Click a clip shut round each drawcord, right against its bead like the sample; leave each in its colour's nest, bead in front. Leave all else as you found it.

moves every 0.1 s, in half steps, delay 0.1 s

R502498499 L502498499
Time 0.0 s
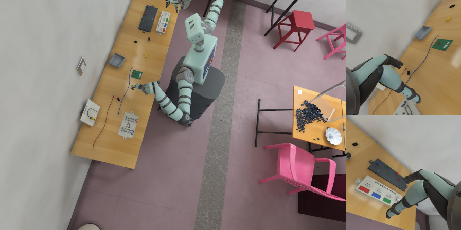C570 R554823588500600500410500544080t513490603i518589604m503590605e646787599 L498826399500600500590500456080t513510603i518411604m503411605e572813348

B500502501
B499508503
B498515505
B497522508
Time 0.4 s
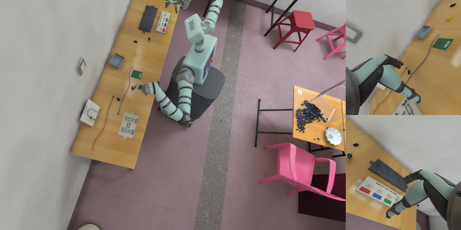C570 R552824587500600499410500543080t513490603i518589604m503590605e645788598 L498826397500600500590500457080t513510603i518411604m503411605e572813346

B495530511
B494537513
B494543515
L501498497 B493548517
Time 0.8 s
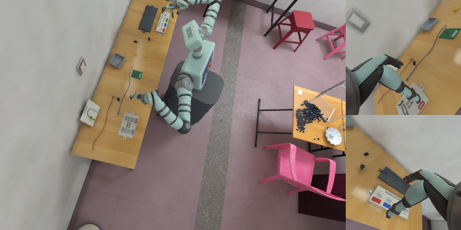C570 R544823570500600500408500540080t513490603i518589604m503590605e637788587 L496826378500600500592500460080t513510603i518411604m503411605e572813332

B492554519
B491558521
R502494495 B490562522
B490565523
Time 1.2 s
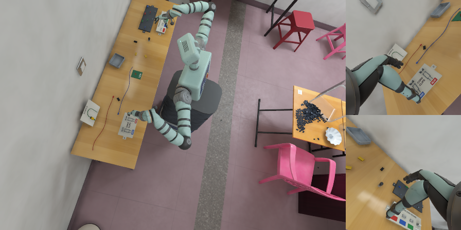C570 R531823541500600500406500534080t513490603i518589604m503590605e623788565 L495826347500600500594500466080t513510603i518411604m503411605e573813307

B490567524
B489568525
B489568525
B489568525
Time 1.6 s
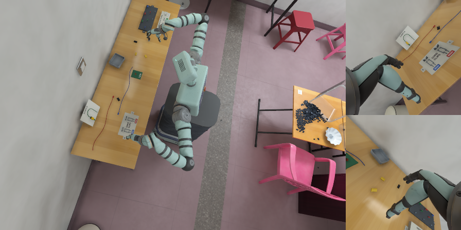C570 R515823500500600500403500526080t513490603i518589604m503590605e604787528 L496827303500600500597500474080t513510603i518411604m503411605e578813267

B489568524
B490565523
B490562522
B491559521
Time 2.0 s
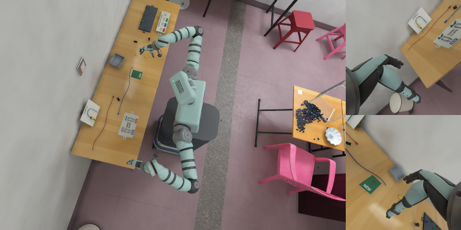C570 R505823463500600500402500519080t513490603i518589604m503590605e592787498 L500827266500600500598500481080t513510603i518411604m503411605e585813236

L504494505 B492555520
B492549518
B493544516
B494538514
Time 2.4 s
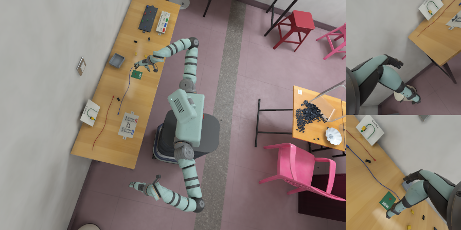C570 R499823435500600500401500513080t513490603i518589604m503590605e584787475 L506827237500600500599500487080t513510603i518411604m503411605e592813212

B495531511
B497524508
B498517506
B499510504
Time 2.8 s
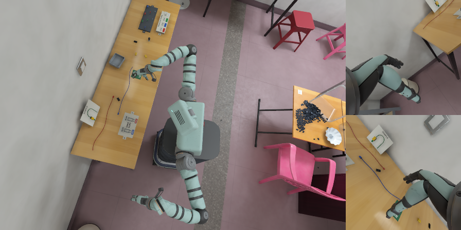C570 R497823420500600500401500510080t513490603i518589604m503590605e580787463 L509827223500600500599500489080t513510603i518411604m503411605e595813200

hold
hold
hold
hold
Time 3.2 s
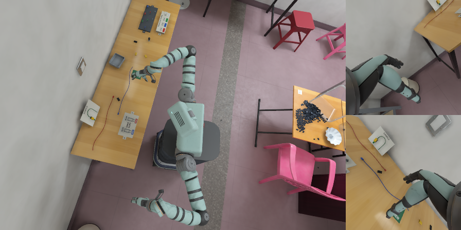C570 R497823420500600500401500510080t513490603i518589604m503590605e580787462 L509826223500600500599500490080t513510603i518411604m503411605e596813200

hold
hold
R501498497498500501500
R502500493491502499500
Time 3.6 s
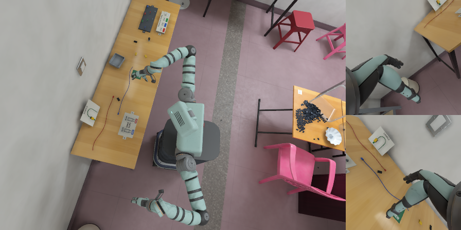C570 R497823420500600500401500510080t513490603i518589604m503590605e580788462 L509827223500600500599500490080t513510603i518411604m503411605e596813200

R500502483482504498500
R499502470473508497500
R497500458464510494500
R497498448452514492500
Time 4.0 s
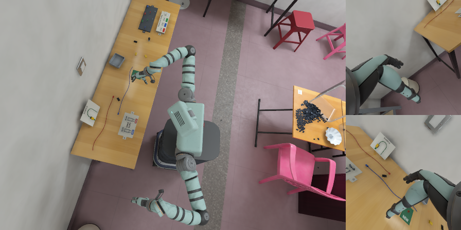C570 R496824412502598480401505515080t513490603i518589604m503590605e578788462 L509826223500600500599500490080t513510603i518411604m503411605e596813200

R496494438443520490500
R493488432432524485500
R491478426423528478500
R489468425414534471500
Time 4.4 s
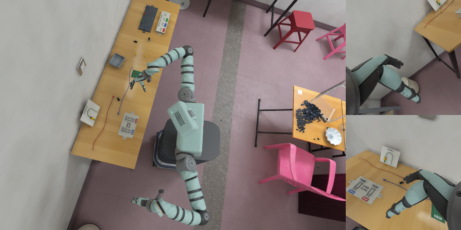C570 R494821396505575434407528525080t513490603i518589604m503590605e574791463 L509826223500600500599500490080t513510603i518411604m503411605e596813200

R483456427405538463500e481506501
R475444435399544455500e476504498
R465436447395548443500e472510500
R452436465388550431500e468514499
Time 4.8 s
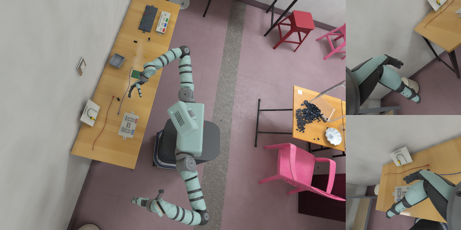C570 R488808380491509401433573513080t513490603i518589604m503590605e569792463 L509826223500600500599500490080t513510603i518411604m503411605e596813200

R438440483383554422500e465514498
R427452500380556415500e464510496
R421474517377556407500
R416504532377558401500
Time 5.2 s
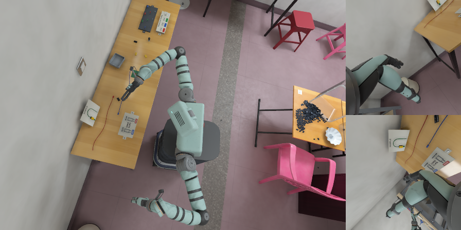C570 R472796379445454430477589460080t513490603i518589604m503590605e563794462 L509826223500600500599500490080t513510603i518411604m503411605e596813200

R415536541378560397500
R425566544379564396500
R443592543384566396500e453508484 Le497502499
R463606538390570402500e452502482
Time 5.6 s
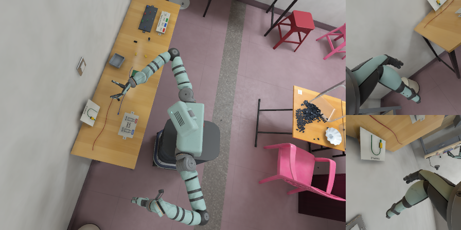C570 R453808390401489504493527404080t513490603i518589604m503590605e553798461 L509826223500600500599500490080t513510603i518411604m503411605e596813200

R483604528400574412500e452498480
R500594517408576421500e455494478
R511580511416578431500e457492476
R517562506424578441500e460486472
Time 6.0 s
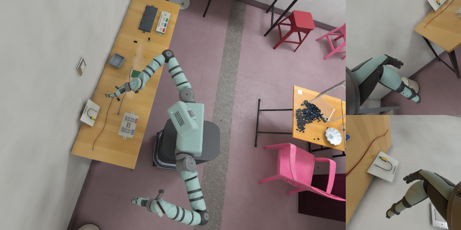C570 R450833397431565533440476423080t513490603i518589604m503590605e543798456 L509826223500600500599500490080t513510603i518411604m503411605e596813200

R522548500435580452500e462480472
R523532500445580461500e463480469
R525524499454578468500e465480468
R523516500460576474500e467478470
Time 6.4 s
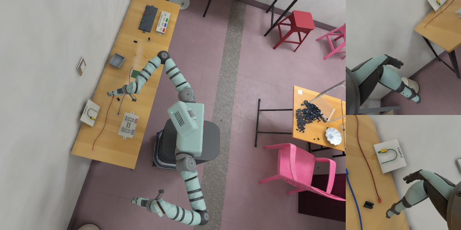C570 R457846397482597519402483493080t513490603i518589604m503590605e533793449 L509826223500600500599500490080t513510603i518411604m503411605e596813200

R523508500470572482500e472480472
R524502502477568485500e476480471 Le496496500
R523498504483564489500
R521496505489558493500
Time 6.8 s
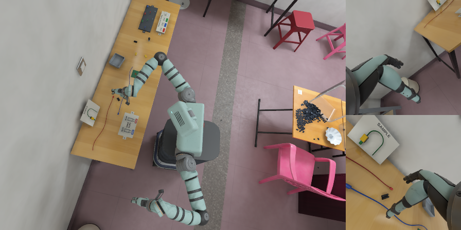C570 R462847397500600504411498546080t513490603i518589604m503590605e529788443 L509827223500600500599500490080t513510603i518411604m503411605e596813200

R519494504492552497500
R517492504496546500500
R515490505498538501500e488488481
R513490506500530500500e491494486
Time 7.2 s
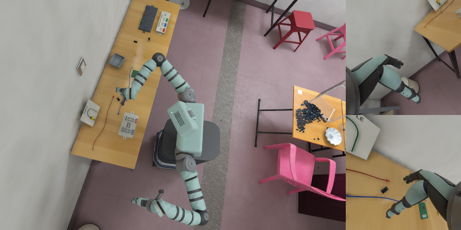C570 R466846397501600500433501574080t513490603i518589604m503590605e526784438 L509827223500600500599500490080t513510603i518411604m503411605e596813200

R510490505501524502500e491496486
R508490503501518502500
R506494504501512502500
hold
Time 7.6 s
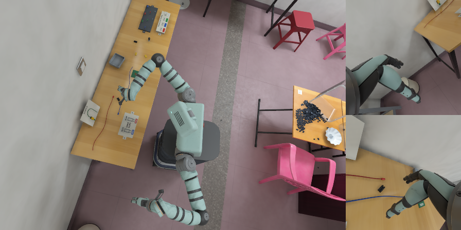C570 R467845398500600500445500583080t513490603i518589604m503590605e525783436 L509827223500600500599500490080t513510603i518411604m503411605e596813200

R503498501500502500500
hold
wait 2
R503496501
R505494502
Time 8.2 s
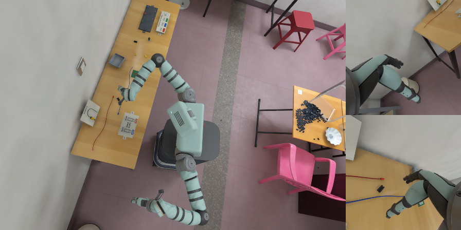C570 R467845398500600500446500584080t513490603i518589604m503590605e525782435 L509827223500600500599500490080t513510603i518411604m503411605e596813200

hold
hold
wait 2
Ri499500500m500490501
Ri497500500m500463490
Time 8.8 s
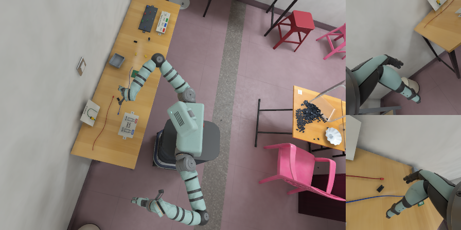C570 R467844398500600500446500584080t513490603i518589604m503589605e525782436 L509827223500600500599500490080t513510603i518411604m503411605e596813200

Ri496500500m501451469
Ri496500500m502463462
Rm501484471
hold
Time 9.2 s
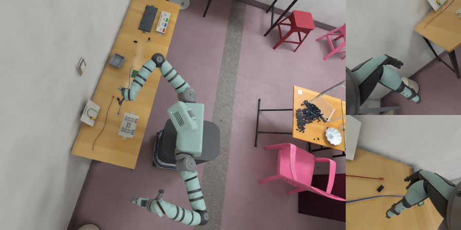C570 R467844398500600500446500584061t513490603i513588604m505538569e525782436 L509827223500600500599500490080t513510603i518411604m503411605e596813200

Rm500498494
Rm500499496
R501502502t500505501i500495501
R495510504t500509500i500490496
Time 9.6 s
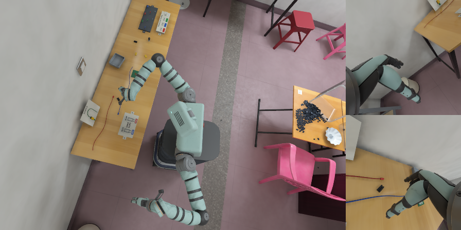C570 R467845398500600500446500584059t513490603i513587604m505536563e525782436 L509827223500600500599500490080t513510603i518411604m503411605e596813200

R488526507t500511496i500488491
R476546509t500513489i500491488
R468560512t500512487i500491489
R466566511t500511490i501490494
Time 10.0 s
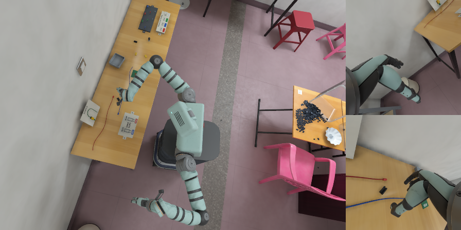C570 R463853399500600500446500584036t513505598i513572596m505536563e522786435 L509827223500600500599500490080t513510603i518411604m503411605e596813200

R471556509t500507498i500499500
R481538507501502502500t500509499i501491497m500500498
R491518505t500504499i500496499m501500500
R499504503t501508497i502490496m500500499
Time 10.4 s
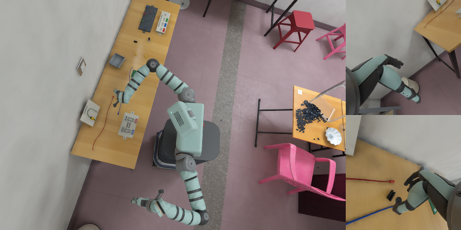C570 R457864401500600501446500584019t513517591i514561591m505536562e518795433 L509827223500600500599500490080t513510603i518411604m503411605e596813200

R503498501498500501500t500497499i500501501m500500501
R503498501t500499499i500499500
Rt500498500i499504501
R501500502
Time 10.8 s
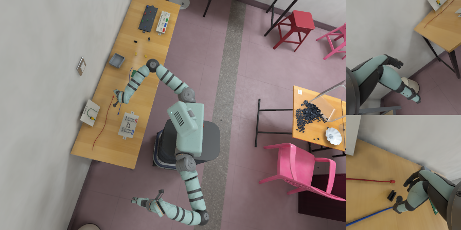C570 R457864401500600500446500584018t513517590i514560591m505536562e518795433 L509827223500600500599500490080t513510603i518411604m503411605e596813200

R503504503
R503514503
R503526501500502500500
R503534501
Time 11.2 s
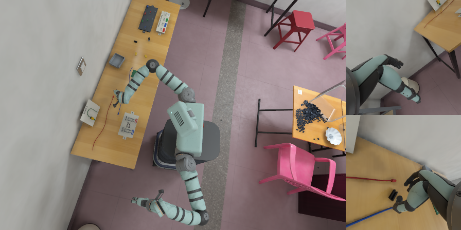C570 R457868401500600500447500585019t514517590i514562591m505536562e517798433 L509826223500600500599500490080t513510603i518411604m503411605e596813200

R503536501
R503530501
R503520501
R503510501
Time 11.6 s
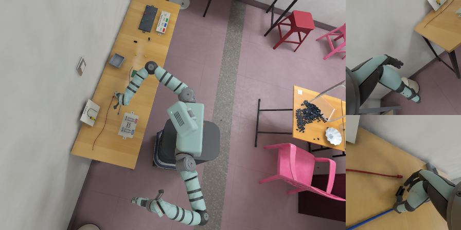C570 R457875401500600500447500585019t514517590i514562591m505536562e516801432 L509827223500600500599500490080t513510603i518411604m503411605e596813200

hold
R503500501i500500501
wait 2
Rt500504501i500496501
hold
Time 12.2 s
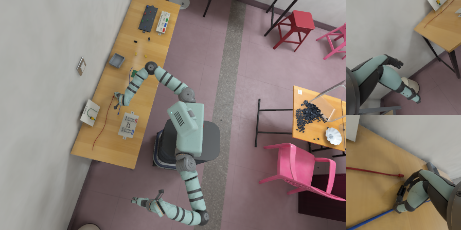C570 R457876401500600500447500585018t514518590i514562591m505536562e516802432 L509827223500600500599500490080t513510603i518411604m503411605e596813200

Rt501504500i501496500
Ri501495501
hold
Rt500499500i500499500
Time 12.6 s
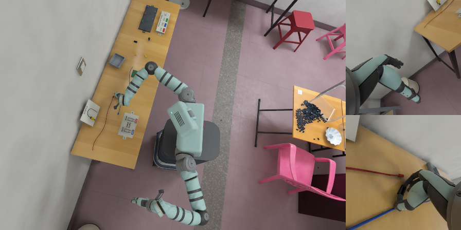C570 R457876401500600500447500585014t514521591i515558591m505536562e516802432 L509827223500600500599500490080t513510603i518411604m503411605e596813200

R503500501t500502499i500497499m500500498
Rm500500497
Rt500504499i500496499
Rm500500497
R503494501
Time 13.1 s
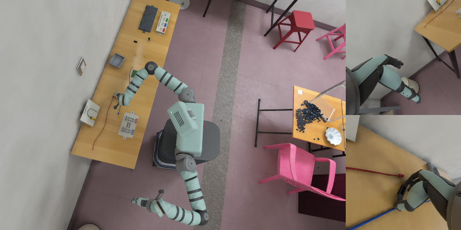C570 R457876401500600500447500585013t514521590i514557591m505536560e516802432 L509827223500600500599500490080t513510603i518411604m503411605e596813200

R503486501m500500497
R504470499
R506452493500498500500
R510442477500490500500m500500498
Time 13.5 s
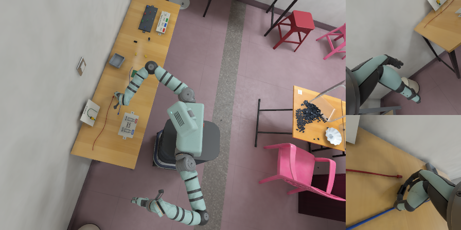C570 R457872400500600500447500585013t514521590i514557591m505536557e517798432 L509827223500600500599500490080t513510603i518411604m503411605e596813200

R518444446500480500500
R527456419500470500500
R534478404500464500500
R536494397500462500500
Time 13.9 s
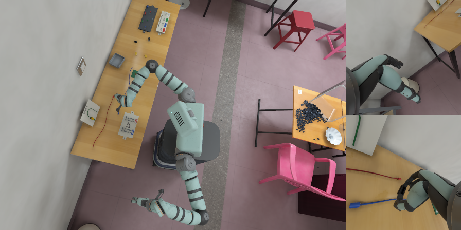C570 R461862389500600500435500576013t514521590i514557591m505536555e516793430 L509826223500600500599500490080t513510603i518411604m503411605e596813200

R535498395500460500500
R537500394497460499500
R537498394497460499500
R536500397500462500500
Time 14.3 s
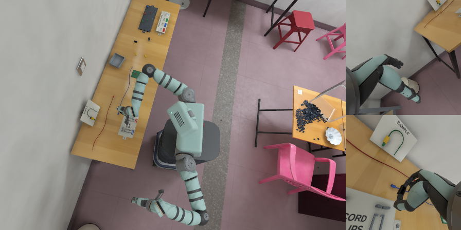C570 R469862362500600500413500550013t514521590i514557591m505536555e510793417 L509827223500600500599500490080t513510603i518411604m503411605e596813200

R535506401498464501500
R530516416497468499500
R521530443497478499500
R513534467498488501500
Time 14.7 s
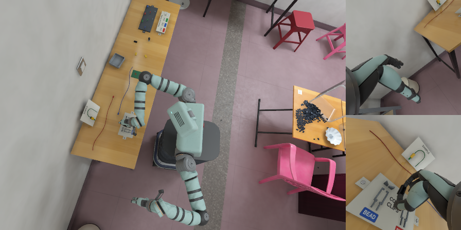C570 R475864344500600501404500528013t514521590i514557591m505536555e506796408 L509827222500600500599500490080t513510603i518411604m503411605e596813200

R506528487500494500500
R502516499
R503506503
hold
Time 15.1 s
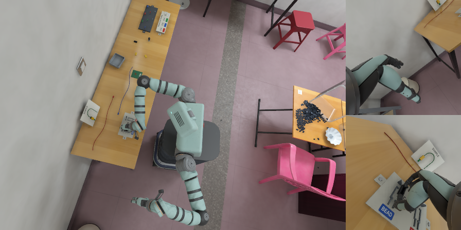C570 R477870339500600501403500522013t514521590i514557591m505536555e504801404 L509827223500600500599500490080t513510603i518411604m503411605e596813200

hold
R501500502
R503504503
R503508503498502501500
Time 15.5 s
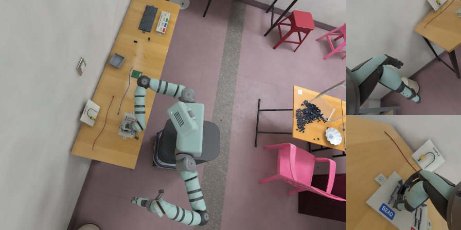C570 R477871339500600500403500522013t514521590i514557591m505536555e504801404 L509827223500600500599500490080t513510603i518411604m503411605e596813200

R503510503
R505508502
R503504501
hold
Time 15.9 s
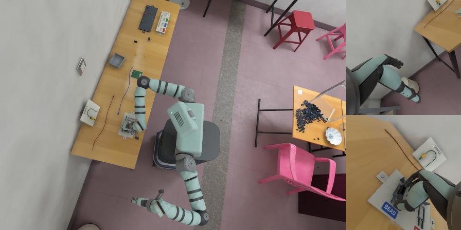C570 R477873339500600500403500523013t514521590i514557591m505536555e504803404 L509827223500600500599500490080t513510603i518411604m503411605e596813200

R503498501
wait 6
R504496500
hold
R503498501
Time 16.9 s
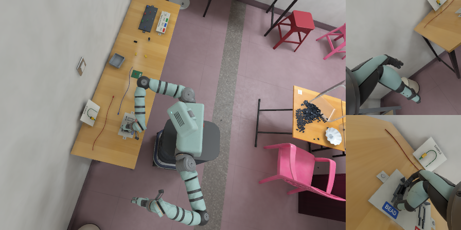C570 R477874339500600500403500523013t514521590i514557591m505536555e504803404 L509827223500600500599500490080t513510603i518411604m503411605e596813200

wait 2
Rt500502499m500501499
Rt500501500i500499500m500501500
Rt500499500i500501500m500499500
Rt500498500m500499501
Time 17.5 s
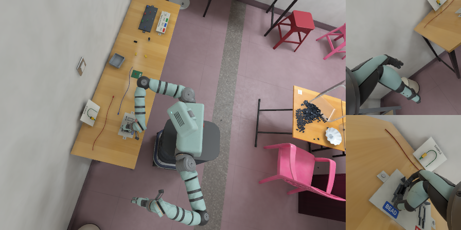C570 R477874339500600500403500523014t514521591i514558591m505537554e504803404 L509827223500600500599500490080t513510603i518411604m503411605e596813200

Rt500498500i500502500
Rt500497500i500503500
hold
Rm500500504
Rm500500505
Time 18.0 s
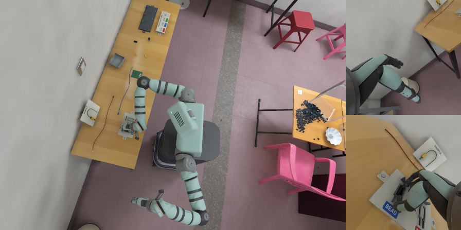C570 R477874339500600500403500523018t514517591i514561591m505536555e504803404 L509827223500600500599500490080t513510603i518411604m503411605e596813200

Rm500500505
Rm500501503
Rm500501502
hold
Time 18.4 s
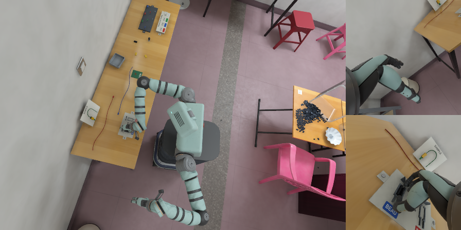C570 R477874339500600500403500523019t514517591i514561591m505537561e504803404 L509827223500600500599500490080t513510603i518411604m503411605e596813200

R503496501t500503500i500497500m500500501
R503488501t500505500i500495500
R501476502
R500456504t500503500i500496500
R496440512t500502500i500498500
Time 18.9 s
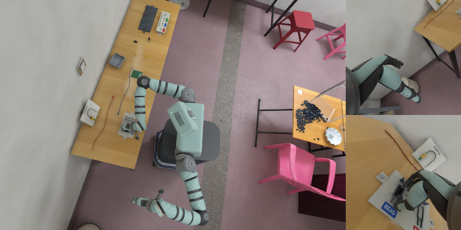C570 R477872339500600500403500523013t514521591i514557591m505537562e504801404 L509827223500600500599500490080t513510603i518411604m503411605e596813200

R485432534t500502500
R470434556t500503498i501495498m500500499
R457456578t501500500i500499500m500500501
R449480592500498500500t501503499i501496499m500500499
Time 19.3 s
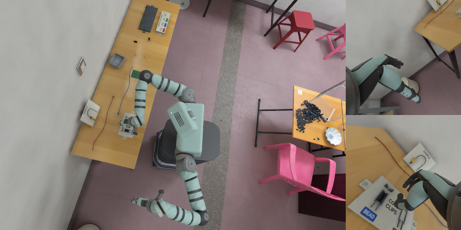C570 R472857348500600500403500523008t514524590i515554591m505537562e510793417 L509827223500600500599500490080t513510603i518411604m503411605e596813200

R447498597t500499501i500502501m500500501
R450508589501498502500
R465524567
R478534543
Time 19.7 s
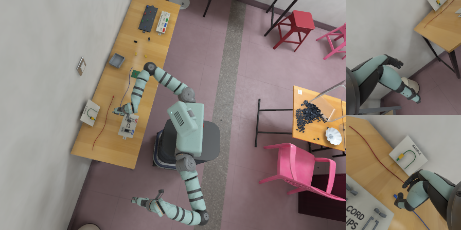C570 R462857366500600500402500522008t515524590i515554591m505536562e514797429 L509826223500600500599500490080t513510603i518411604m503411605e596813200

R489530521
R498522507500500500500
R503510501
hold
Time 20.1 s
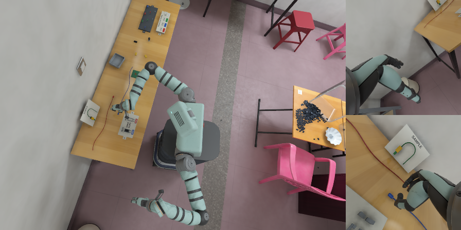C570 R458864372500600500402500521009t514524591i515555592m505536563e515802432 L509827223500600500599500490080t513510603i518411604m503411605e596813200

hold
R504504500
R504510500500502500500
R504520499500504500500
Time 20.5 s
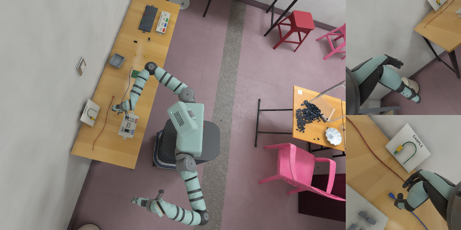C570 R459865372500600500402500522009t514523591i515555592m505536563e515803432 L509827223500600500599500490080t513510603i518411604m503411605e596813200

R504532499500504500500
R504536500
R504534500500502500500
R503524501
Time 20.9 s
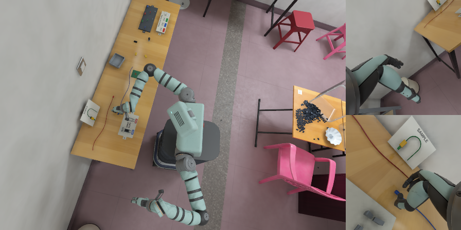C570 R459873371500600500403500524009t514523591i515555592m505536563e514808430 L509827223500600500599500490080t513510603i518411604m503411605e596813200

R503512501
R503504501
R503500501
Ri499500500
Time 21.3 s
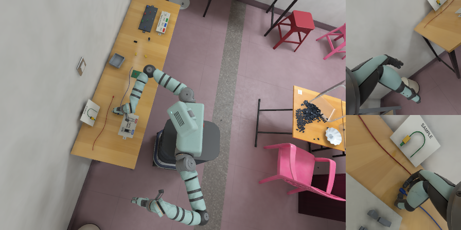C570 R459876371500600500403500524009t514523591i515555591m505536563e514809430 L509827223500600500599500490080t513510603i518411604m503411605e596813200

hold
Rt500503500i500498501
Rt500505500i500496501
hold
Ri500495500
Ri500495500
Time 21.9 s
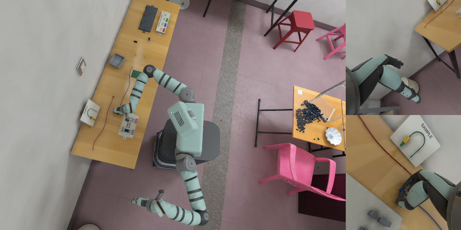C570 R459876371500600500403500524003t514528591i515551591m505536563e514809430 L509827223500600500599500490080t513510603i518411604m503411605e596813200

Rt500501500i500495500
Rt500502500i500496501
Rt500499499i500499500
Rt501502498i501498498m500500498
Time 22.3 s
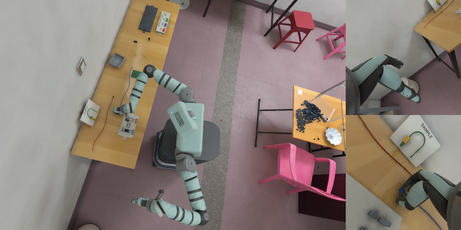C570 R459876371500600500403500524001t514528591i515548592m505536563e514809430 L509827223500600500599500490080t513510603i518411604m503411605e596813200

Rm500500497
Rt501504499i501497499
Ri500497500m500500497
R503496501
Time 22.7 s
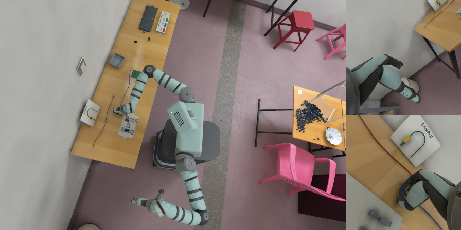C570 R459876371500600500403500524000t515529590i516547591m505537560e514809430 L509826223500600500599500490080t513510603i518411604m503411605e596813200

R503490501m500500497
R501478502t500504499i500497499
R502456499500498500500i501496498m500500497
R501440491500492500500
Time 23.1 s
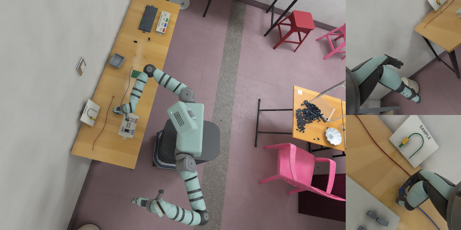C570 R459871371500600500403500524000t515529590i516547591m505537556e514807431 L509827223500600500599500490080t513510603i518411604m503411605e596813200

R499432470500474500500
R497434448500456500500
R495458431498444501500
R494482421498436501500
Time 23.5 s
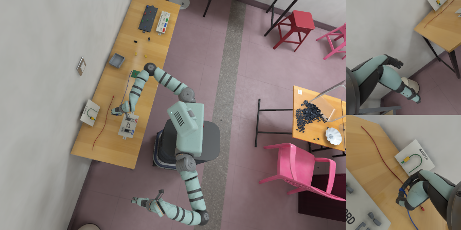C570 R458859360500600500400500494000t515529591i516547591m505537555e513803429 L509826223500600500599500490080t513510603i518411604m503411605e596813200

R493494419498434501500
R494496421498434501500
R496498420498434501500
R495498419498432501500
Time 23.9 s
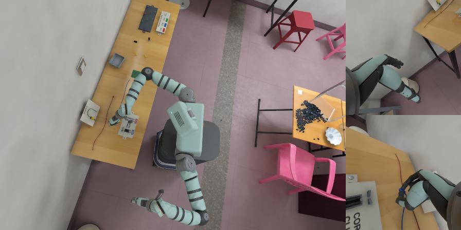C570 R456858344501600501413501451000t515529591i516547591m505537555e510806423 L509827223500600500599500490080t513510603i518411604m503411605e596813200

R495498419498432501500
R497498424498434501500
R513500444498434501500
R534504472498438501500
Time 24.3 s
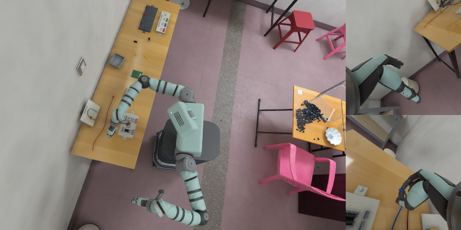C570 R456858325501600500454501411000t515529591i516547591m505537555e505815409 L509827222500600500599500490080t513510603i518411604m503411605e596813200

R557510521498456501500
R575514563500476500500
R583516573500488500500
R583520561500492500500
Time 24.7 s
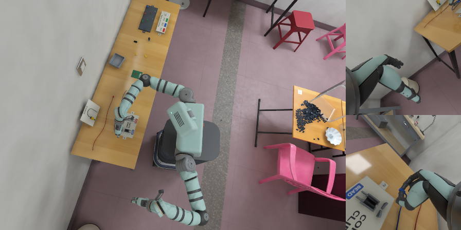C570 R471862334500600500476500403000t515529591i516547591m505537555e509819422 L509826223500600500599500490080t513510603i518411604m503411605e596813200

R570528527
R552532497
R531530492
R512522498
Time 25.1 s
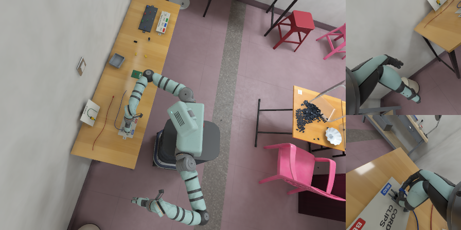C570 R482868337500600500477500403000t515529591i516547591m505537555e512821428 L509827223500600500599500490080t513510603i518411604m503411605e596813200

R505510502
hold
hold
hold
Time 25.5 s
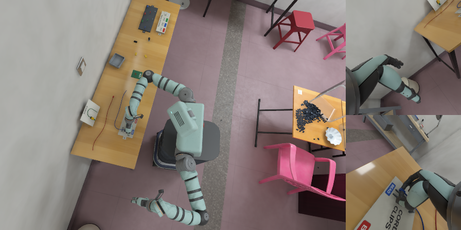C570 R483870337500600500477500403000t515529591i516547591m505537555e513823428 L509826223500600500599500490080t513510603i518411604m503411605e596813200

R501500502
R501504502
R501508502
R501512502
R501510502
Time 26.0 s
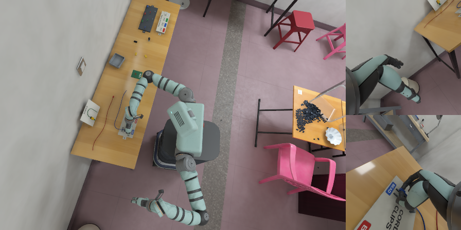C570 R482872337500600500477500403000t515529591i516547591m505537555e513825428 L509827223500600500599500490080t513510603i518411604m503411605e596813200

R501506504
R501502502
R499502503
R499500503
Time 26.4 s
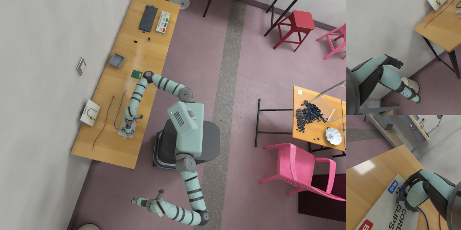C570 R482874337500600500477500403000t515529591i516547591m505537555e513826428 L509826223500600500599500490080t513510603i518411604m503411605e596813200

hold
hold
Rt501502499i500498499
Rt499500500i500499500
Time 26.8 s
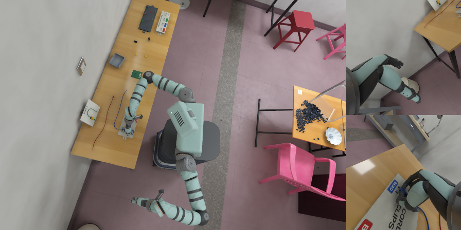C570 R482874337500600500477500403000t515529591i516547591m505537555e513826428 L509827223500600500599500490080t513510603i518411604m503411605e596813200

Rt500499500i500501500
Rt500498500i500502500
Rt500498500i500503500
Rt500497500i500503500
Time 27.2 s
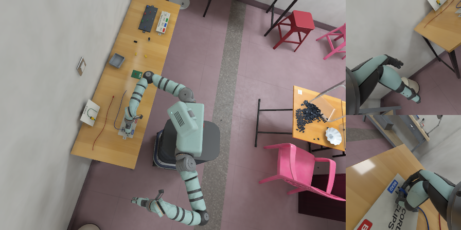C570 R482874337500600500477500403002t515527590i516548591m505537555e513826427 L509827223500600500599500490080t513510603i518411604m503411605e596813200

Rt500495501i499506500m500500503
Rt500494500i499507500m500500505
Ri499504500m500500505
Rt499498500m500500504
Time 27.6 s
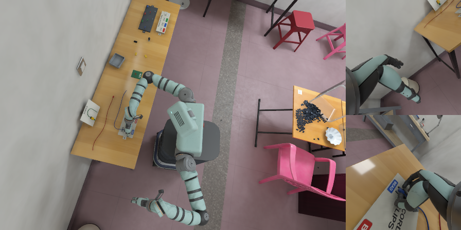C570 R482874337500600500477500403011t515522590i515555591m505536559e513826428 L509827223500600500599500490080t513510603i518411604m503411605e596813200

Rt500502500i500499500m500500503
hold
hold
hold
R503488501t500497500i499503500
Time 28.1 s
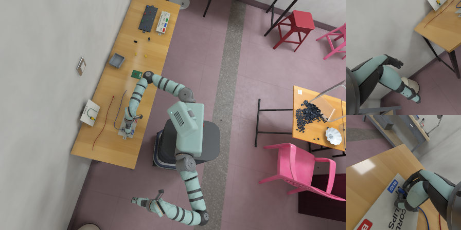C570 R482874337500600500477500403009t515524590i515554591m505536562e513826428 L509827223500600500599500490080t513510603i518411604m503411605e596813200

R503474501
R502456506
R503440514500502500500
R502430538500510500500
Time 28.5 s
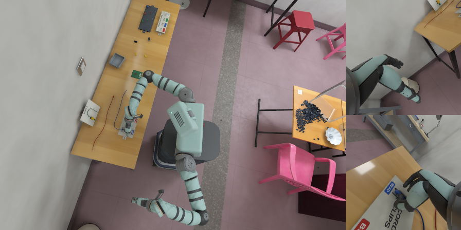C570 R482867338500600500477500403013t514521590i514557591m505536562e513820429 L509827223500600500599500490080t513510603i518411604m503411605e596813200

R502432568500516500500
R503454593500522500500
R503480610500528500500
R504494618499530498500e576476576
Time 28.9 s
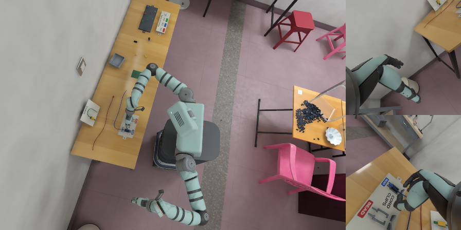C570 R482856354499600500463500407013t514521590i514557591m505536562e524812444 L509827223500600500599500490080t513510603i518411604m503411605e596813200

R504496618499528498500
R504498618502528499500
R504498618502530499500
R504498618500530500500
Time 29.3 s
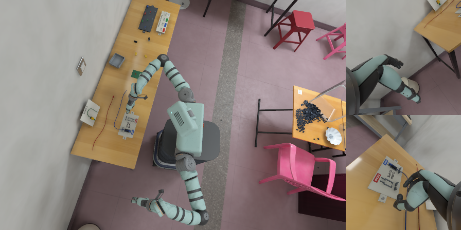C570 R482855380500600500443500418013t514521590i514557591m505536562e544807458 L509826223500600500599500490080t513510603i518411604m503411605e596813200

R501498617500528500500
R501498617502528499500
R503498616502530499500
R504498618502530499500
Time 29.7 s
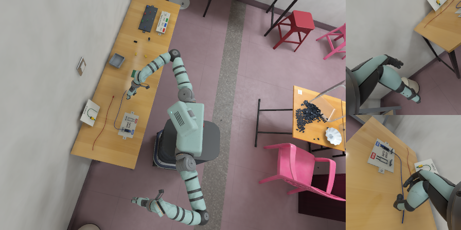C570 R483855403500600499428499430013t514521590i514557591m505536562e557803463 L509826223500600500599500490080t513510603i518411604m503411605e596813200

R503498616502530499500
R503498616502528499500
R503498616500528500500
R503498616500530500500
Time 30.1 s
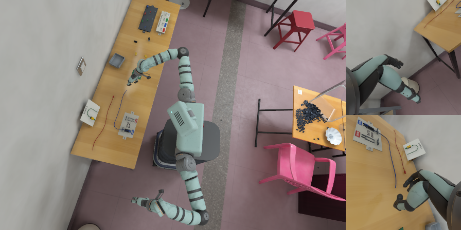C570 R483856433500600499413500451013t514521590i514557591m505536562e573796464 L509826223500600500599500490080t513510603i518411604m503411605e596813200

R503498616502530499500
R503498616503530501500
R503496614503530501500
R503496616502528499500
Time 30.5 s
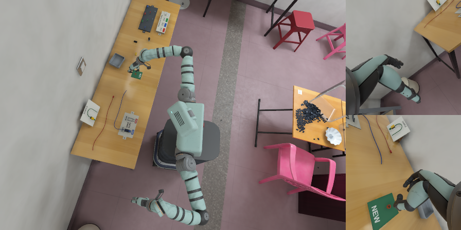C570 R484856459500600499404500472013t514521590i514557591m505536562e577794464 L509826223500600500599500490080t513510603i518411604m503411605e596813200

R503498616500528500500
R503500614500530500500
R503498614502530499500
R501502611503528501500
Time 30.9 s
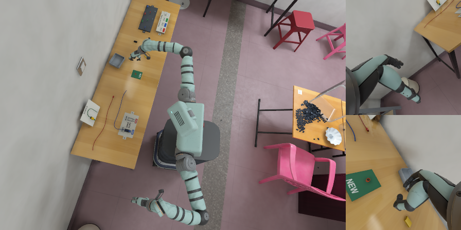C570 R484855485500600499400500494013t514521590i514557591m505536562e574797465 L509826223500600500599500490080t513510603i518411604m503411605e596813200

R502510602503526501500e465526503
R502526578502520499500
R499534549502514499500
R500532523
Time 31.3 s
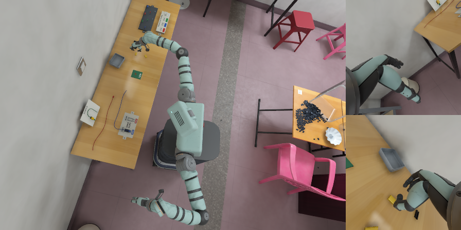C570 R485859504500600499400500510013t514521590i514557591m505536562e568802465 L509826223500600500599500490080t513510603i518411604m503411605e596813200

R501524504
R501512497
hold
hold
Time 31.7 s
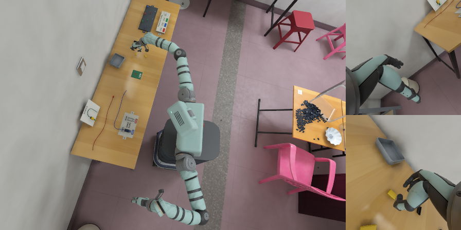C570 R485864507500600500401500513013t514521590i514557591m505536562e566805465 L509826223500600500599500490080t513510603i518411604m503411605e596813200

hold
hold
R501496497
R500496496
hold
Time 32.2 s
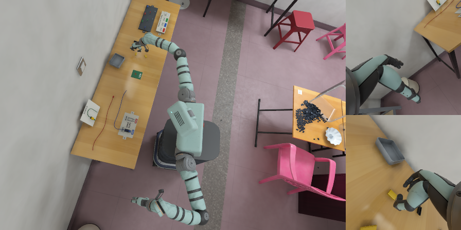C570 R485864507500600500401500513013t514521590i514557591m505536562e566805465 L509826223500600500599500490080t513510603i518411604m503411605e596813200

hold
hold
R502502499500502500500
R502508499
R502520499500502500500
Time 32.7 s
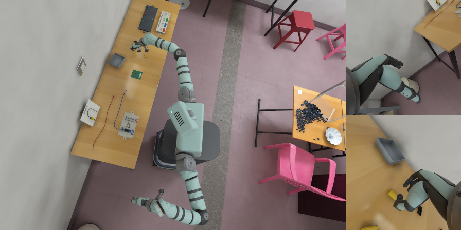C570 R484866507500600500401500514013t514521590i514557591m505536562e566805465 L509826223500600500599500490080t513510603i518411604m503411605e596813200

R500530500500504500500
R500534500
R502534499
R502524499
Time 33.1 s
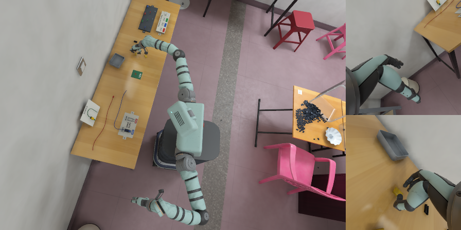C570 R484873507501600500401501515013t514521590i514557591m505536562e565808465 L509826223500600500599500490080t513510603i518411604m503411605e596813200

R503512501
R502502499
hold
hold
Rt500503500i500498500
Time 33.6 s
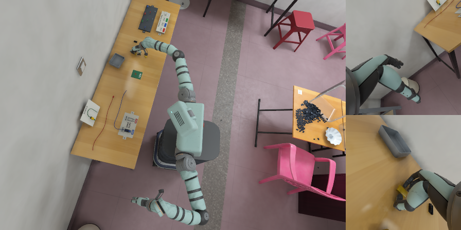C570 R484876507500600500401500515013t514521590i514557591m505536562e564810465 L509826223500600500599500490080t513510603i518411604m503411605e596813200

Rt500505500i500496500
Ri500496500
Rt500503500i500495500
Rt500502500i500495500
Ri501495500
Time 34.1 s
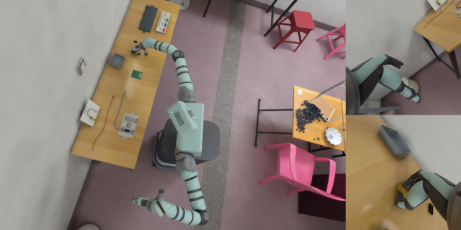C570 R484876507500600500401500515006t515525590i515553591m505536562e564810465 L509826223500600500599500490080t513510603i518411604m503411605e596813200

Rt500499499i500499499
Rt500501498i500498498m500500498
R502498499t500502498m500500497
Rt501504499i501497499
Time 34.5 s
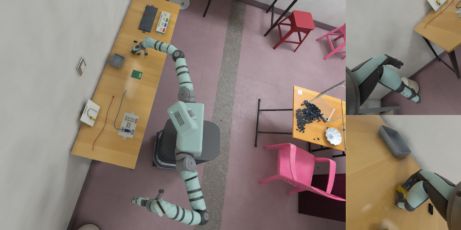C570 R484876507500600500401500515006t514525590i515551591m505536561e564810465 L509826223500600500599500490080t513510603i518411604m503411605e596813200

R502494499m500500497
R502486499
R503474497i500496499m500500497
R503452490501498502500
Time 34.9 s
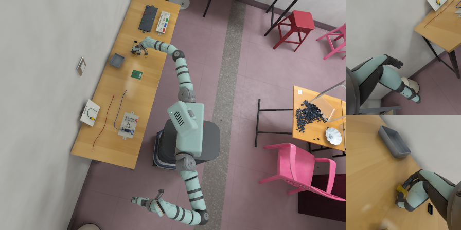C570 R484874507500600500401500516005t515526590i516551591m505536558e565808465 L509826223500600500599500490080t513510603i518411604m503411605e596813200

R500436478501496502500
R499436447500486500500t500504499m500501498
R497446413500478500500
R497468390500472500500
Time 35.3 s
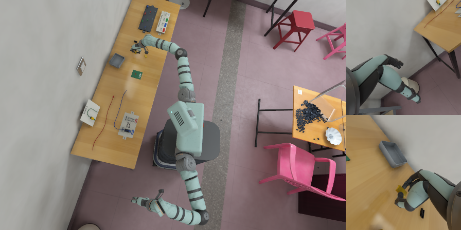C570 R484862498500600500400500508005t515526590i515550592m505537555e571800465 L509826223500600500599500490080t513510603i518411604m503411605e596813200

R497486379499468498500
R496496377497468499500
R496500375498468501500
R496498375498468501500
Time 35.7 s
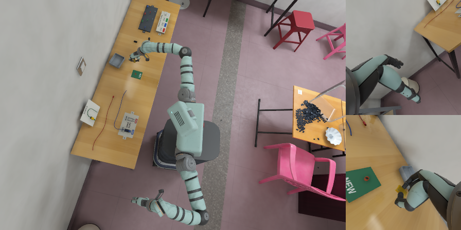C570 R483859472500600501401500485005t515526590i515550592m505537554e575796464 L509826223500600500599500490080t513510603i518411604m503411605e596813200

R498498375497468499500
R498498375497468499500
R496498375498468501500e470512501
R496498375498466501500e461516500
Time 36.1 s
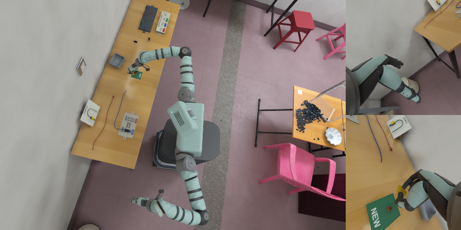C570 R481859445500600501407500462005t515526590i515550592m505537554e572797464 L509826223500600500599500490080t513510603i518411604m503411605e596813200

R496500375497466499500e454518498
R496500375497468499500e445524495
R496498377500468500500
R496498377500468500500
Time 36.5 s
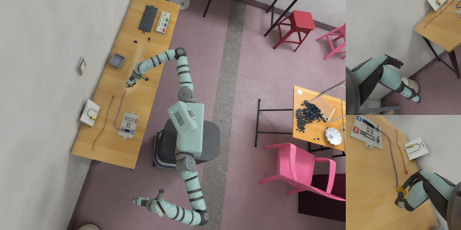C570 R480860417500600500420500440005t515526590i515550592m505537554e560802463 L509826223500600500599500490080t513510603i518411604m503411605e596813200

R496496377498470501500
R496496377498470501500
R497498379498468501500
R497498379498468501500
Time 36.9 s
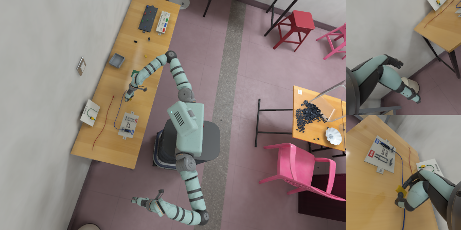C570 R479860393500600501434501425005t515526590i515550592m505537554e547807460 L509826223500600500599500490080t513510603i518411604m503411605e596813200

R497498379498468501500
R497498379498468501500e414518432
R497498379498470501500
R497500384498470501500
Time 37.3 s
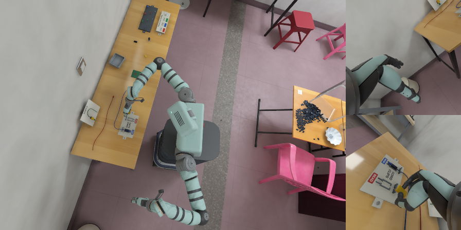C570 R477860362500600500457501410005t515526590i515550592m505537554e523813443 L509826223500600500599500490080t513510603i518411604m503411605e596813200

R497508390498472501500
R498522415498478501500
R500534444498486501500
R501532474499492503500
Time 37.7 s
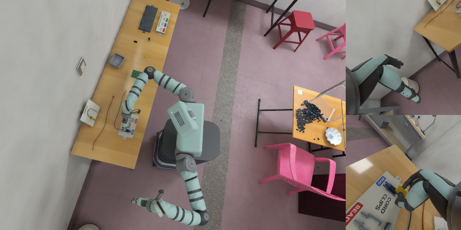C570 R476864340501600500476500403005t515526590i515550592m505537554e512819428 L509827222500600500599500490080t513510603i518411604m503411605e596813200

R502524495
R503512501
hold
hold
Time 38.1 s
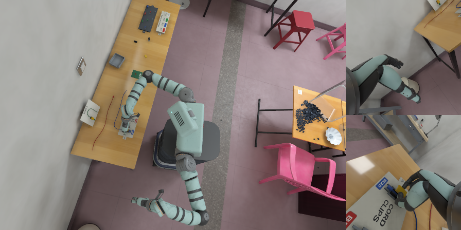C570 R476869338500600500478500402005t515526590i515550592m505537554e512821426 L509826223500600500599500490080t513510603i518411604m503411605e596813200

hold
hold
hold
R502498506
hold
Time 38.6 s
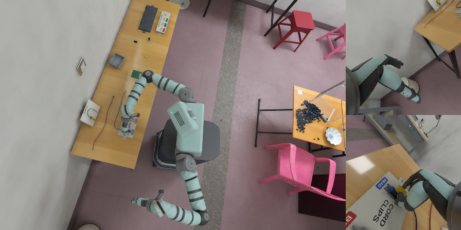C570 R476869338500600500478500403005t515526590i515550592m505537554e512821427 L509827223500600500599500490080t513510603i518411604m503411605e596813200

R503496503
hold
hold
R501500502
R501506502
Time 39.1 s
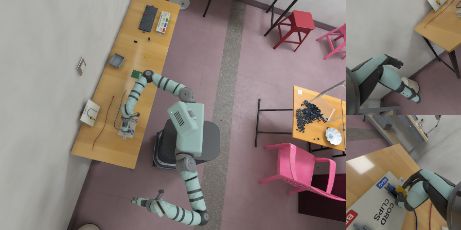C570 R476869338500600500478500403005t515526590i515550592m505537554e512821427 L509827223500600500599500490080t513510603i518411604m503411605e596813200

R501512502
R501514502
R501510502500502500500
R503506501
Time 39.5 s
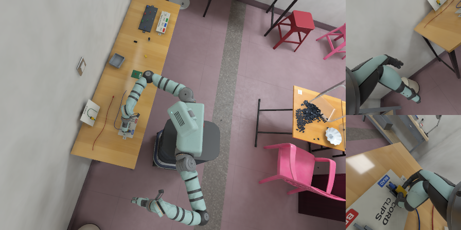C570 R476872338500600500478500403005t515526590i515550592m505537554e512824427 L509827223500600500599500490080t513510603i518411604m503411605e596813200

R504504500
R504502500
hold
hold
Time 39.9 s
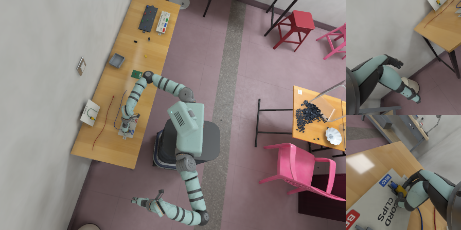C570 R476873338500600500477500403005t515526590i515550592m505537554e512824427 L509826223500600500599500490080t513510603i518411604m503411605e596813200

Rt500502499
Rt500501500i500499500
Rt500499500i500501500
Rt500499500i500502500
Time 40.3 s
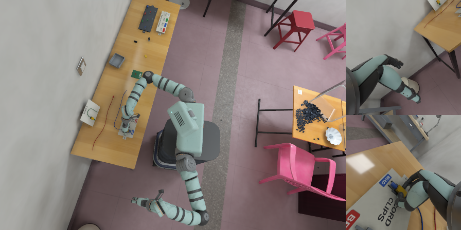C570 R476873338500600500477500403005t515526590i515550592m505537554e512824427 L509827223500600500599500490080t513510603i518411604m503411605e596813200

Rt500498500i500502500
Rt500497500i500503500
R503498501t500497500
Rt500499500i500503500m500499503
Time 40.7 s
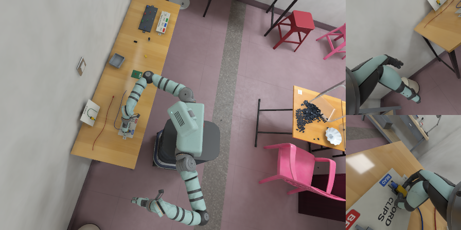C570 R476873338500600500477500403009t515524590i515553592m505537554e512824427 L509827223500600500599500490080t513510603i518411604m503411605e596813200

R503496501m500500505
R503486501m500499506
R503478503
R508480505m500500503
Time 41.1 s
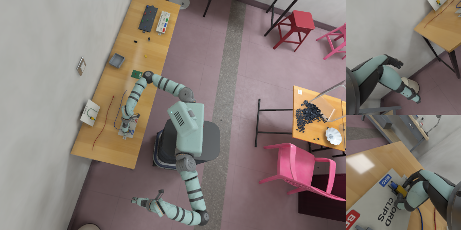C570 R476872338500600500477500403011t515522590i515556592m505536560e512823427 L509827223500600500599500490080t513510603i518411604m503411605e596813200

R514486508
R515492507
R515496507
hold
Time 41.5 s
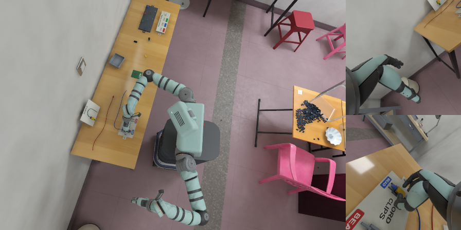C570 R479870339500600500477500403011t515522590i515556592m505537562e514822429 L509827223500600500599500490080t513510603i518411604m503411605e596813200

hold
hold
R498498501t500505500i500494499
R496496500
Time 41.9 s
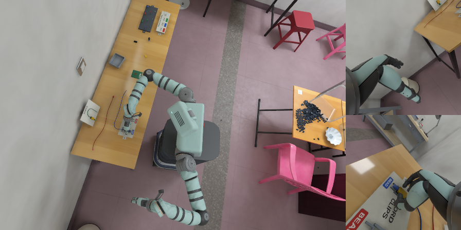C570 R479870340500600500477500403011t515523590i515556592m505537562e514822429 L509827223500600500599500490080t513510603i518411604m503411605e596813200

R493496498i500495500
R492498497i501495500
R494498496t500501500i501495500
R495498498t500502500i501495500
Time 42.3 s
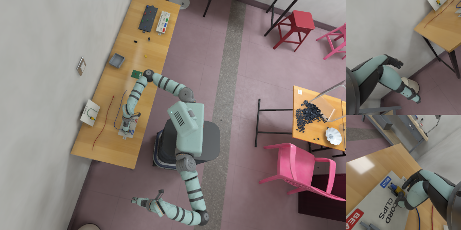C570 R478870339500600500477500403003t515527590i515550592m505537562e513822428 L509827223500600500599500490080t513510603i518411604m503411605e596813200

R497500499t500503500i500495500
R501502502t500504500i500496500
R503504503t500504500
R503506501t499504500
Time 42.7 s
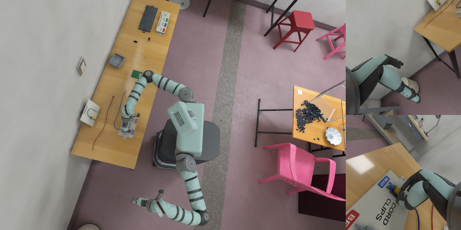C570 R477871339500600500477500403000t515531590i516543592m505537562e513823427 L509827223500600500599500490080t513510603i518411604m503411605e596813200

R503508501t500504500
R503512501t500504500
R503516501t500504500
R501518504t502508495i502492495m500500499
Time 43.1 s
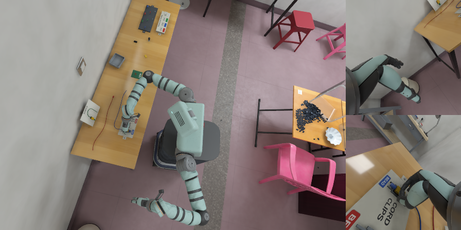C570 R477872338500600500477500403000t514533590i516543591m505537562e513823427 L509826223500600500599500490080t513510603i518411604m503411605e596813200

R501520502t503516489i504484489m500500497
R501522502t505522482i506479482
Ri505480483m500500497
Rm500500497
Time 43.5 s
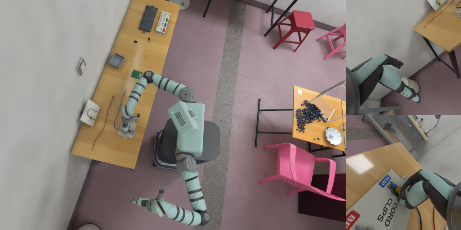C570 R477872338499600499477499403000t515534589i516542589m505537560e513824427 L509826223500600500599500490080t513510603i518411604m503411605e596813200

Rt504522484
Rm500500497
Ri505480484m500500498
R503512503t503514491i503488491m500500501
R503498503t500496500i499506500
R501474504t499484502i497519502m500500506
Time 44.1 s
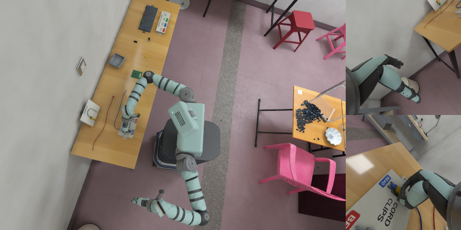C570 R477872338500600500477500403000t515534589i516542589m506537556e512824427 L509827223500600500599500490080t513510603i518411604m503411605e596813200

R503444503t499482502i497521502
R505430502m500500504
R504432500t499493500i499506500
R503450501
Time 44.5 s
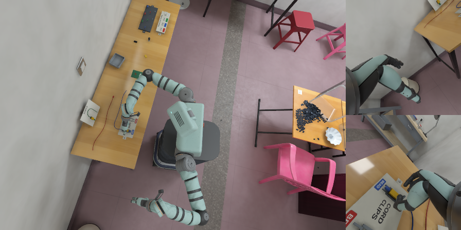C570 R477861339500600500477500403019t514517590i514563591m506537562e512816427 L509826223500600500599500490080t513510603i518411604m503411605e596813200

R501472502
R501486502
hold
hold
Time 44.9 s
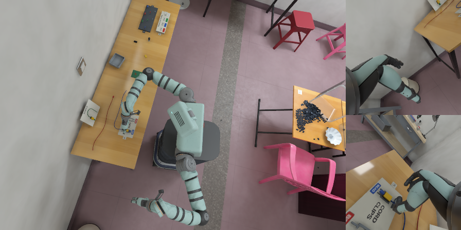C570 R477856339500600500477500403021t513516590i513563591m506537562e512814427 L509826223500600500599500490080t513510603i518411604m503411605e596813200

hold
hold
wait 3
R503498501 B500496499
B499485497
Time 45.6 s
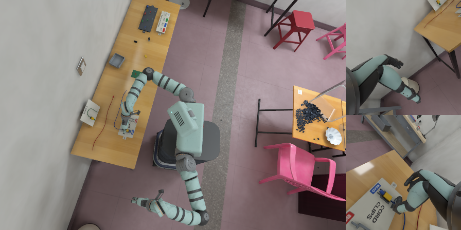C570 R477856339500600500477500403021t513516590i513563591m506537562e512814428 L509827223500600500599500489080t513510603i518411604m503411605e596813200

B498470495
B497457493
B497449492
B497447491
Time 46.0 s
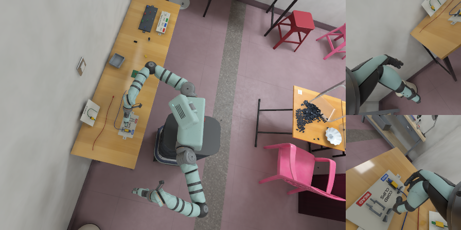C570 R480856359500600500475500403021t513516590i513563591m506537562e518814448 L510826243500600500599500487080t513510603i518411604m503411605e596812218

B497450492
B497459493
R501498491 B498473495
B499488498
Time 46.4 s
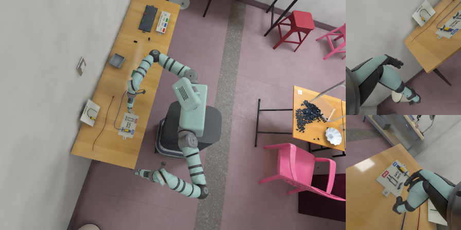C570 R484856381500600499473499404021t513516590i513563591m506537562e523814467 L511826264500600499599500485080t513510603i518411604m503411605e597813236

hold
hold
hold
hold
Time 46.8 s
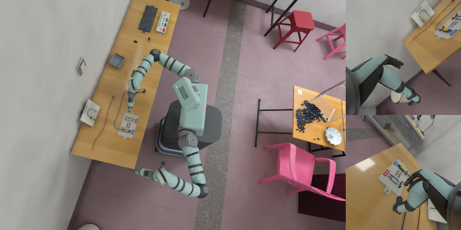C570 R484856379500600500473500404021t513516590i513563591m506537562e523814467 L511827262500600500599500485080t513510603i518411604m503411605e597813236

hold
R503496514500502500500
R502498523500506500500
R501498542500512500500
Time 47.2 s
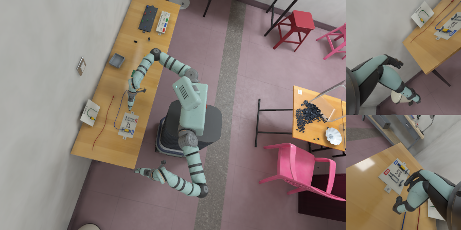C570 R484856382500600500471500404021t513516590i513563591m506537562e524814469 L511827263500600500599500485080t513510603i518411604m503411605e597813236

R501496564500518500500
R501496587498524501500
R502498606500528500500
R501498615500530500500
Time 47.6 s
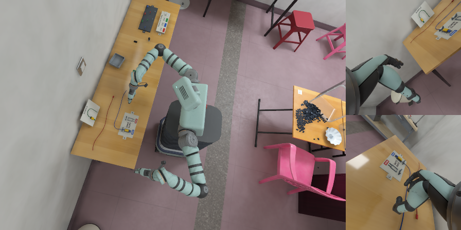C570 R484856401500600500454499411021t513516590i513563591m506537562e535812482 L511826263500600500599500485080t513510603i518411604m503411605e597813236

R500498618500532500500
R500498618501532497500
R500498618501532497500
R500498618500534500500
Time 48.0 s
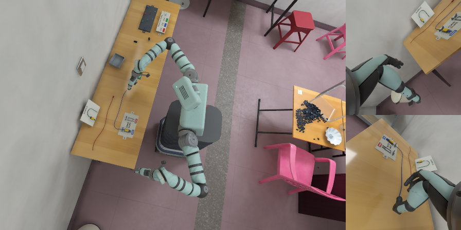C570 R483856427500600499434500425021t513516590i513563591m506537562e552809495 L511826263500600500599500485080t513510603i518411604m503411605e597813236

R500498620500532500500
R500498620502532499500
R500498618502534499500
R500498618502532499500
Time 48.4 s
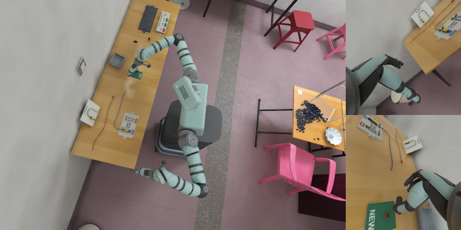C570 R483856454500600499417500445021t513516590i513563591m506537562e567804500 L511826263500600500599500485080t513510603i518411604m503411605e597813236

R499496616500532500500
R500498618503532501500
R500498618503532501500
R501498617500534500500e520488501
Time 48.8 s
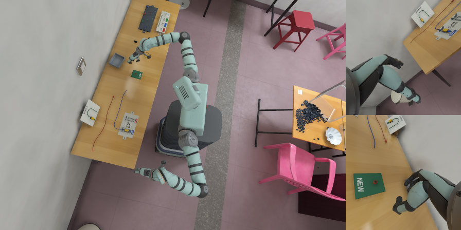C570 R483856480500600499406500467021t513516590i513563591m506537562e576802502 L511826263500600500599500485080t513510603i518411604m503411605e597813236

R500498618500534500500e511490500
R500496618502532499500
R500498618502532499500
R499498616502534499500
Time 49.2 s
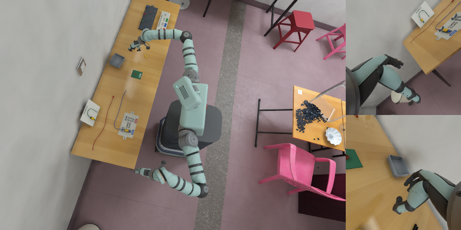C570 R482856507500600499400500492021t513516590i513563591m506537562e577801502 L511826263500600500599500485080t513510603i518411604m503411605e597813236

R499500616503532501500
R500504613503532501500
R498510603502530499500
R500522579502522499500
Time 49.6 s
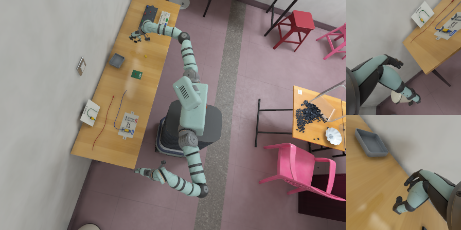C570 R482857532500600499401500516021t513516590i513563591m506537562e572805502 L511826263500600500599500485080t513510603i518411604m503411605e597813236

R500534551503516501500
R498532524
R500522504
R501510497
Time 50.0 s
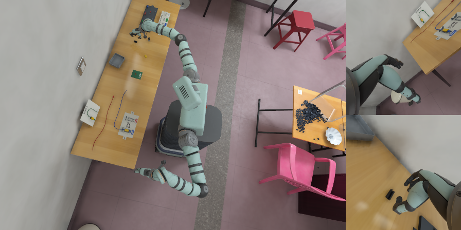C570 R482864539500600500403500523021t513516590i513563591m506537562e569810501 L511826263500600500599500485080t513510603i518411604m503411605e597813236

R501502497
hold
hold
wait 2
R501494497
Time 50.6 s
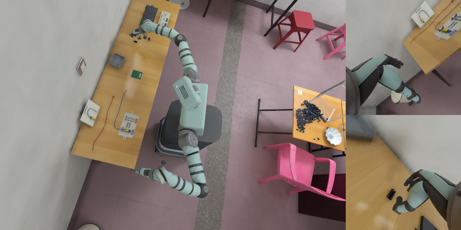C570 R482865539500600500403500523021t513516590i513563591m506537562e569810501 L511826263500600500599500485080t513510603i518411604m503411605e597813236

hold
R503496497
hold
hold
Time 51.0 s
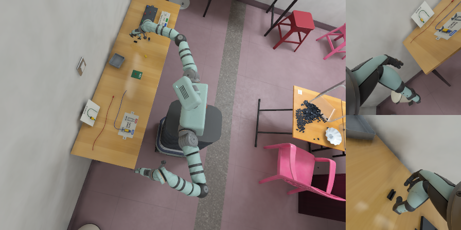C570 R482865539500600500403500523021t513516590i513563591m506537562e569810501 L511826263500600500599500485080t513510603i518411604m503411605e597813236

hold
R500502500
R501508497
R500520496500502500500
R501528497
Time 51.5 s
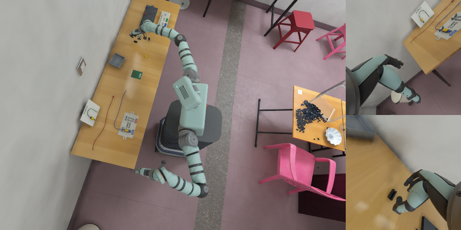C570 R482867538500600500403500523021t513516590i513563591m506537562e569811501 L511826263500600500599500485080t513510603i518411604m503411605e597813236

R501532497
R501532497
R502524499e490506497
R502512499e491506499
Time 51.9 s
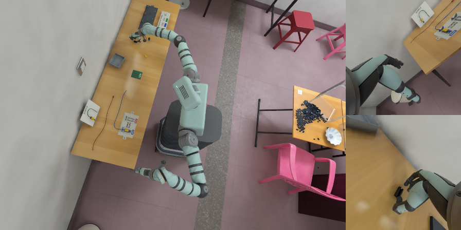C570 R482874538500600500403500523021t513516590i513563591m506537562e567813501 L511826263500600500599500485080t513510603i518411604m503411605e597813236

R502502499e496506500
hold
hold
hold
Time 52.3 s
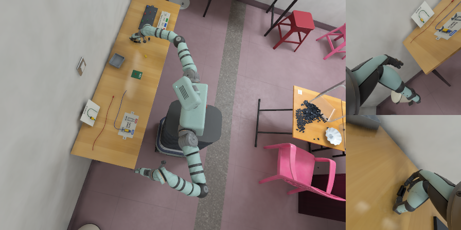C570 R482876538500600500403500523021t513516590i514563591m506537562e567814501 L511826263500600500599500485080t513510603i518411604m503411605e597813236

hold
Rt500503500i500498500
Rt501505500i501495500
hold
Ri501495500
Rt500502500i500496500
Rt500498500i499500500
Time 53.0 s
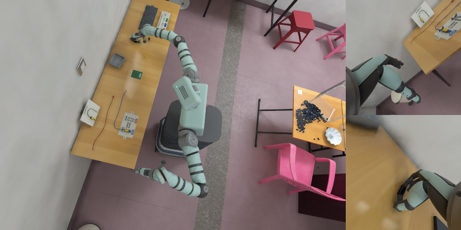C570 R482876538500600500403500523014t514520590i514558591m506537562e567814501 L511826263500600500599500485080t513510603i518411604m503411605e597813236

Rt500500499i500499500m500500499
Rt500502499i500498499m500500497
hold
Rt500503499i500496499m500500497
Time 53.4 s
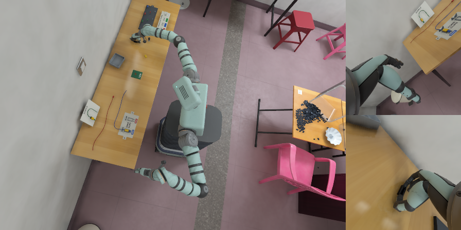C570 R482876538500600500403500523014t514520590i514557591m506537560e567814501 L511826263500600500599500485080t513510603i518411604m503411605e597813236

R502494499m500500497
R502486499t500503499
R501474497m500500497
R501456491i501495499
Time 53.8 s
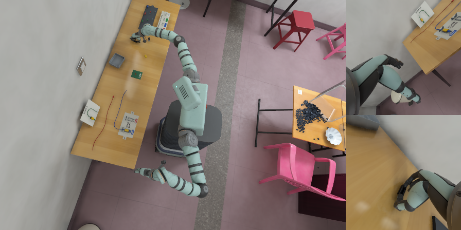C570 R482873538500600500403500524013t514521590i514557591m506537557e568813501 L511826263500600500599500485080t513510603i518411604m503411605e597813236

R502440478
R503440445
R504452413
R503470394
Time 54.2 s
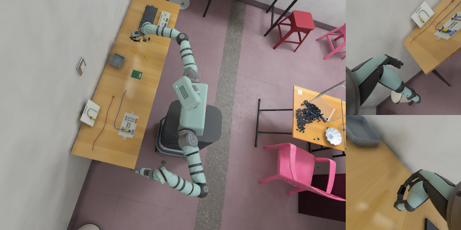C570 R482862527500600500403500524013t514521590i515557592m506537555e574804502 L511826263500600500599500485080t513510603i518411604m503411605e597813236

R501488384
R502496380
R503498379
R503498377
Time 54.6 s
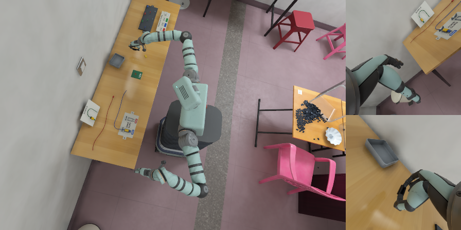C570 R482861504500600501403500524013t514521590i515557592m506537555e577801502 L511826263500600500599500485080t513510603i518411604m503411605e597813236

R501498378
R502498380e466506494
R502498380e459508492
R502498382e449512489
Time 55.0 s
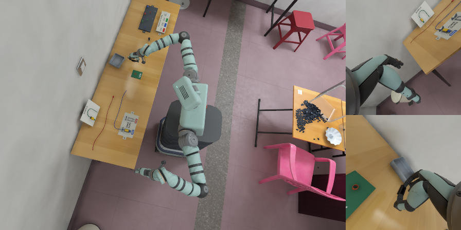C570 R482861477500600501403499524013t514521590i515557592m506537555e573801501 L511826263500600500599500485080t513510603i518411604m503411605e597813236

R502498382e441518486
R502496382e432516479
R504498381
R502498382497498499500
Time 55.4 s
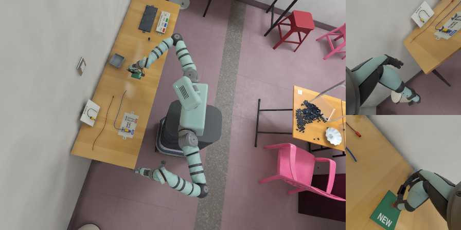C570 R482861447500600500403500523013t514521590i515557592m506537555e556805496 L511826263500600500599500485080t513510603i518411604m503411605e597813236

R502498382
R502498382
R502498382
R504496381
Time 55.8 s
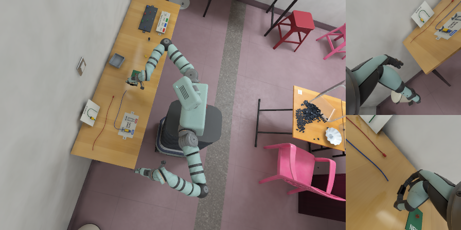C570 R482861424500600500403500523013t514521590i515557592m506537555e541808487 L511826263500600500599500485080t513510603i518411604m503411605e597813236

R504496381
R503498383
R503498383
R503496383
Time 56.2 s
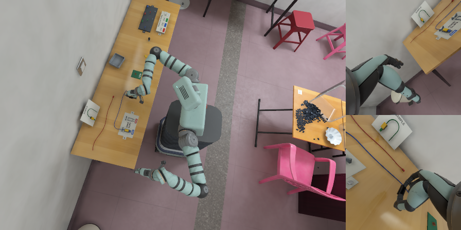C570 R482861397500600500403501523013t514521590i515557592m506537555e523808468 L511827263500600500599500485080t513510603i518411604m503411605e597813236

R503496383
R504502387
R503508396
R502522420
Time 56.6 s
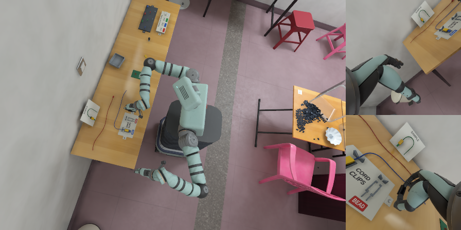C570 R482862368501600500403501523013t514521590i515557592m506537555e513807437 L511827263500600500599500485080t513510603i518411604m503411605e597813236

R502534448t500502500i500495498m500501499
R502532476
R503522497
R503510503
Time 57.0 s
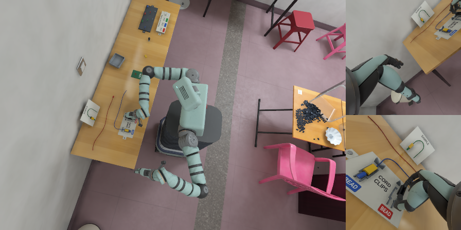C570 R482869361500600500403501523014t514521591i514557592m506538554e512812429 L511827263500600500599500485080t513510603i518411604m503411605e597813236

hold
hold
hold
hold
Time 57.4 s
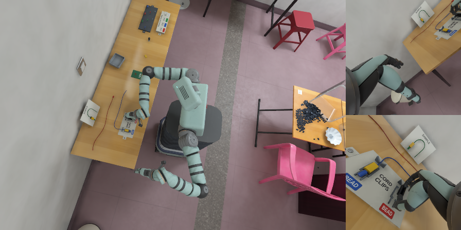C570 R482870361500600499403500523014t514521591i514557592m506538554e512812429 L511827263500600500599500485080t513510603i518411604m503411605e597813236

R501496504501500502500
R502496506
R501498504
hold
hold
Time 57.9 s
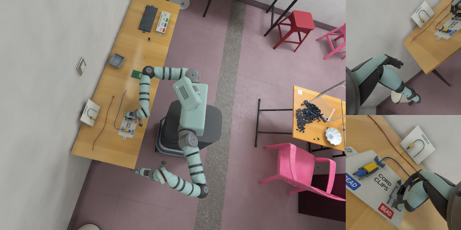C570 R482870361500600500403500523014t514521591i514557592m506538554e512812430 L511827263500600500599500485080t513510603i518411604m503411605e597813236

hold
R503500501
R503504501
R504508500
R504512500
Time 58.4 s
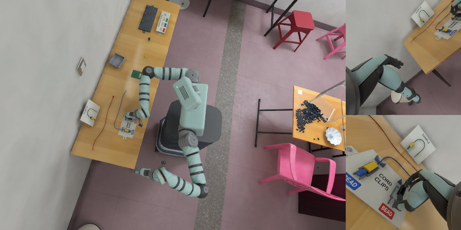C570 R482871361500600500403500523014t514521591i514557592m506538554e512813430 L511827263500600500599500485080t513510603i518411604m503411605e597813236

R503512501
R503506501500502500500
R503500501
hold
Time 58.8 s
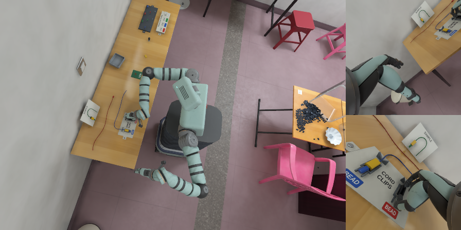C570 R482873361500600500403500523014t514521591i514557592m506538554e512815429 L511827263500600500599500485080t513510603i518411604m503411605e597813236

hold
R501498502
hold
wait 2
R503498503500498500500
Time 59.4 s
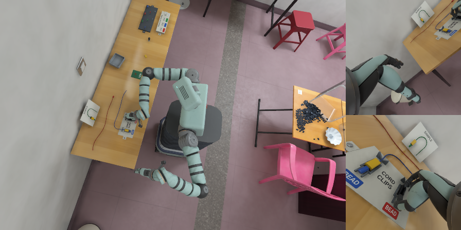C570 R482874361500600500403500523014t514521591i514557591m506538554e512815429 L511827263500600500599500485080t513510603i518411604m503411605e597813236

hold
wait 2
Rt500501499i500498499
Rt500500499i500499500
Rt500499500i500501500
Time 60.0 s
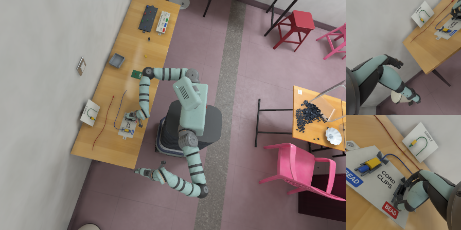C570 R482874361500600500403500523014t514521591i514557592m506538554e512815429 L511827263500600500599500485080t513510603i518411604m503411605e597813236

R503496501t500498500i500502500
Rt500497501i500503500
Rt500497500i500503500
Rm500499502
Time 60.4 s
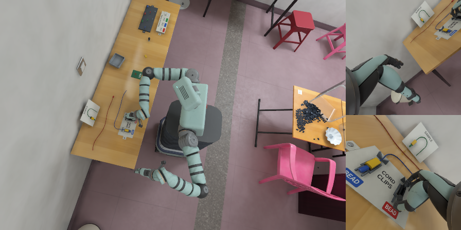C570 R482874361500600500403500523018t514518591i514559592m506538554e512815429 L511827263500600500599500485080t513510603i518411604m503411605e597813236

Ri500502500m500499504
Rm500500505
Rm500500505
Rm500500504
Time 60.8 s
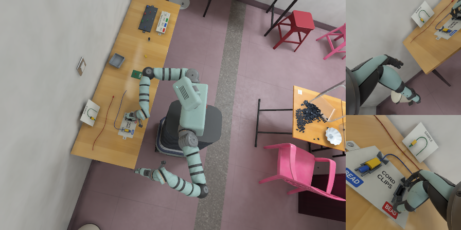C570 R482874361500600500403500523020t514517591i514562592m506537559e512815429 L511827263500600500599500485080t513510603i518411604m503411605e597813236

hold
hold
Lm500501500
Li498500500m500513500
Li497500500m500540488
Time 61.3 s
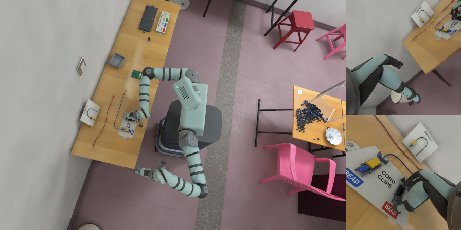C570 R482874361500600500403500523020t514517591i514562592m506537562e512815429 L511827263500600500599500485080t513510603i518411604m503411605e597813236

Rm500500501 Li496500500m501546471
Li497500500m502535461
Lm502515470
Li499500500
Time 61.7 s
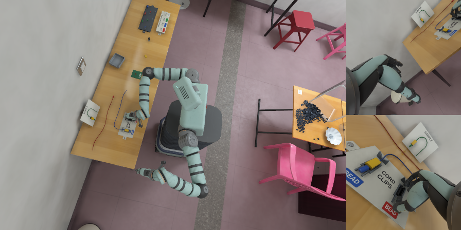C570 R482874361500600500403500523020t514516591i514562592m506537563e512815429 L511827263500600500599500485061t513510603i514411604m505461572e597813236

Lm500501495
Lm500500498
Le489514498
Le474540495
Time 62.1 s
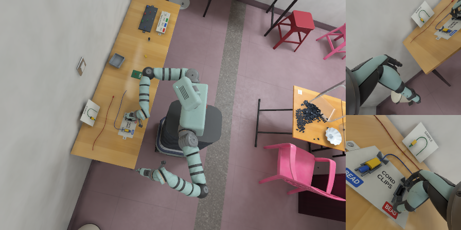C570 R482874361500600500403500523020t514516591i514562592m506537563e512815429 L511826263500600500599500485061t513511603i513411604m505463563e596814236

Le459558494
Le455560494
Le451558499
Le449556502
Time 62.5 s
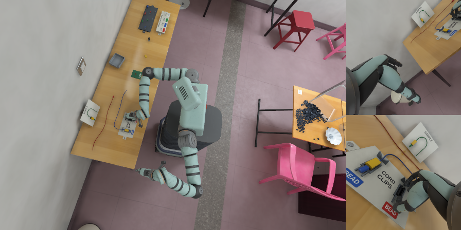C570 R482874361500600500403500523020t514516591i514562592m506537563e512815429 L511827263500600500599500485061t513511603i513411604m505463563e587827235

R503496501 Le453546505
Le453544507
Le448542509
Rt500503500i500497500 L501496504t500497501i500502501e450536510
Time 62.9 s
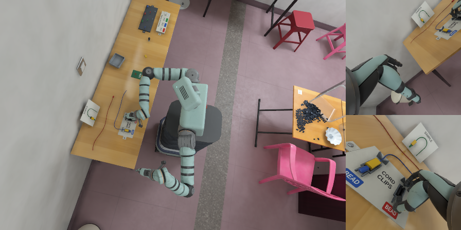C570 R482874361500600500403500523020t514516591i514562592m506537563e512815429 L511826263500600500599500485061t513511603i513411604m505463563e580835236

R501488502t500504499i500497499m500500499 L497498510t500492501i500508501e466520506
R503474501t501512496i502489495m500500498 L493500522t500490498i500511496
R503456503t502520492i503481491m500500497 L487504539t500488492i500511492
R504438505t500498501i500501502m500500501 L478508560t500489487i500511487
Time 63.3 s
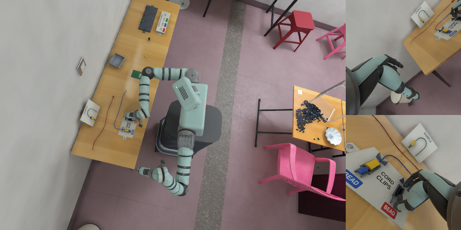C570 R482872361500600500403500523013t514521590i515557590m506537562e512814429 L510827265500600500599500486049t513503604i513420605m505463563e572840238

R506422521500498500500t499493503 L468512579500502500500t500490488i500510490e451486501
R509414541500496500500i498510505 L461516594t500489493i500510495e436480505
R515430569500492500500t500496501i499504501 L456516604501502502500t501490497i501510498
R522452597500488500500 L454516609501502502500t501489499i501511500
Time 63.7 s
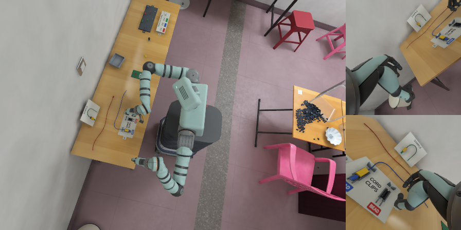C570 R483854367499600500402499520012t514522590i514557592m506537563e514800440 L501831284501600499599499485025t513487591i513435592m505463563e559832238

R525470610500486500500 L454518611501502502500t501491500i501505500e420438513
R524480615499486498500 L454518609t500495500i500502500e414436522
R524484615501486497500 L453518608503502501500t500500499i501506498m500500499e404446534
R525484612502486499500 L452518606t499505500i500502500m500501500e388486553
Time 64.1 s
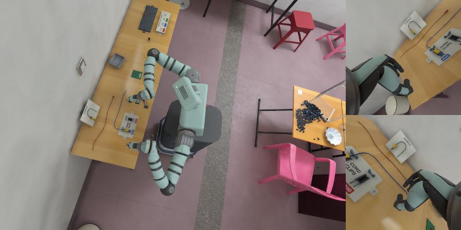C570 R488848388499600499401499511013t514521590i514558592m506537563e520800461 L492835305501600498599499484012t514478591i514442592m505463563e545820240

R525486612502486499500 L452518606503504503500t501500500e382522572
R524486615501486497500 L454518609t501496499i501504499m500500499e386538588
R524484615502486499500 L454518611t502485495i503513494m500500498e396540599
R526484614500486500500 L454518611501502502500t500498500i500499500m500499500e411536604
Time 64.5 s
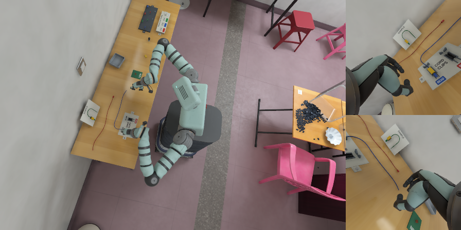C570 R493845413500600499400500500013t514521590i514558592m506537563e539802485 L481840328501600499598499482011t514478590i515446591m505464562e521820255

R525484612500486500500 L454518609m500500501e427534607
R525484610502486499500 L454518609501504502500i498492503e440534608
R523484607502486499500 L453520608e454534609
R523486600500488500500 L453522608e464532610
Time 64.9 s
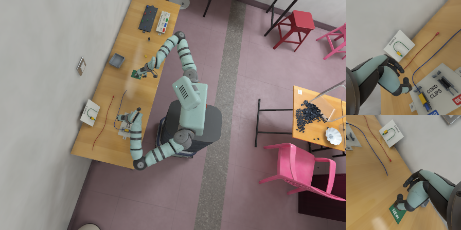C570 R499842441500600499401500488013t514521590i514558592m506537563e576796501 L469845355501600499598499480008t514476590i515445591m505464562e502828285

R518486583500490500500 L453520608503502501500e473526609
R514488565502492499500 L453520608e482520610
R510492543502494499500 L452522606
R507492525500496500500 L453520603501502504500
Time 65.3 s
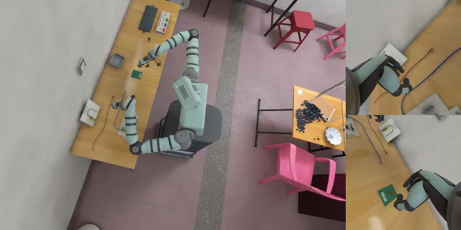C570 R502840458500600499402499481013t514521590i514558592m506537563e590790500 L458850379501600499598499480009t514476590i515445591m505464562e497831309

L456524600501504504500
R503496501 L460530592
L469538570
L481544546
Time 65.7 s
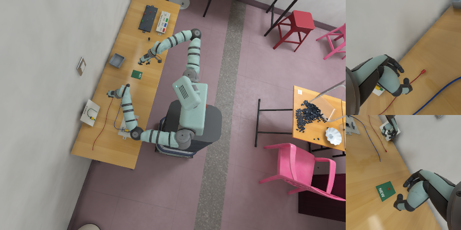C570 R503840461500600499402500479013t514521590i514558592m506537563e592789499 L448857401501600498598499478009t514476590i515445591m505464562e499830330

L493536520
L500526504
L502512499
hold
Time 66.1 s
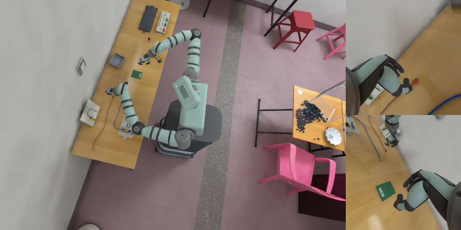C570 R503840461500600499402500479013t514521590i514558592m506537563e592789499 L446865405500600499598500478009t514476590i515445591m505464562e500832333

L503498497
hold
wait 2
R502498495 L503494497
R503498492 L505494496
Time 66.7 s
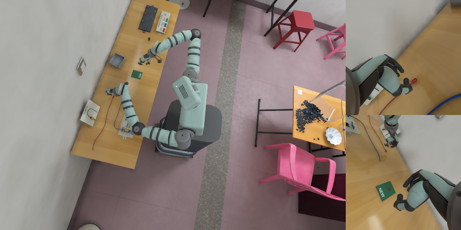C570 R503840461500600499402500479013t514521590i514558592m506537563e592789499 L446865405500600499598500478009t514476590i515445591m505464562e500832332

L505494496
hold
R501496497
hold
L501498497
L501504497
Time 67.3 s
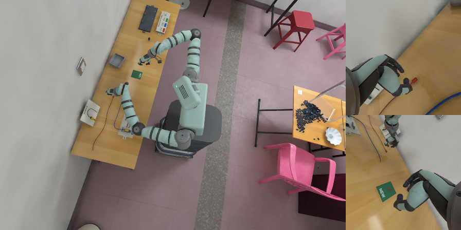C570 R503840460500600499402500479013t514521590i514558592m506537563e591789500 L447864405500600499598500478009t514476590i515445591m505464562e500832332

L503512497
L502522495
L503532497
L503536497
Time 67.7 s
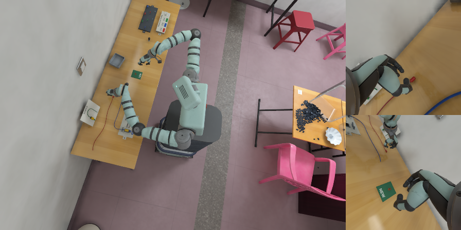C570 R503840460500600499402500479013t514521590i514558592m506537563e591789500 L446868405500600499598500478009t514476590i515445591m505464562e500834332

L503532497
L501520497
L501510497
hold
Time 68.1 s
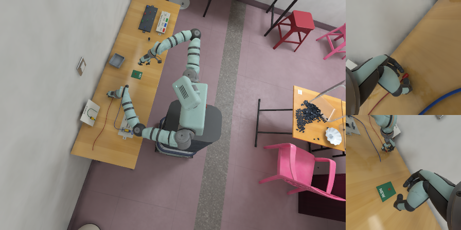C570 R503840460500600499402500479013t514521590i514558592m506537563e591789500 L447875405500600499598500478009t514476590i515445591m505464562e502837331

L503500497
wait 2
Lt500496500i500503501
Lt500495500i500504501
Li500504501
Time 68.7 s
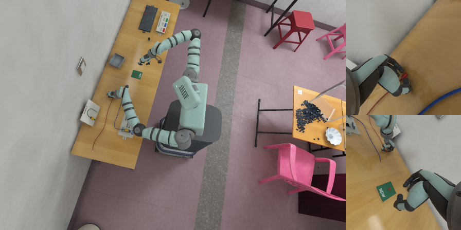C570 R503840460500600499402500479013t514521590i514558592m506537563e591789500 L447876405499600500598500478008t514476590i515445591m505464562e502838331

Li500504500
Li500504500
Li500504501
Lt500498500i500504501
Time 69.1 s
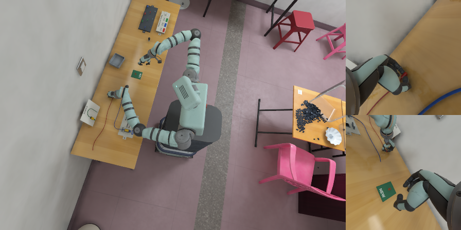C570 R503840460500600499402500479013t514521590i514558592m506537563e591789500 L447876405499600500598500478001t514471590i515450591m505464562e502838331

Lt500501500i500499500
Lt500499499i500501499m500500499
Lt501498498m500500497
Lt501497499i501503499
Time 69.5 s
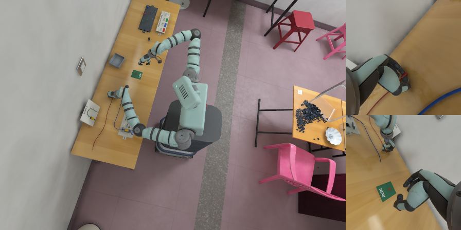C570 R503840460500600499402500479013t514521590i514558592m506537563e591789500 L447876405500600500598500478001t514471590i515451591m505464562e502838331

Lm500500497
L501494497m500500497
L501484497
L503468497i500503499m500500497
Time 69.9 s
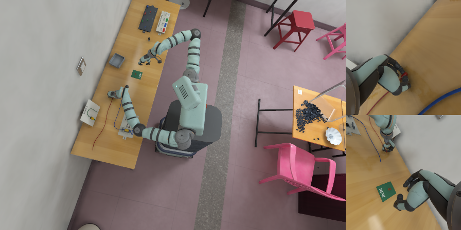C570 R503840460500600499402500479013t514521590i514558592m506537563e591789500 L446875405500600499598500478000t515470590i516452591m505463558e501837332

L503446497t500497499
L508426493500506500500m500500498e488466492
L521414481500524500500
L534420466500544500500
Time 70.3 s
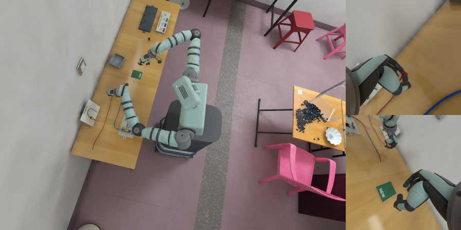C570 R503840460500600499402500479013t514521590i514558592m506537563e591789499 L448863404499600499596500474000t515470590i516452591m505463555e499832327

L544454453499560498500
L550486447499568498500
L552500446501572497500
L553506443501574497500
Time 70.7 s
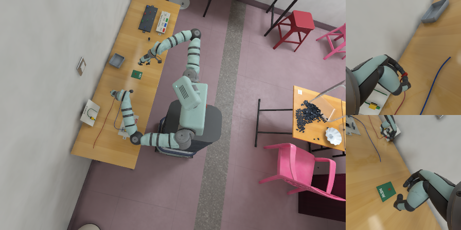C570 R503840460500600499402500479013t514521590i514558592m506537563e591789500 L457855394499600499575500433000t515470590i516452591m506463555e498835309

L553508442499572498500
L552512435499572498500
L553518424499574498500
L554524416501572497500
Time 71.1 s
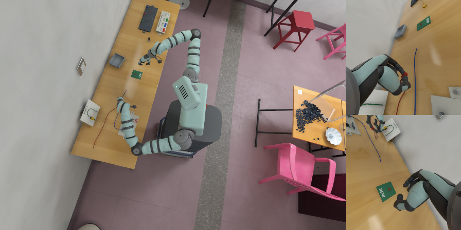C570 R503840460500600499402500479013t514521590i514558592m506537563e591789500 L467857382499600499535500406000t515470590i516452591m506463555e501839297

L558532410499568496500e532530439
L563534416499560496500
L564530444499538498500
L557526470499516498500
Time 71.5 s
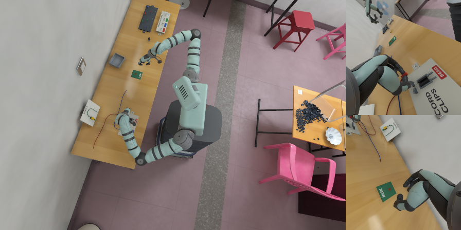C570 R503840460500600499402500479013t514521590i514558592m506537563e591789499 L481864362499600500482500402000t515470590i516452591m506463555e510846280

L536526487
L513522495
hold
hold
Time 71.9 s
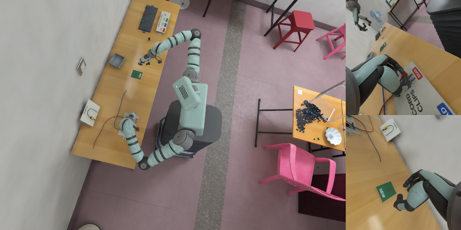C570 R503840460500600499402500479013t514521590i514558592m506537563e591789500 L487870360500600500478500402000t515470590i516452591m506463555e513849278

L502498499
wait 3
L502498499
L501498502
hold
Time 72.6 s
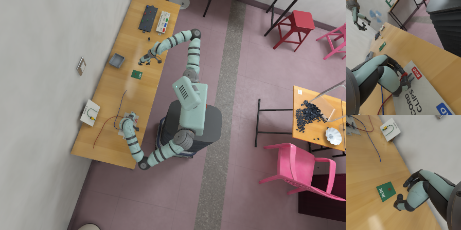C570 R503840460500600499402500479013t514521590i514558592m506537563e591789500 L487870360500600500478499402000t515470590i516452591m506463555e513849278

hold
L503500497
L503504497
L504508499
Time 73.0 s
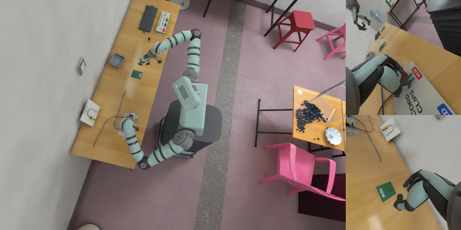C570 R503840460500600499402500479013t514521590i514558592m506537563e591789500 L487870360500600499478499402000t515470590i516452591m506463555e513850278

L506510498
L506508498
L502506499
L499504498
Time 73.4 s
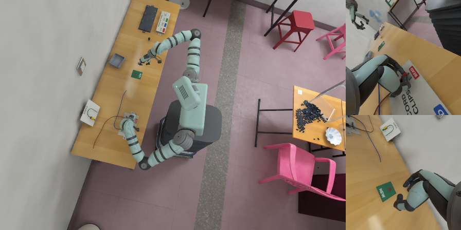C570 R503840460500600499402500479013t514521590i514558592m506537563e591789500 L488873360500600500478500402000t515470590i516452591m506463555e514851278

L499502498
L499500498
hold
hold
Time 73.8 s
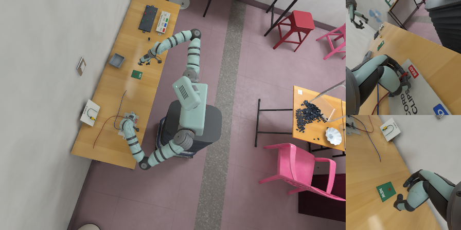C570 R503840460500600499402500479013t514521590i514558592m506537563e591789500 L487874360500600500478500402000t515470590i516452591m506463555e514852278

Lt500498499m500499499
Lt500499500i500501500m500499500
Lt500501500i500499500m500501500
Lt500501500m500501501
Lt500502500i500498500
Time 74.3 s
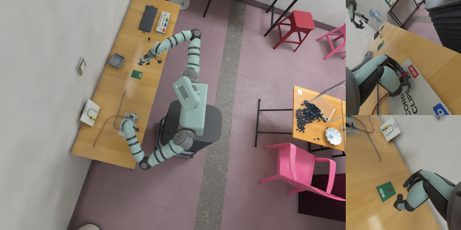C570 R503840460500600499402500479013t514521590i514558592m506537563e591789500 L487874360500600500478500402001t514471590i515451591m506464555e514851278

Lt500503500i500497500
Lt500504500i499496500
Lt500502500
Lt500501500m500500502
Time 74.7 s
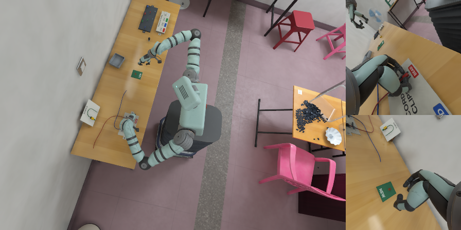C570 R503840460500600499402500479013t514521590i514558592m506537563e591789500 L487874360500600500478500402006t514475590i515448591m506464555e514851278

Li500499500m500500504
Li500499500m500500505
Lm500500505
hold
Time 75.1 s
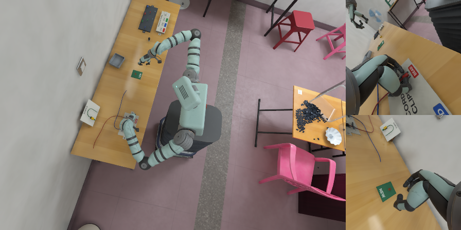C570 R503840460500600499402500479013t514521590i514558592m506537563e591789500 L487874360500600500478500402007t514475590i515446591m506464560e514851278

hold
R503500507500498500500 L502488499t499506500i499494500
R503504518 L502474499t499511501i499489500
R504510533500496500500 L502456499t498513501i498487500
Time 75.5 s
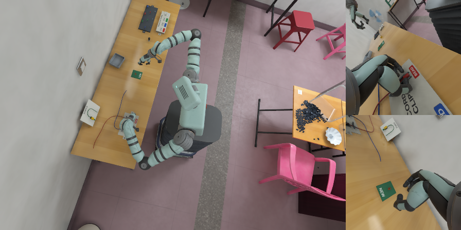C570 R503840462500600499402500478013t514521590i514558592m506537563e592789499 L487871360500600499478499402015t514480590i514441591m506464562e513850278

R505516552500492500500 L500438496
R505522571500490500500 L495420481500494500500e486454486
R507530585502490499500 L489412459500484500500e495448470
R508532595503488501500 L481428428500472500500e517452444
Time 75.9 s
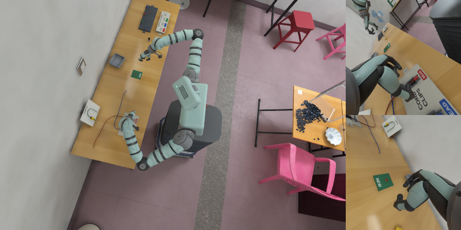C570 R503845475500600499404500473013t514521590i514558592m506537563e596788499 L486858357500600500482499402028t512489591i513432591m505464562e510843276

R507534598501486502500 L474452403500462500500
R507538592502488499500 L470468392500458500500t501501500
R506544583502488499500 L466478389500456500500
R506548560503492501500 L466482389500456500500e558476439
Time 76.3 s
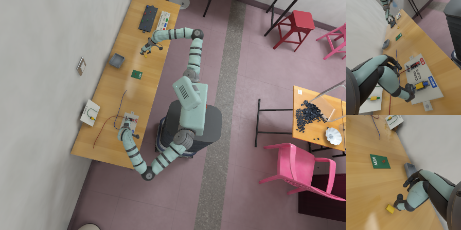C570 R505854496500600499407500464013t514521590i514558592m506537563e596789499 L480848336500600500511500401028t513489591i513432591m505464562e518833261

R505546535503496501500 L467484391500456500500
R503534514 L468484388500456500500
R501520502 L468482388498456501500
R502508499 L468482388497456499500
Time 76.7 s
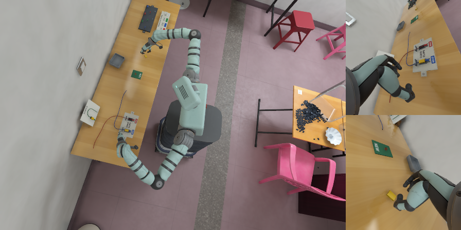C570 R505864503500600499408499461013t514521590i514558592m506537563e592793501 L471844309500600500547501412029t513490591i513432591m505464562e535824245

L468482388498456501500e537478480
L468484392498456501500e532482484
L470486398498458501500e525480488
L476488413498466501500
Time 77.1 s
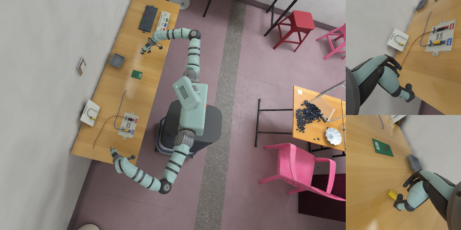C570 R505865503500600500408500461013t514521590i514558592m506537563e592793501 L463840285500600500573500432029t513490591i513432591m505464562e543819241

R502496499 L482488430500474500500
L489494453500482500500
L494494472498488501500
L498496488
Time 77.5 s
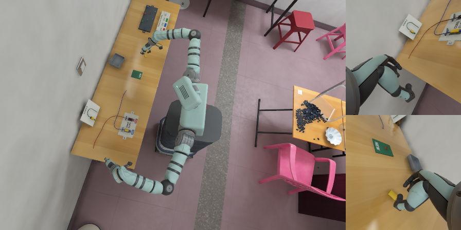C570 R505864503500600500408500461013t514521590i514558592m506537563e592792501 L460839274500600500583500444029t513490591i513432591m505464562e545817240

L501498497
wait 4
R503498501
hold
hold
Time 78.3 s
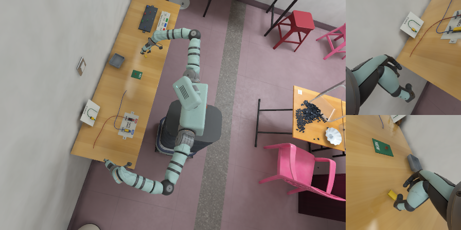C570 R505865503500600500408500461013t514521590i514558592m506537563e592792501 L460839273500600500583500444029t513490591i513432591m505464562e545816240

hold
R500502500
R500510500
R502520499
R502530499
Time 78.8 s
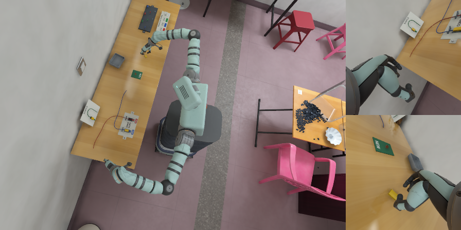C570 R505867503500600500408500461013t514521590i514558592m506537563e591794501 L460839273500600500583500444029t513490591i513432591m505464562e545817240

R500534500
R500532500
R502524499
R502514499
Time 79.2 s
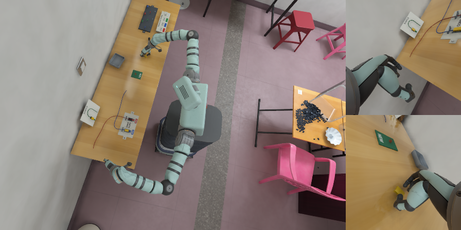C570 R505875503500600500408500461013t514521590i514558592m506537563e588796502 L460839273500600500583500444029t513490591i513432591m505464562e545817240

hold
hold
Rt500502500i500497500
Rt500505500i500495500
hold
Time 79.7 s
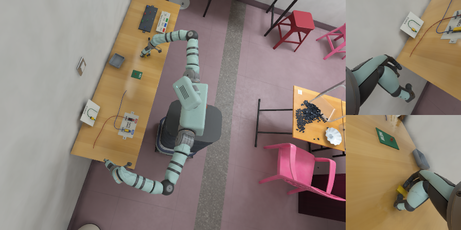C570 R504876503500600500408500461010t514523590i514555592m506537563e588797502 L460839273500600500583500444029t513490591i513432591m505464562e545816240

Ri500495500
Ri500495500
Rt500501500i500495500
Rt500499499i500499499m500500499
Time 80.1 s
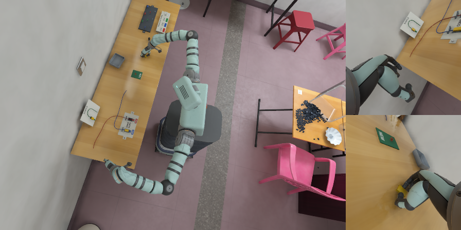C570 R504876503500600500408500461006t514525590i515551592m506537563e588797502 L460839273500600500583500444029t513490591i513432591m505464562e545816240

Rt500502498i500498498m500500497
hold
Rt501504499i501497499m500500497
Rm500500497
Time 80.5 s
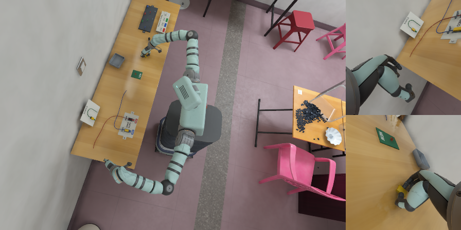C570 R505876503500600500408500461005t514526589i515551591m506537560e588797502 L460839273500600500583500444029t513490591i513432591m505464562e545817240

R502488499
R504476499i500496499m500500497
R502456495
R498440484500498500500
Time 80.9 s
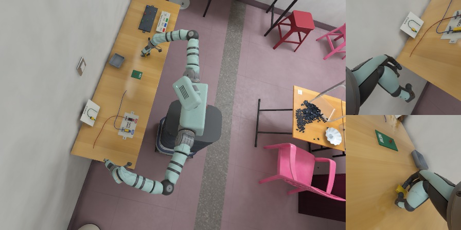C570 R505871503500600500408500461005t515526590i515550592m506537556e590795501 L460839273500600500583500444029t513490591i513432591m505464562e545816240

R494436455500492500500t500504499m500500498
R491444424500486500500
R487464402500480500500
R484486390498478501500
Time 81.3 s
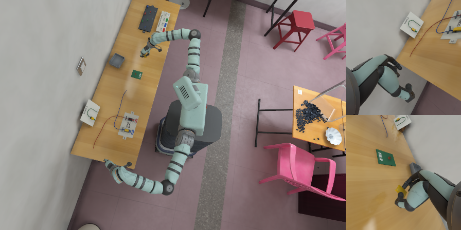C570 R502860488500600500412500452005t515526590i515550592m506537554e591792501 L460839273500600500583500444029t513490591i513432591m505464562e545816240

R483496387498478501500
R482498385498478501500
R482498385498478501500
R485498386500478500500e435526499
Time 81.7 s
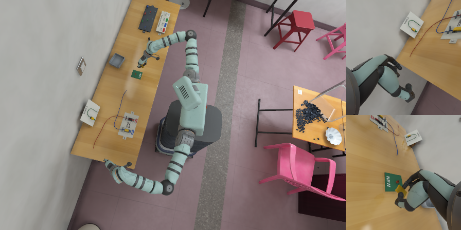C570 R498860465500600500420500440005t515526590i515550592m506537554e585795501 L460839273500600500583500444029t513490591i513432591m505464562e545816240

R485496386500478500500e427524493
R484496384498478501500e421528489
R484496384498478501500e414530481
R485498386498478501500e411528474
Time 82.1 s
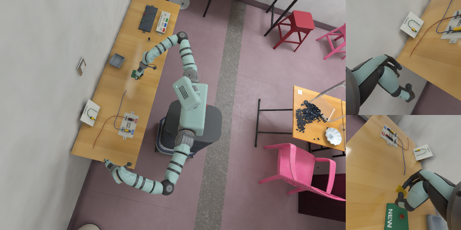C570 R494859436500600500433500426005t515526590i515550592m506537554e565803499 L460839273500600500583500444029t513490591i513432591m505464562e545817240

R483498387498478501500
R483496387498478501500
R485496386498478501500
R485498386500478500500
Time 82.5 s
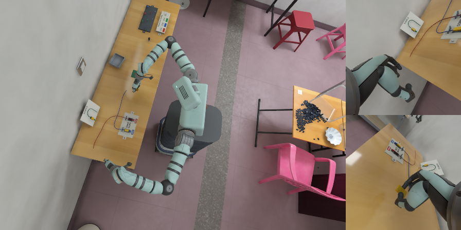C570 R490859414500600500445500416005t515526590i515550592m506537554e549807493 L460839273500600500583500444029t513490591i513432591m505464562e545816240

R485498386501478502500
R485496386499480503500
R484496389498480501500e429510414
R484498389498478501500 L505496502
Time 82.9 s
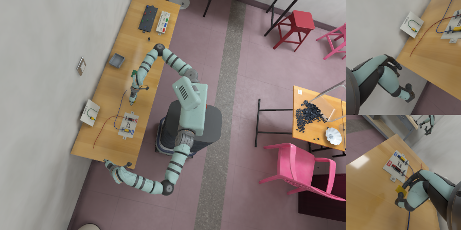C570 R485859385501600501462501408005t515526590i515550592m506537554e526811472 L460839273500600500583500444029t513490591i513432591m505464562e546816240

R485502392498478501500
R486510401498480501500
R489522425497486503500
R493534453497492503500
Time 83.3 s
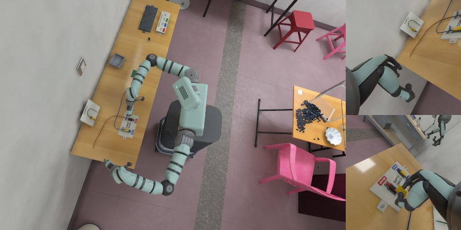C570 R482861364501600500475501403005t515526590i515550592m506537554e517813456 L460839273500600500583500444029t513490591i513432591m505464562e546816240

R497532482498496501500
R501522497
R501510504
hold
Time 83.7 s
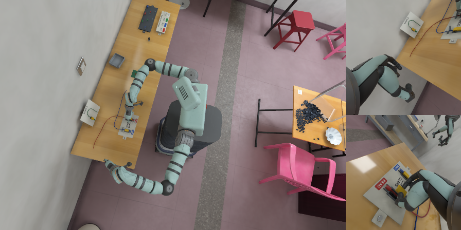C570 R481868360500600500478500403005t515526590i515550592m506537554e515819449 L460839273500600500583500444029t513490591i513432591m505464562e546816240

R503498501
hold
hold
R501500502
R501504504
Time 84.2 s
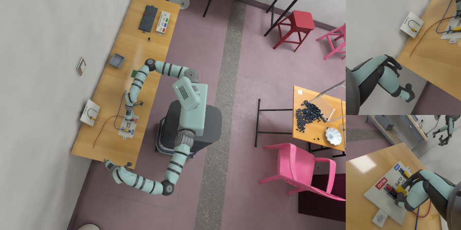C570 R481868360500600500478500403005t515526590i515550592m506537554e515820449 L460839273500600500583500444029t513490591i513432591m505464562e546816240

R503512503500502500500
R503516501
R501512502500502500500
R501508504
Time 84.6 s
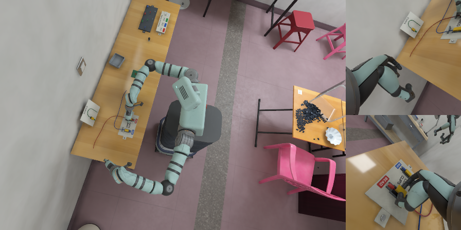C570 R481871360500600500477500403005t515526590i515550592m506537554e516821449 L460839273500600500583500444029t513490591i513432591m505464562e546816240

R503506503i501495498
R504502500
R504500500
hold
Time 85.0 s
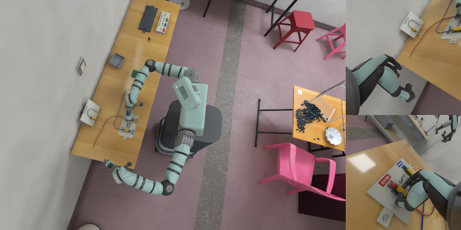C570 R481873360500600500476500403005t515526590i515550592m506537554e516822449 L460839273500600500583500444029t513490591i513432591m505464562e546816240

hold
Rt500502499i500497498
Rt500501500i500499500
Rt500499500i500501500
hold
Rt500498500i500502500
Rt500497500i500503500
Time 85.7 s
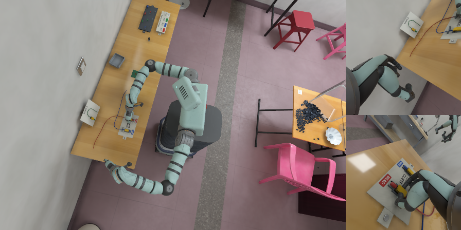C570 R481873360500600500476500403007t515525590i515551592m506537554e516822449 L460839273500600500583500444029t513490591i513432591m505464562e546816240

Rt500496500i500503500
Rt500498500i500504500m500500502
R503494501t500501500m500500505
R503486501m500500505
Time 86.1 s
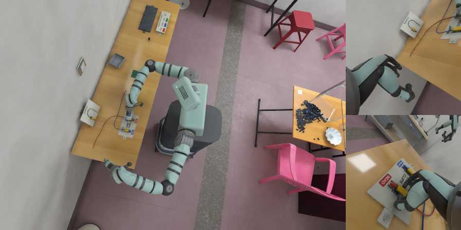C570 R481873360500600500476500403012t514522590i515556592m506537556e516822449 L460839273500600500583500444029t513490591i513432591m505464562e546816240

R505478502i500500499m500500505
R510480505
R514486508m500500503
R516492509500498500500
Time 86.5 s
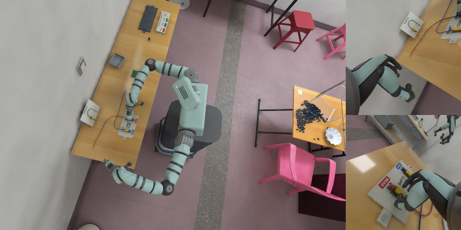C570 R483870361500600500476500403010t514523590i515556591m506537561e516820451 L460839273500600500583500444029t513490591i513432591m505464562e546816240

R516496509
R511498507
hold
hold
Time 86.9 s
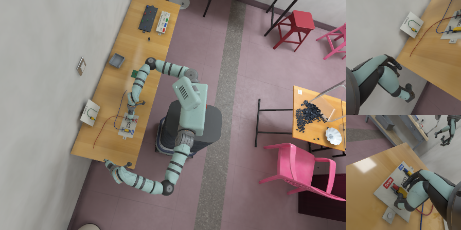C570 R485870362500600500477500403010t514523590i515556591m506537562e516820452 L460839273500600500583500444029t513490591i513432591m505464562e546816240

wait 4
R501496504
hold
hold
hold
R499498498t500504500i500496500
R496498495
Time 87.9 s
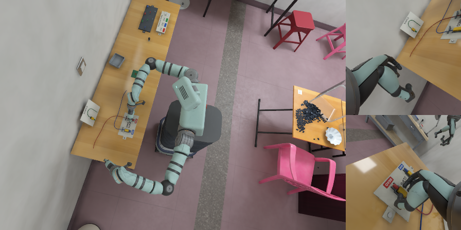C570 R484870362500600500477500403010t514523590i515556591m506537562e516820452 L460839273500600500583500444029t513490591i513432591m505464562e546816240

R494496496t500504500i500496500
R492496495i500496500
R492496497t500502500i500496500
R497498497i500496500
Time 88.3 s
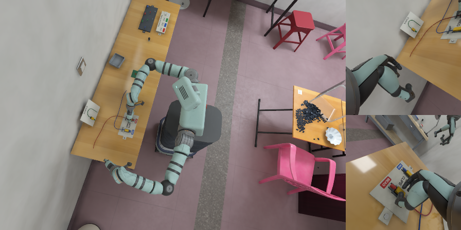C570 R483870361501600500477500403004t515527590i515551591m506537562e516820451 L460839273500600500583500444029t513490591i513432591m505464562e546816240

R499500498t500502500i501496500
R501502502t500503500i501496500
R503504503t500504500i501496500
R503506501t500504500i500496500
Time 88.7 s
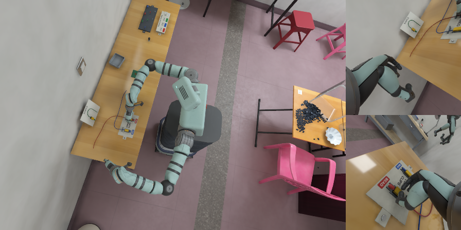C570 R482871360500600500477500403000t515530590i516546591m506537562e516821450 L460839273500600500583500444029t513490591i513432591m505464562e546816240

R503508501t500504500
R503510501t500504500
R503514503
R501518504
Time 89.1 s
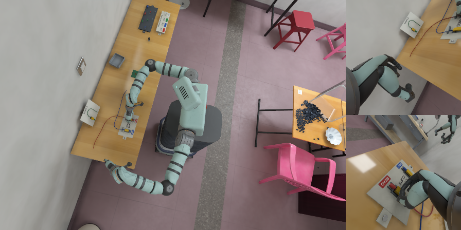C570 R482872360500600500477500403000t514533590i516543591m506537562e516822450 L460839273500600500583500444029t513490591i513432591m505464562e546816240

R501522502t500503501
R501522502
hold
hold
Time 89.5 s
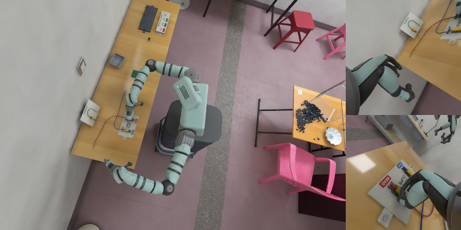C570 R482872360500600499477499403000t514534589i516543590m506537562e516822450 L460839273500600500583500444029t513490591i513432591m505464562e545817240

R501512502t500492501i498510502
R501498502t500485502i497518501
R503468501t500477502i497527501
R504434505501502502500t499472500i497527499e498454507
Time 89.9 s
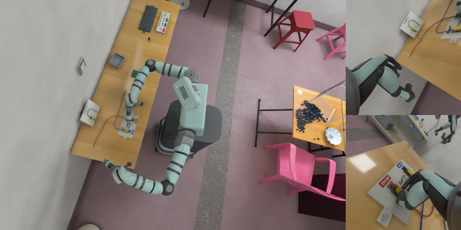C570 R481870360501600500477500403014t514521591i514560591m506537562e515820450 L459840273500600500583500444029t513490591i513432591m505464562e545817240

R513408523499512503500t498486499i498511500e505434524
R521400543500526500500t499497499i500501500
R527420571500546500500t499503499i500496501
R533444594499562498500
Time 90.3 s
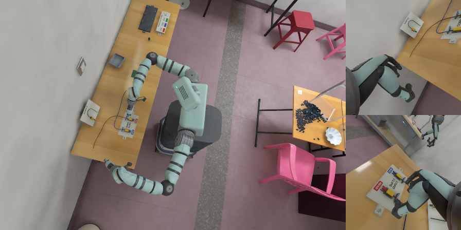C570 R485851369499600500457499410031t513509591i513570591m506537562e520804460 L460839273500600500583500444029t513490591i513432591m505464562e546816240

R536460606499568498500t500501500
R537468608500570500500i500499500
R538472605501570497500
R536474600501566497500
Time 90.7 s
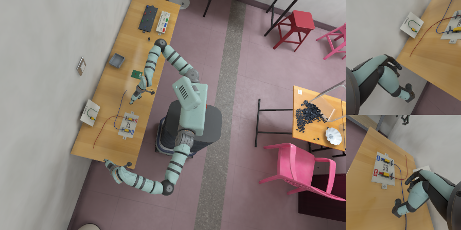C570 R493844393499600499418499443029t513510591i513568591m506537562e534791477 L460839273500600500583500444029t513490591i513432591m505464562e546816240

R531478587502556499500
R524480570502546499500
R518486547501532497500
R511492528501520497500
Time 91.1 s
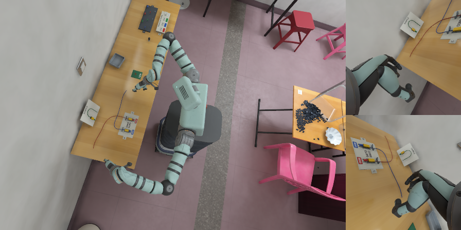C570 R498840408500600499403499475029t513510591i513568591m506537562e545786485 L460839273500600500583500444029t513490591i513432591m505464562e546816240

R506496515
hold
hold
hold
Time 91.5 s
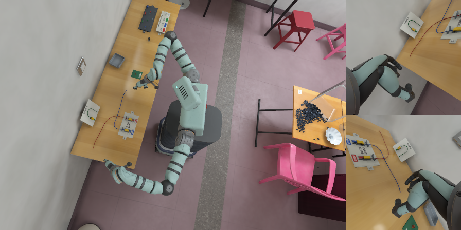C570 R499840409500600499402500479029t513510591i513568591m506537562e546785485 L460839273500600500583500444029t513490591i513432591m506464562e546816240

hold
hold
hold
hold
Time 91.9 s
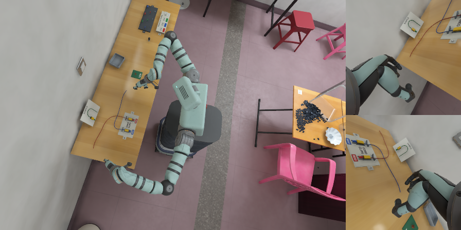C570 R499840409500600500402500479029t513510591i513568591m506537562e546785485 L460839273500600500583500444029t513490591i513432591m505464562e546816240

hold
hold
hold
hold
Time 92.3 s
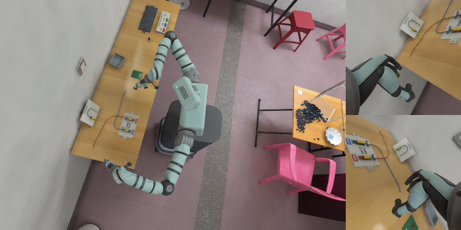C570 R499840409500600500402500479029t513510591i513568591m506537562e546785485 L460839273500600500583500444029t513490591i513432591m505464562e546816240

done
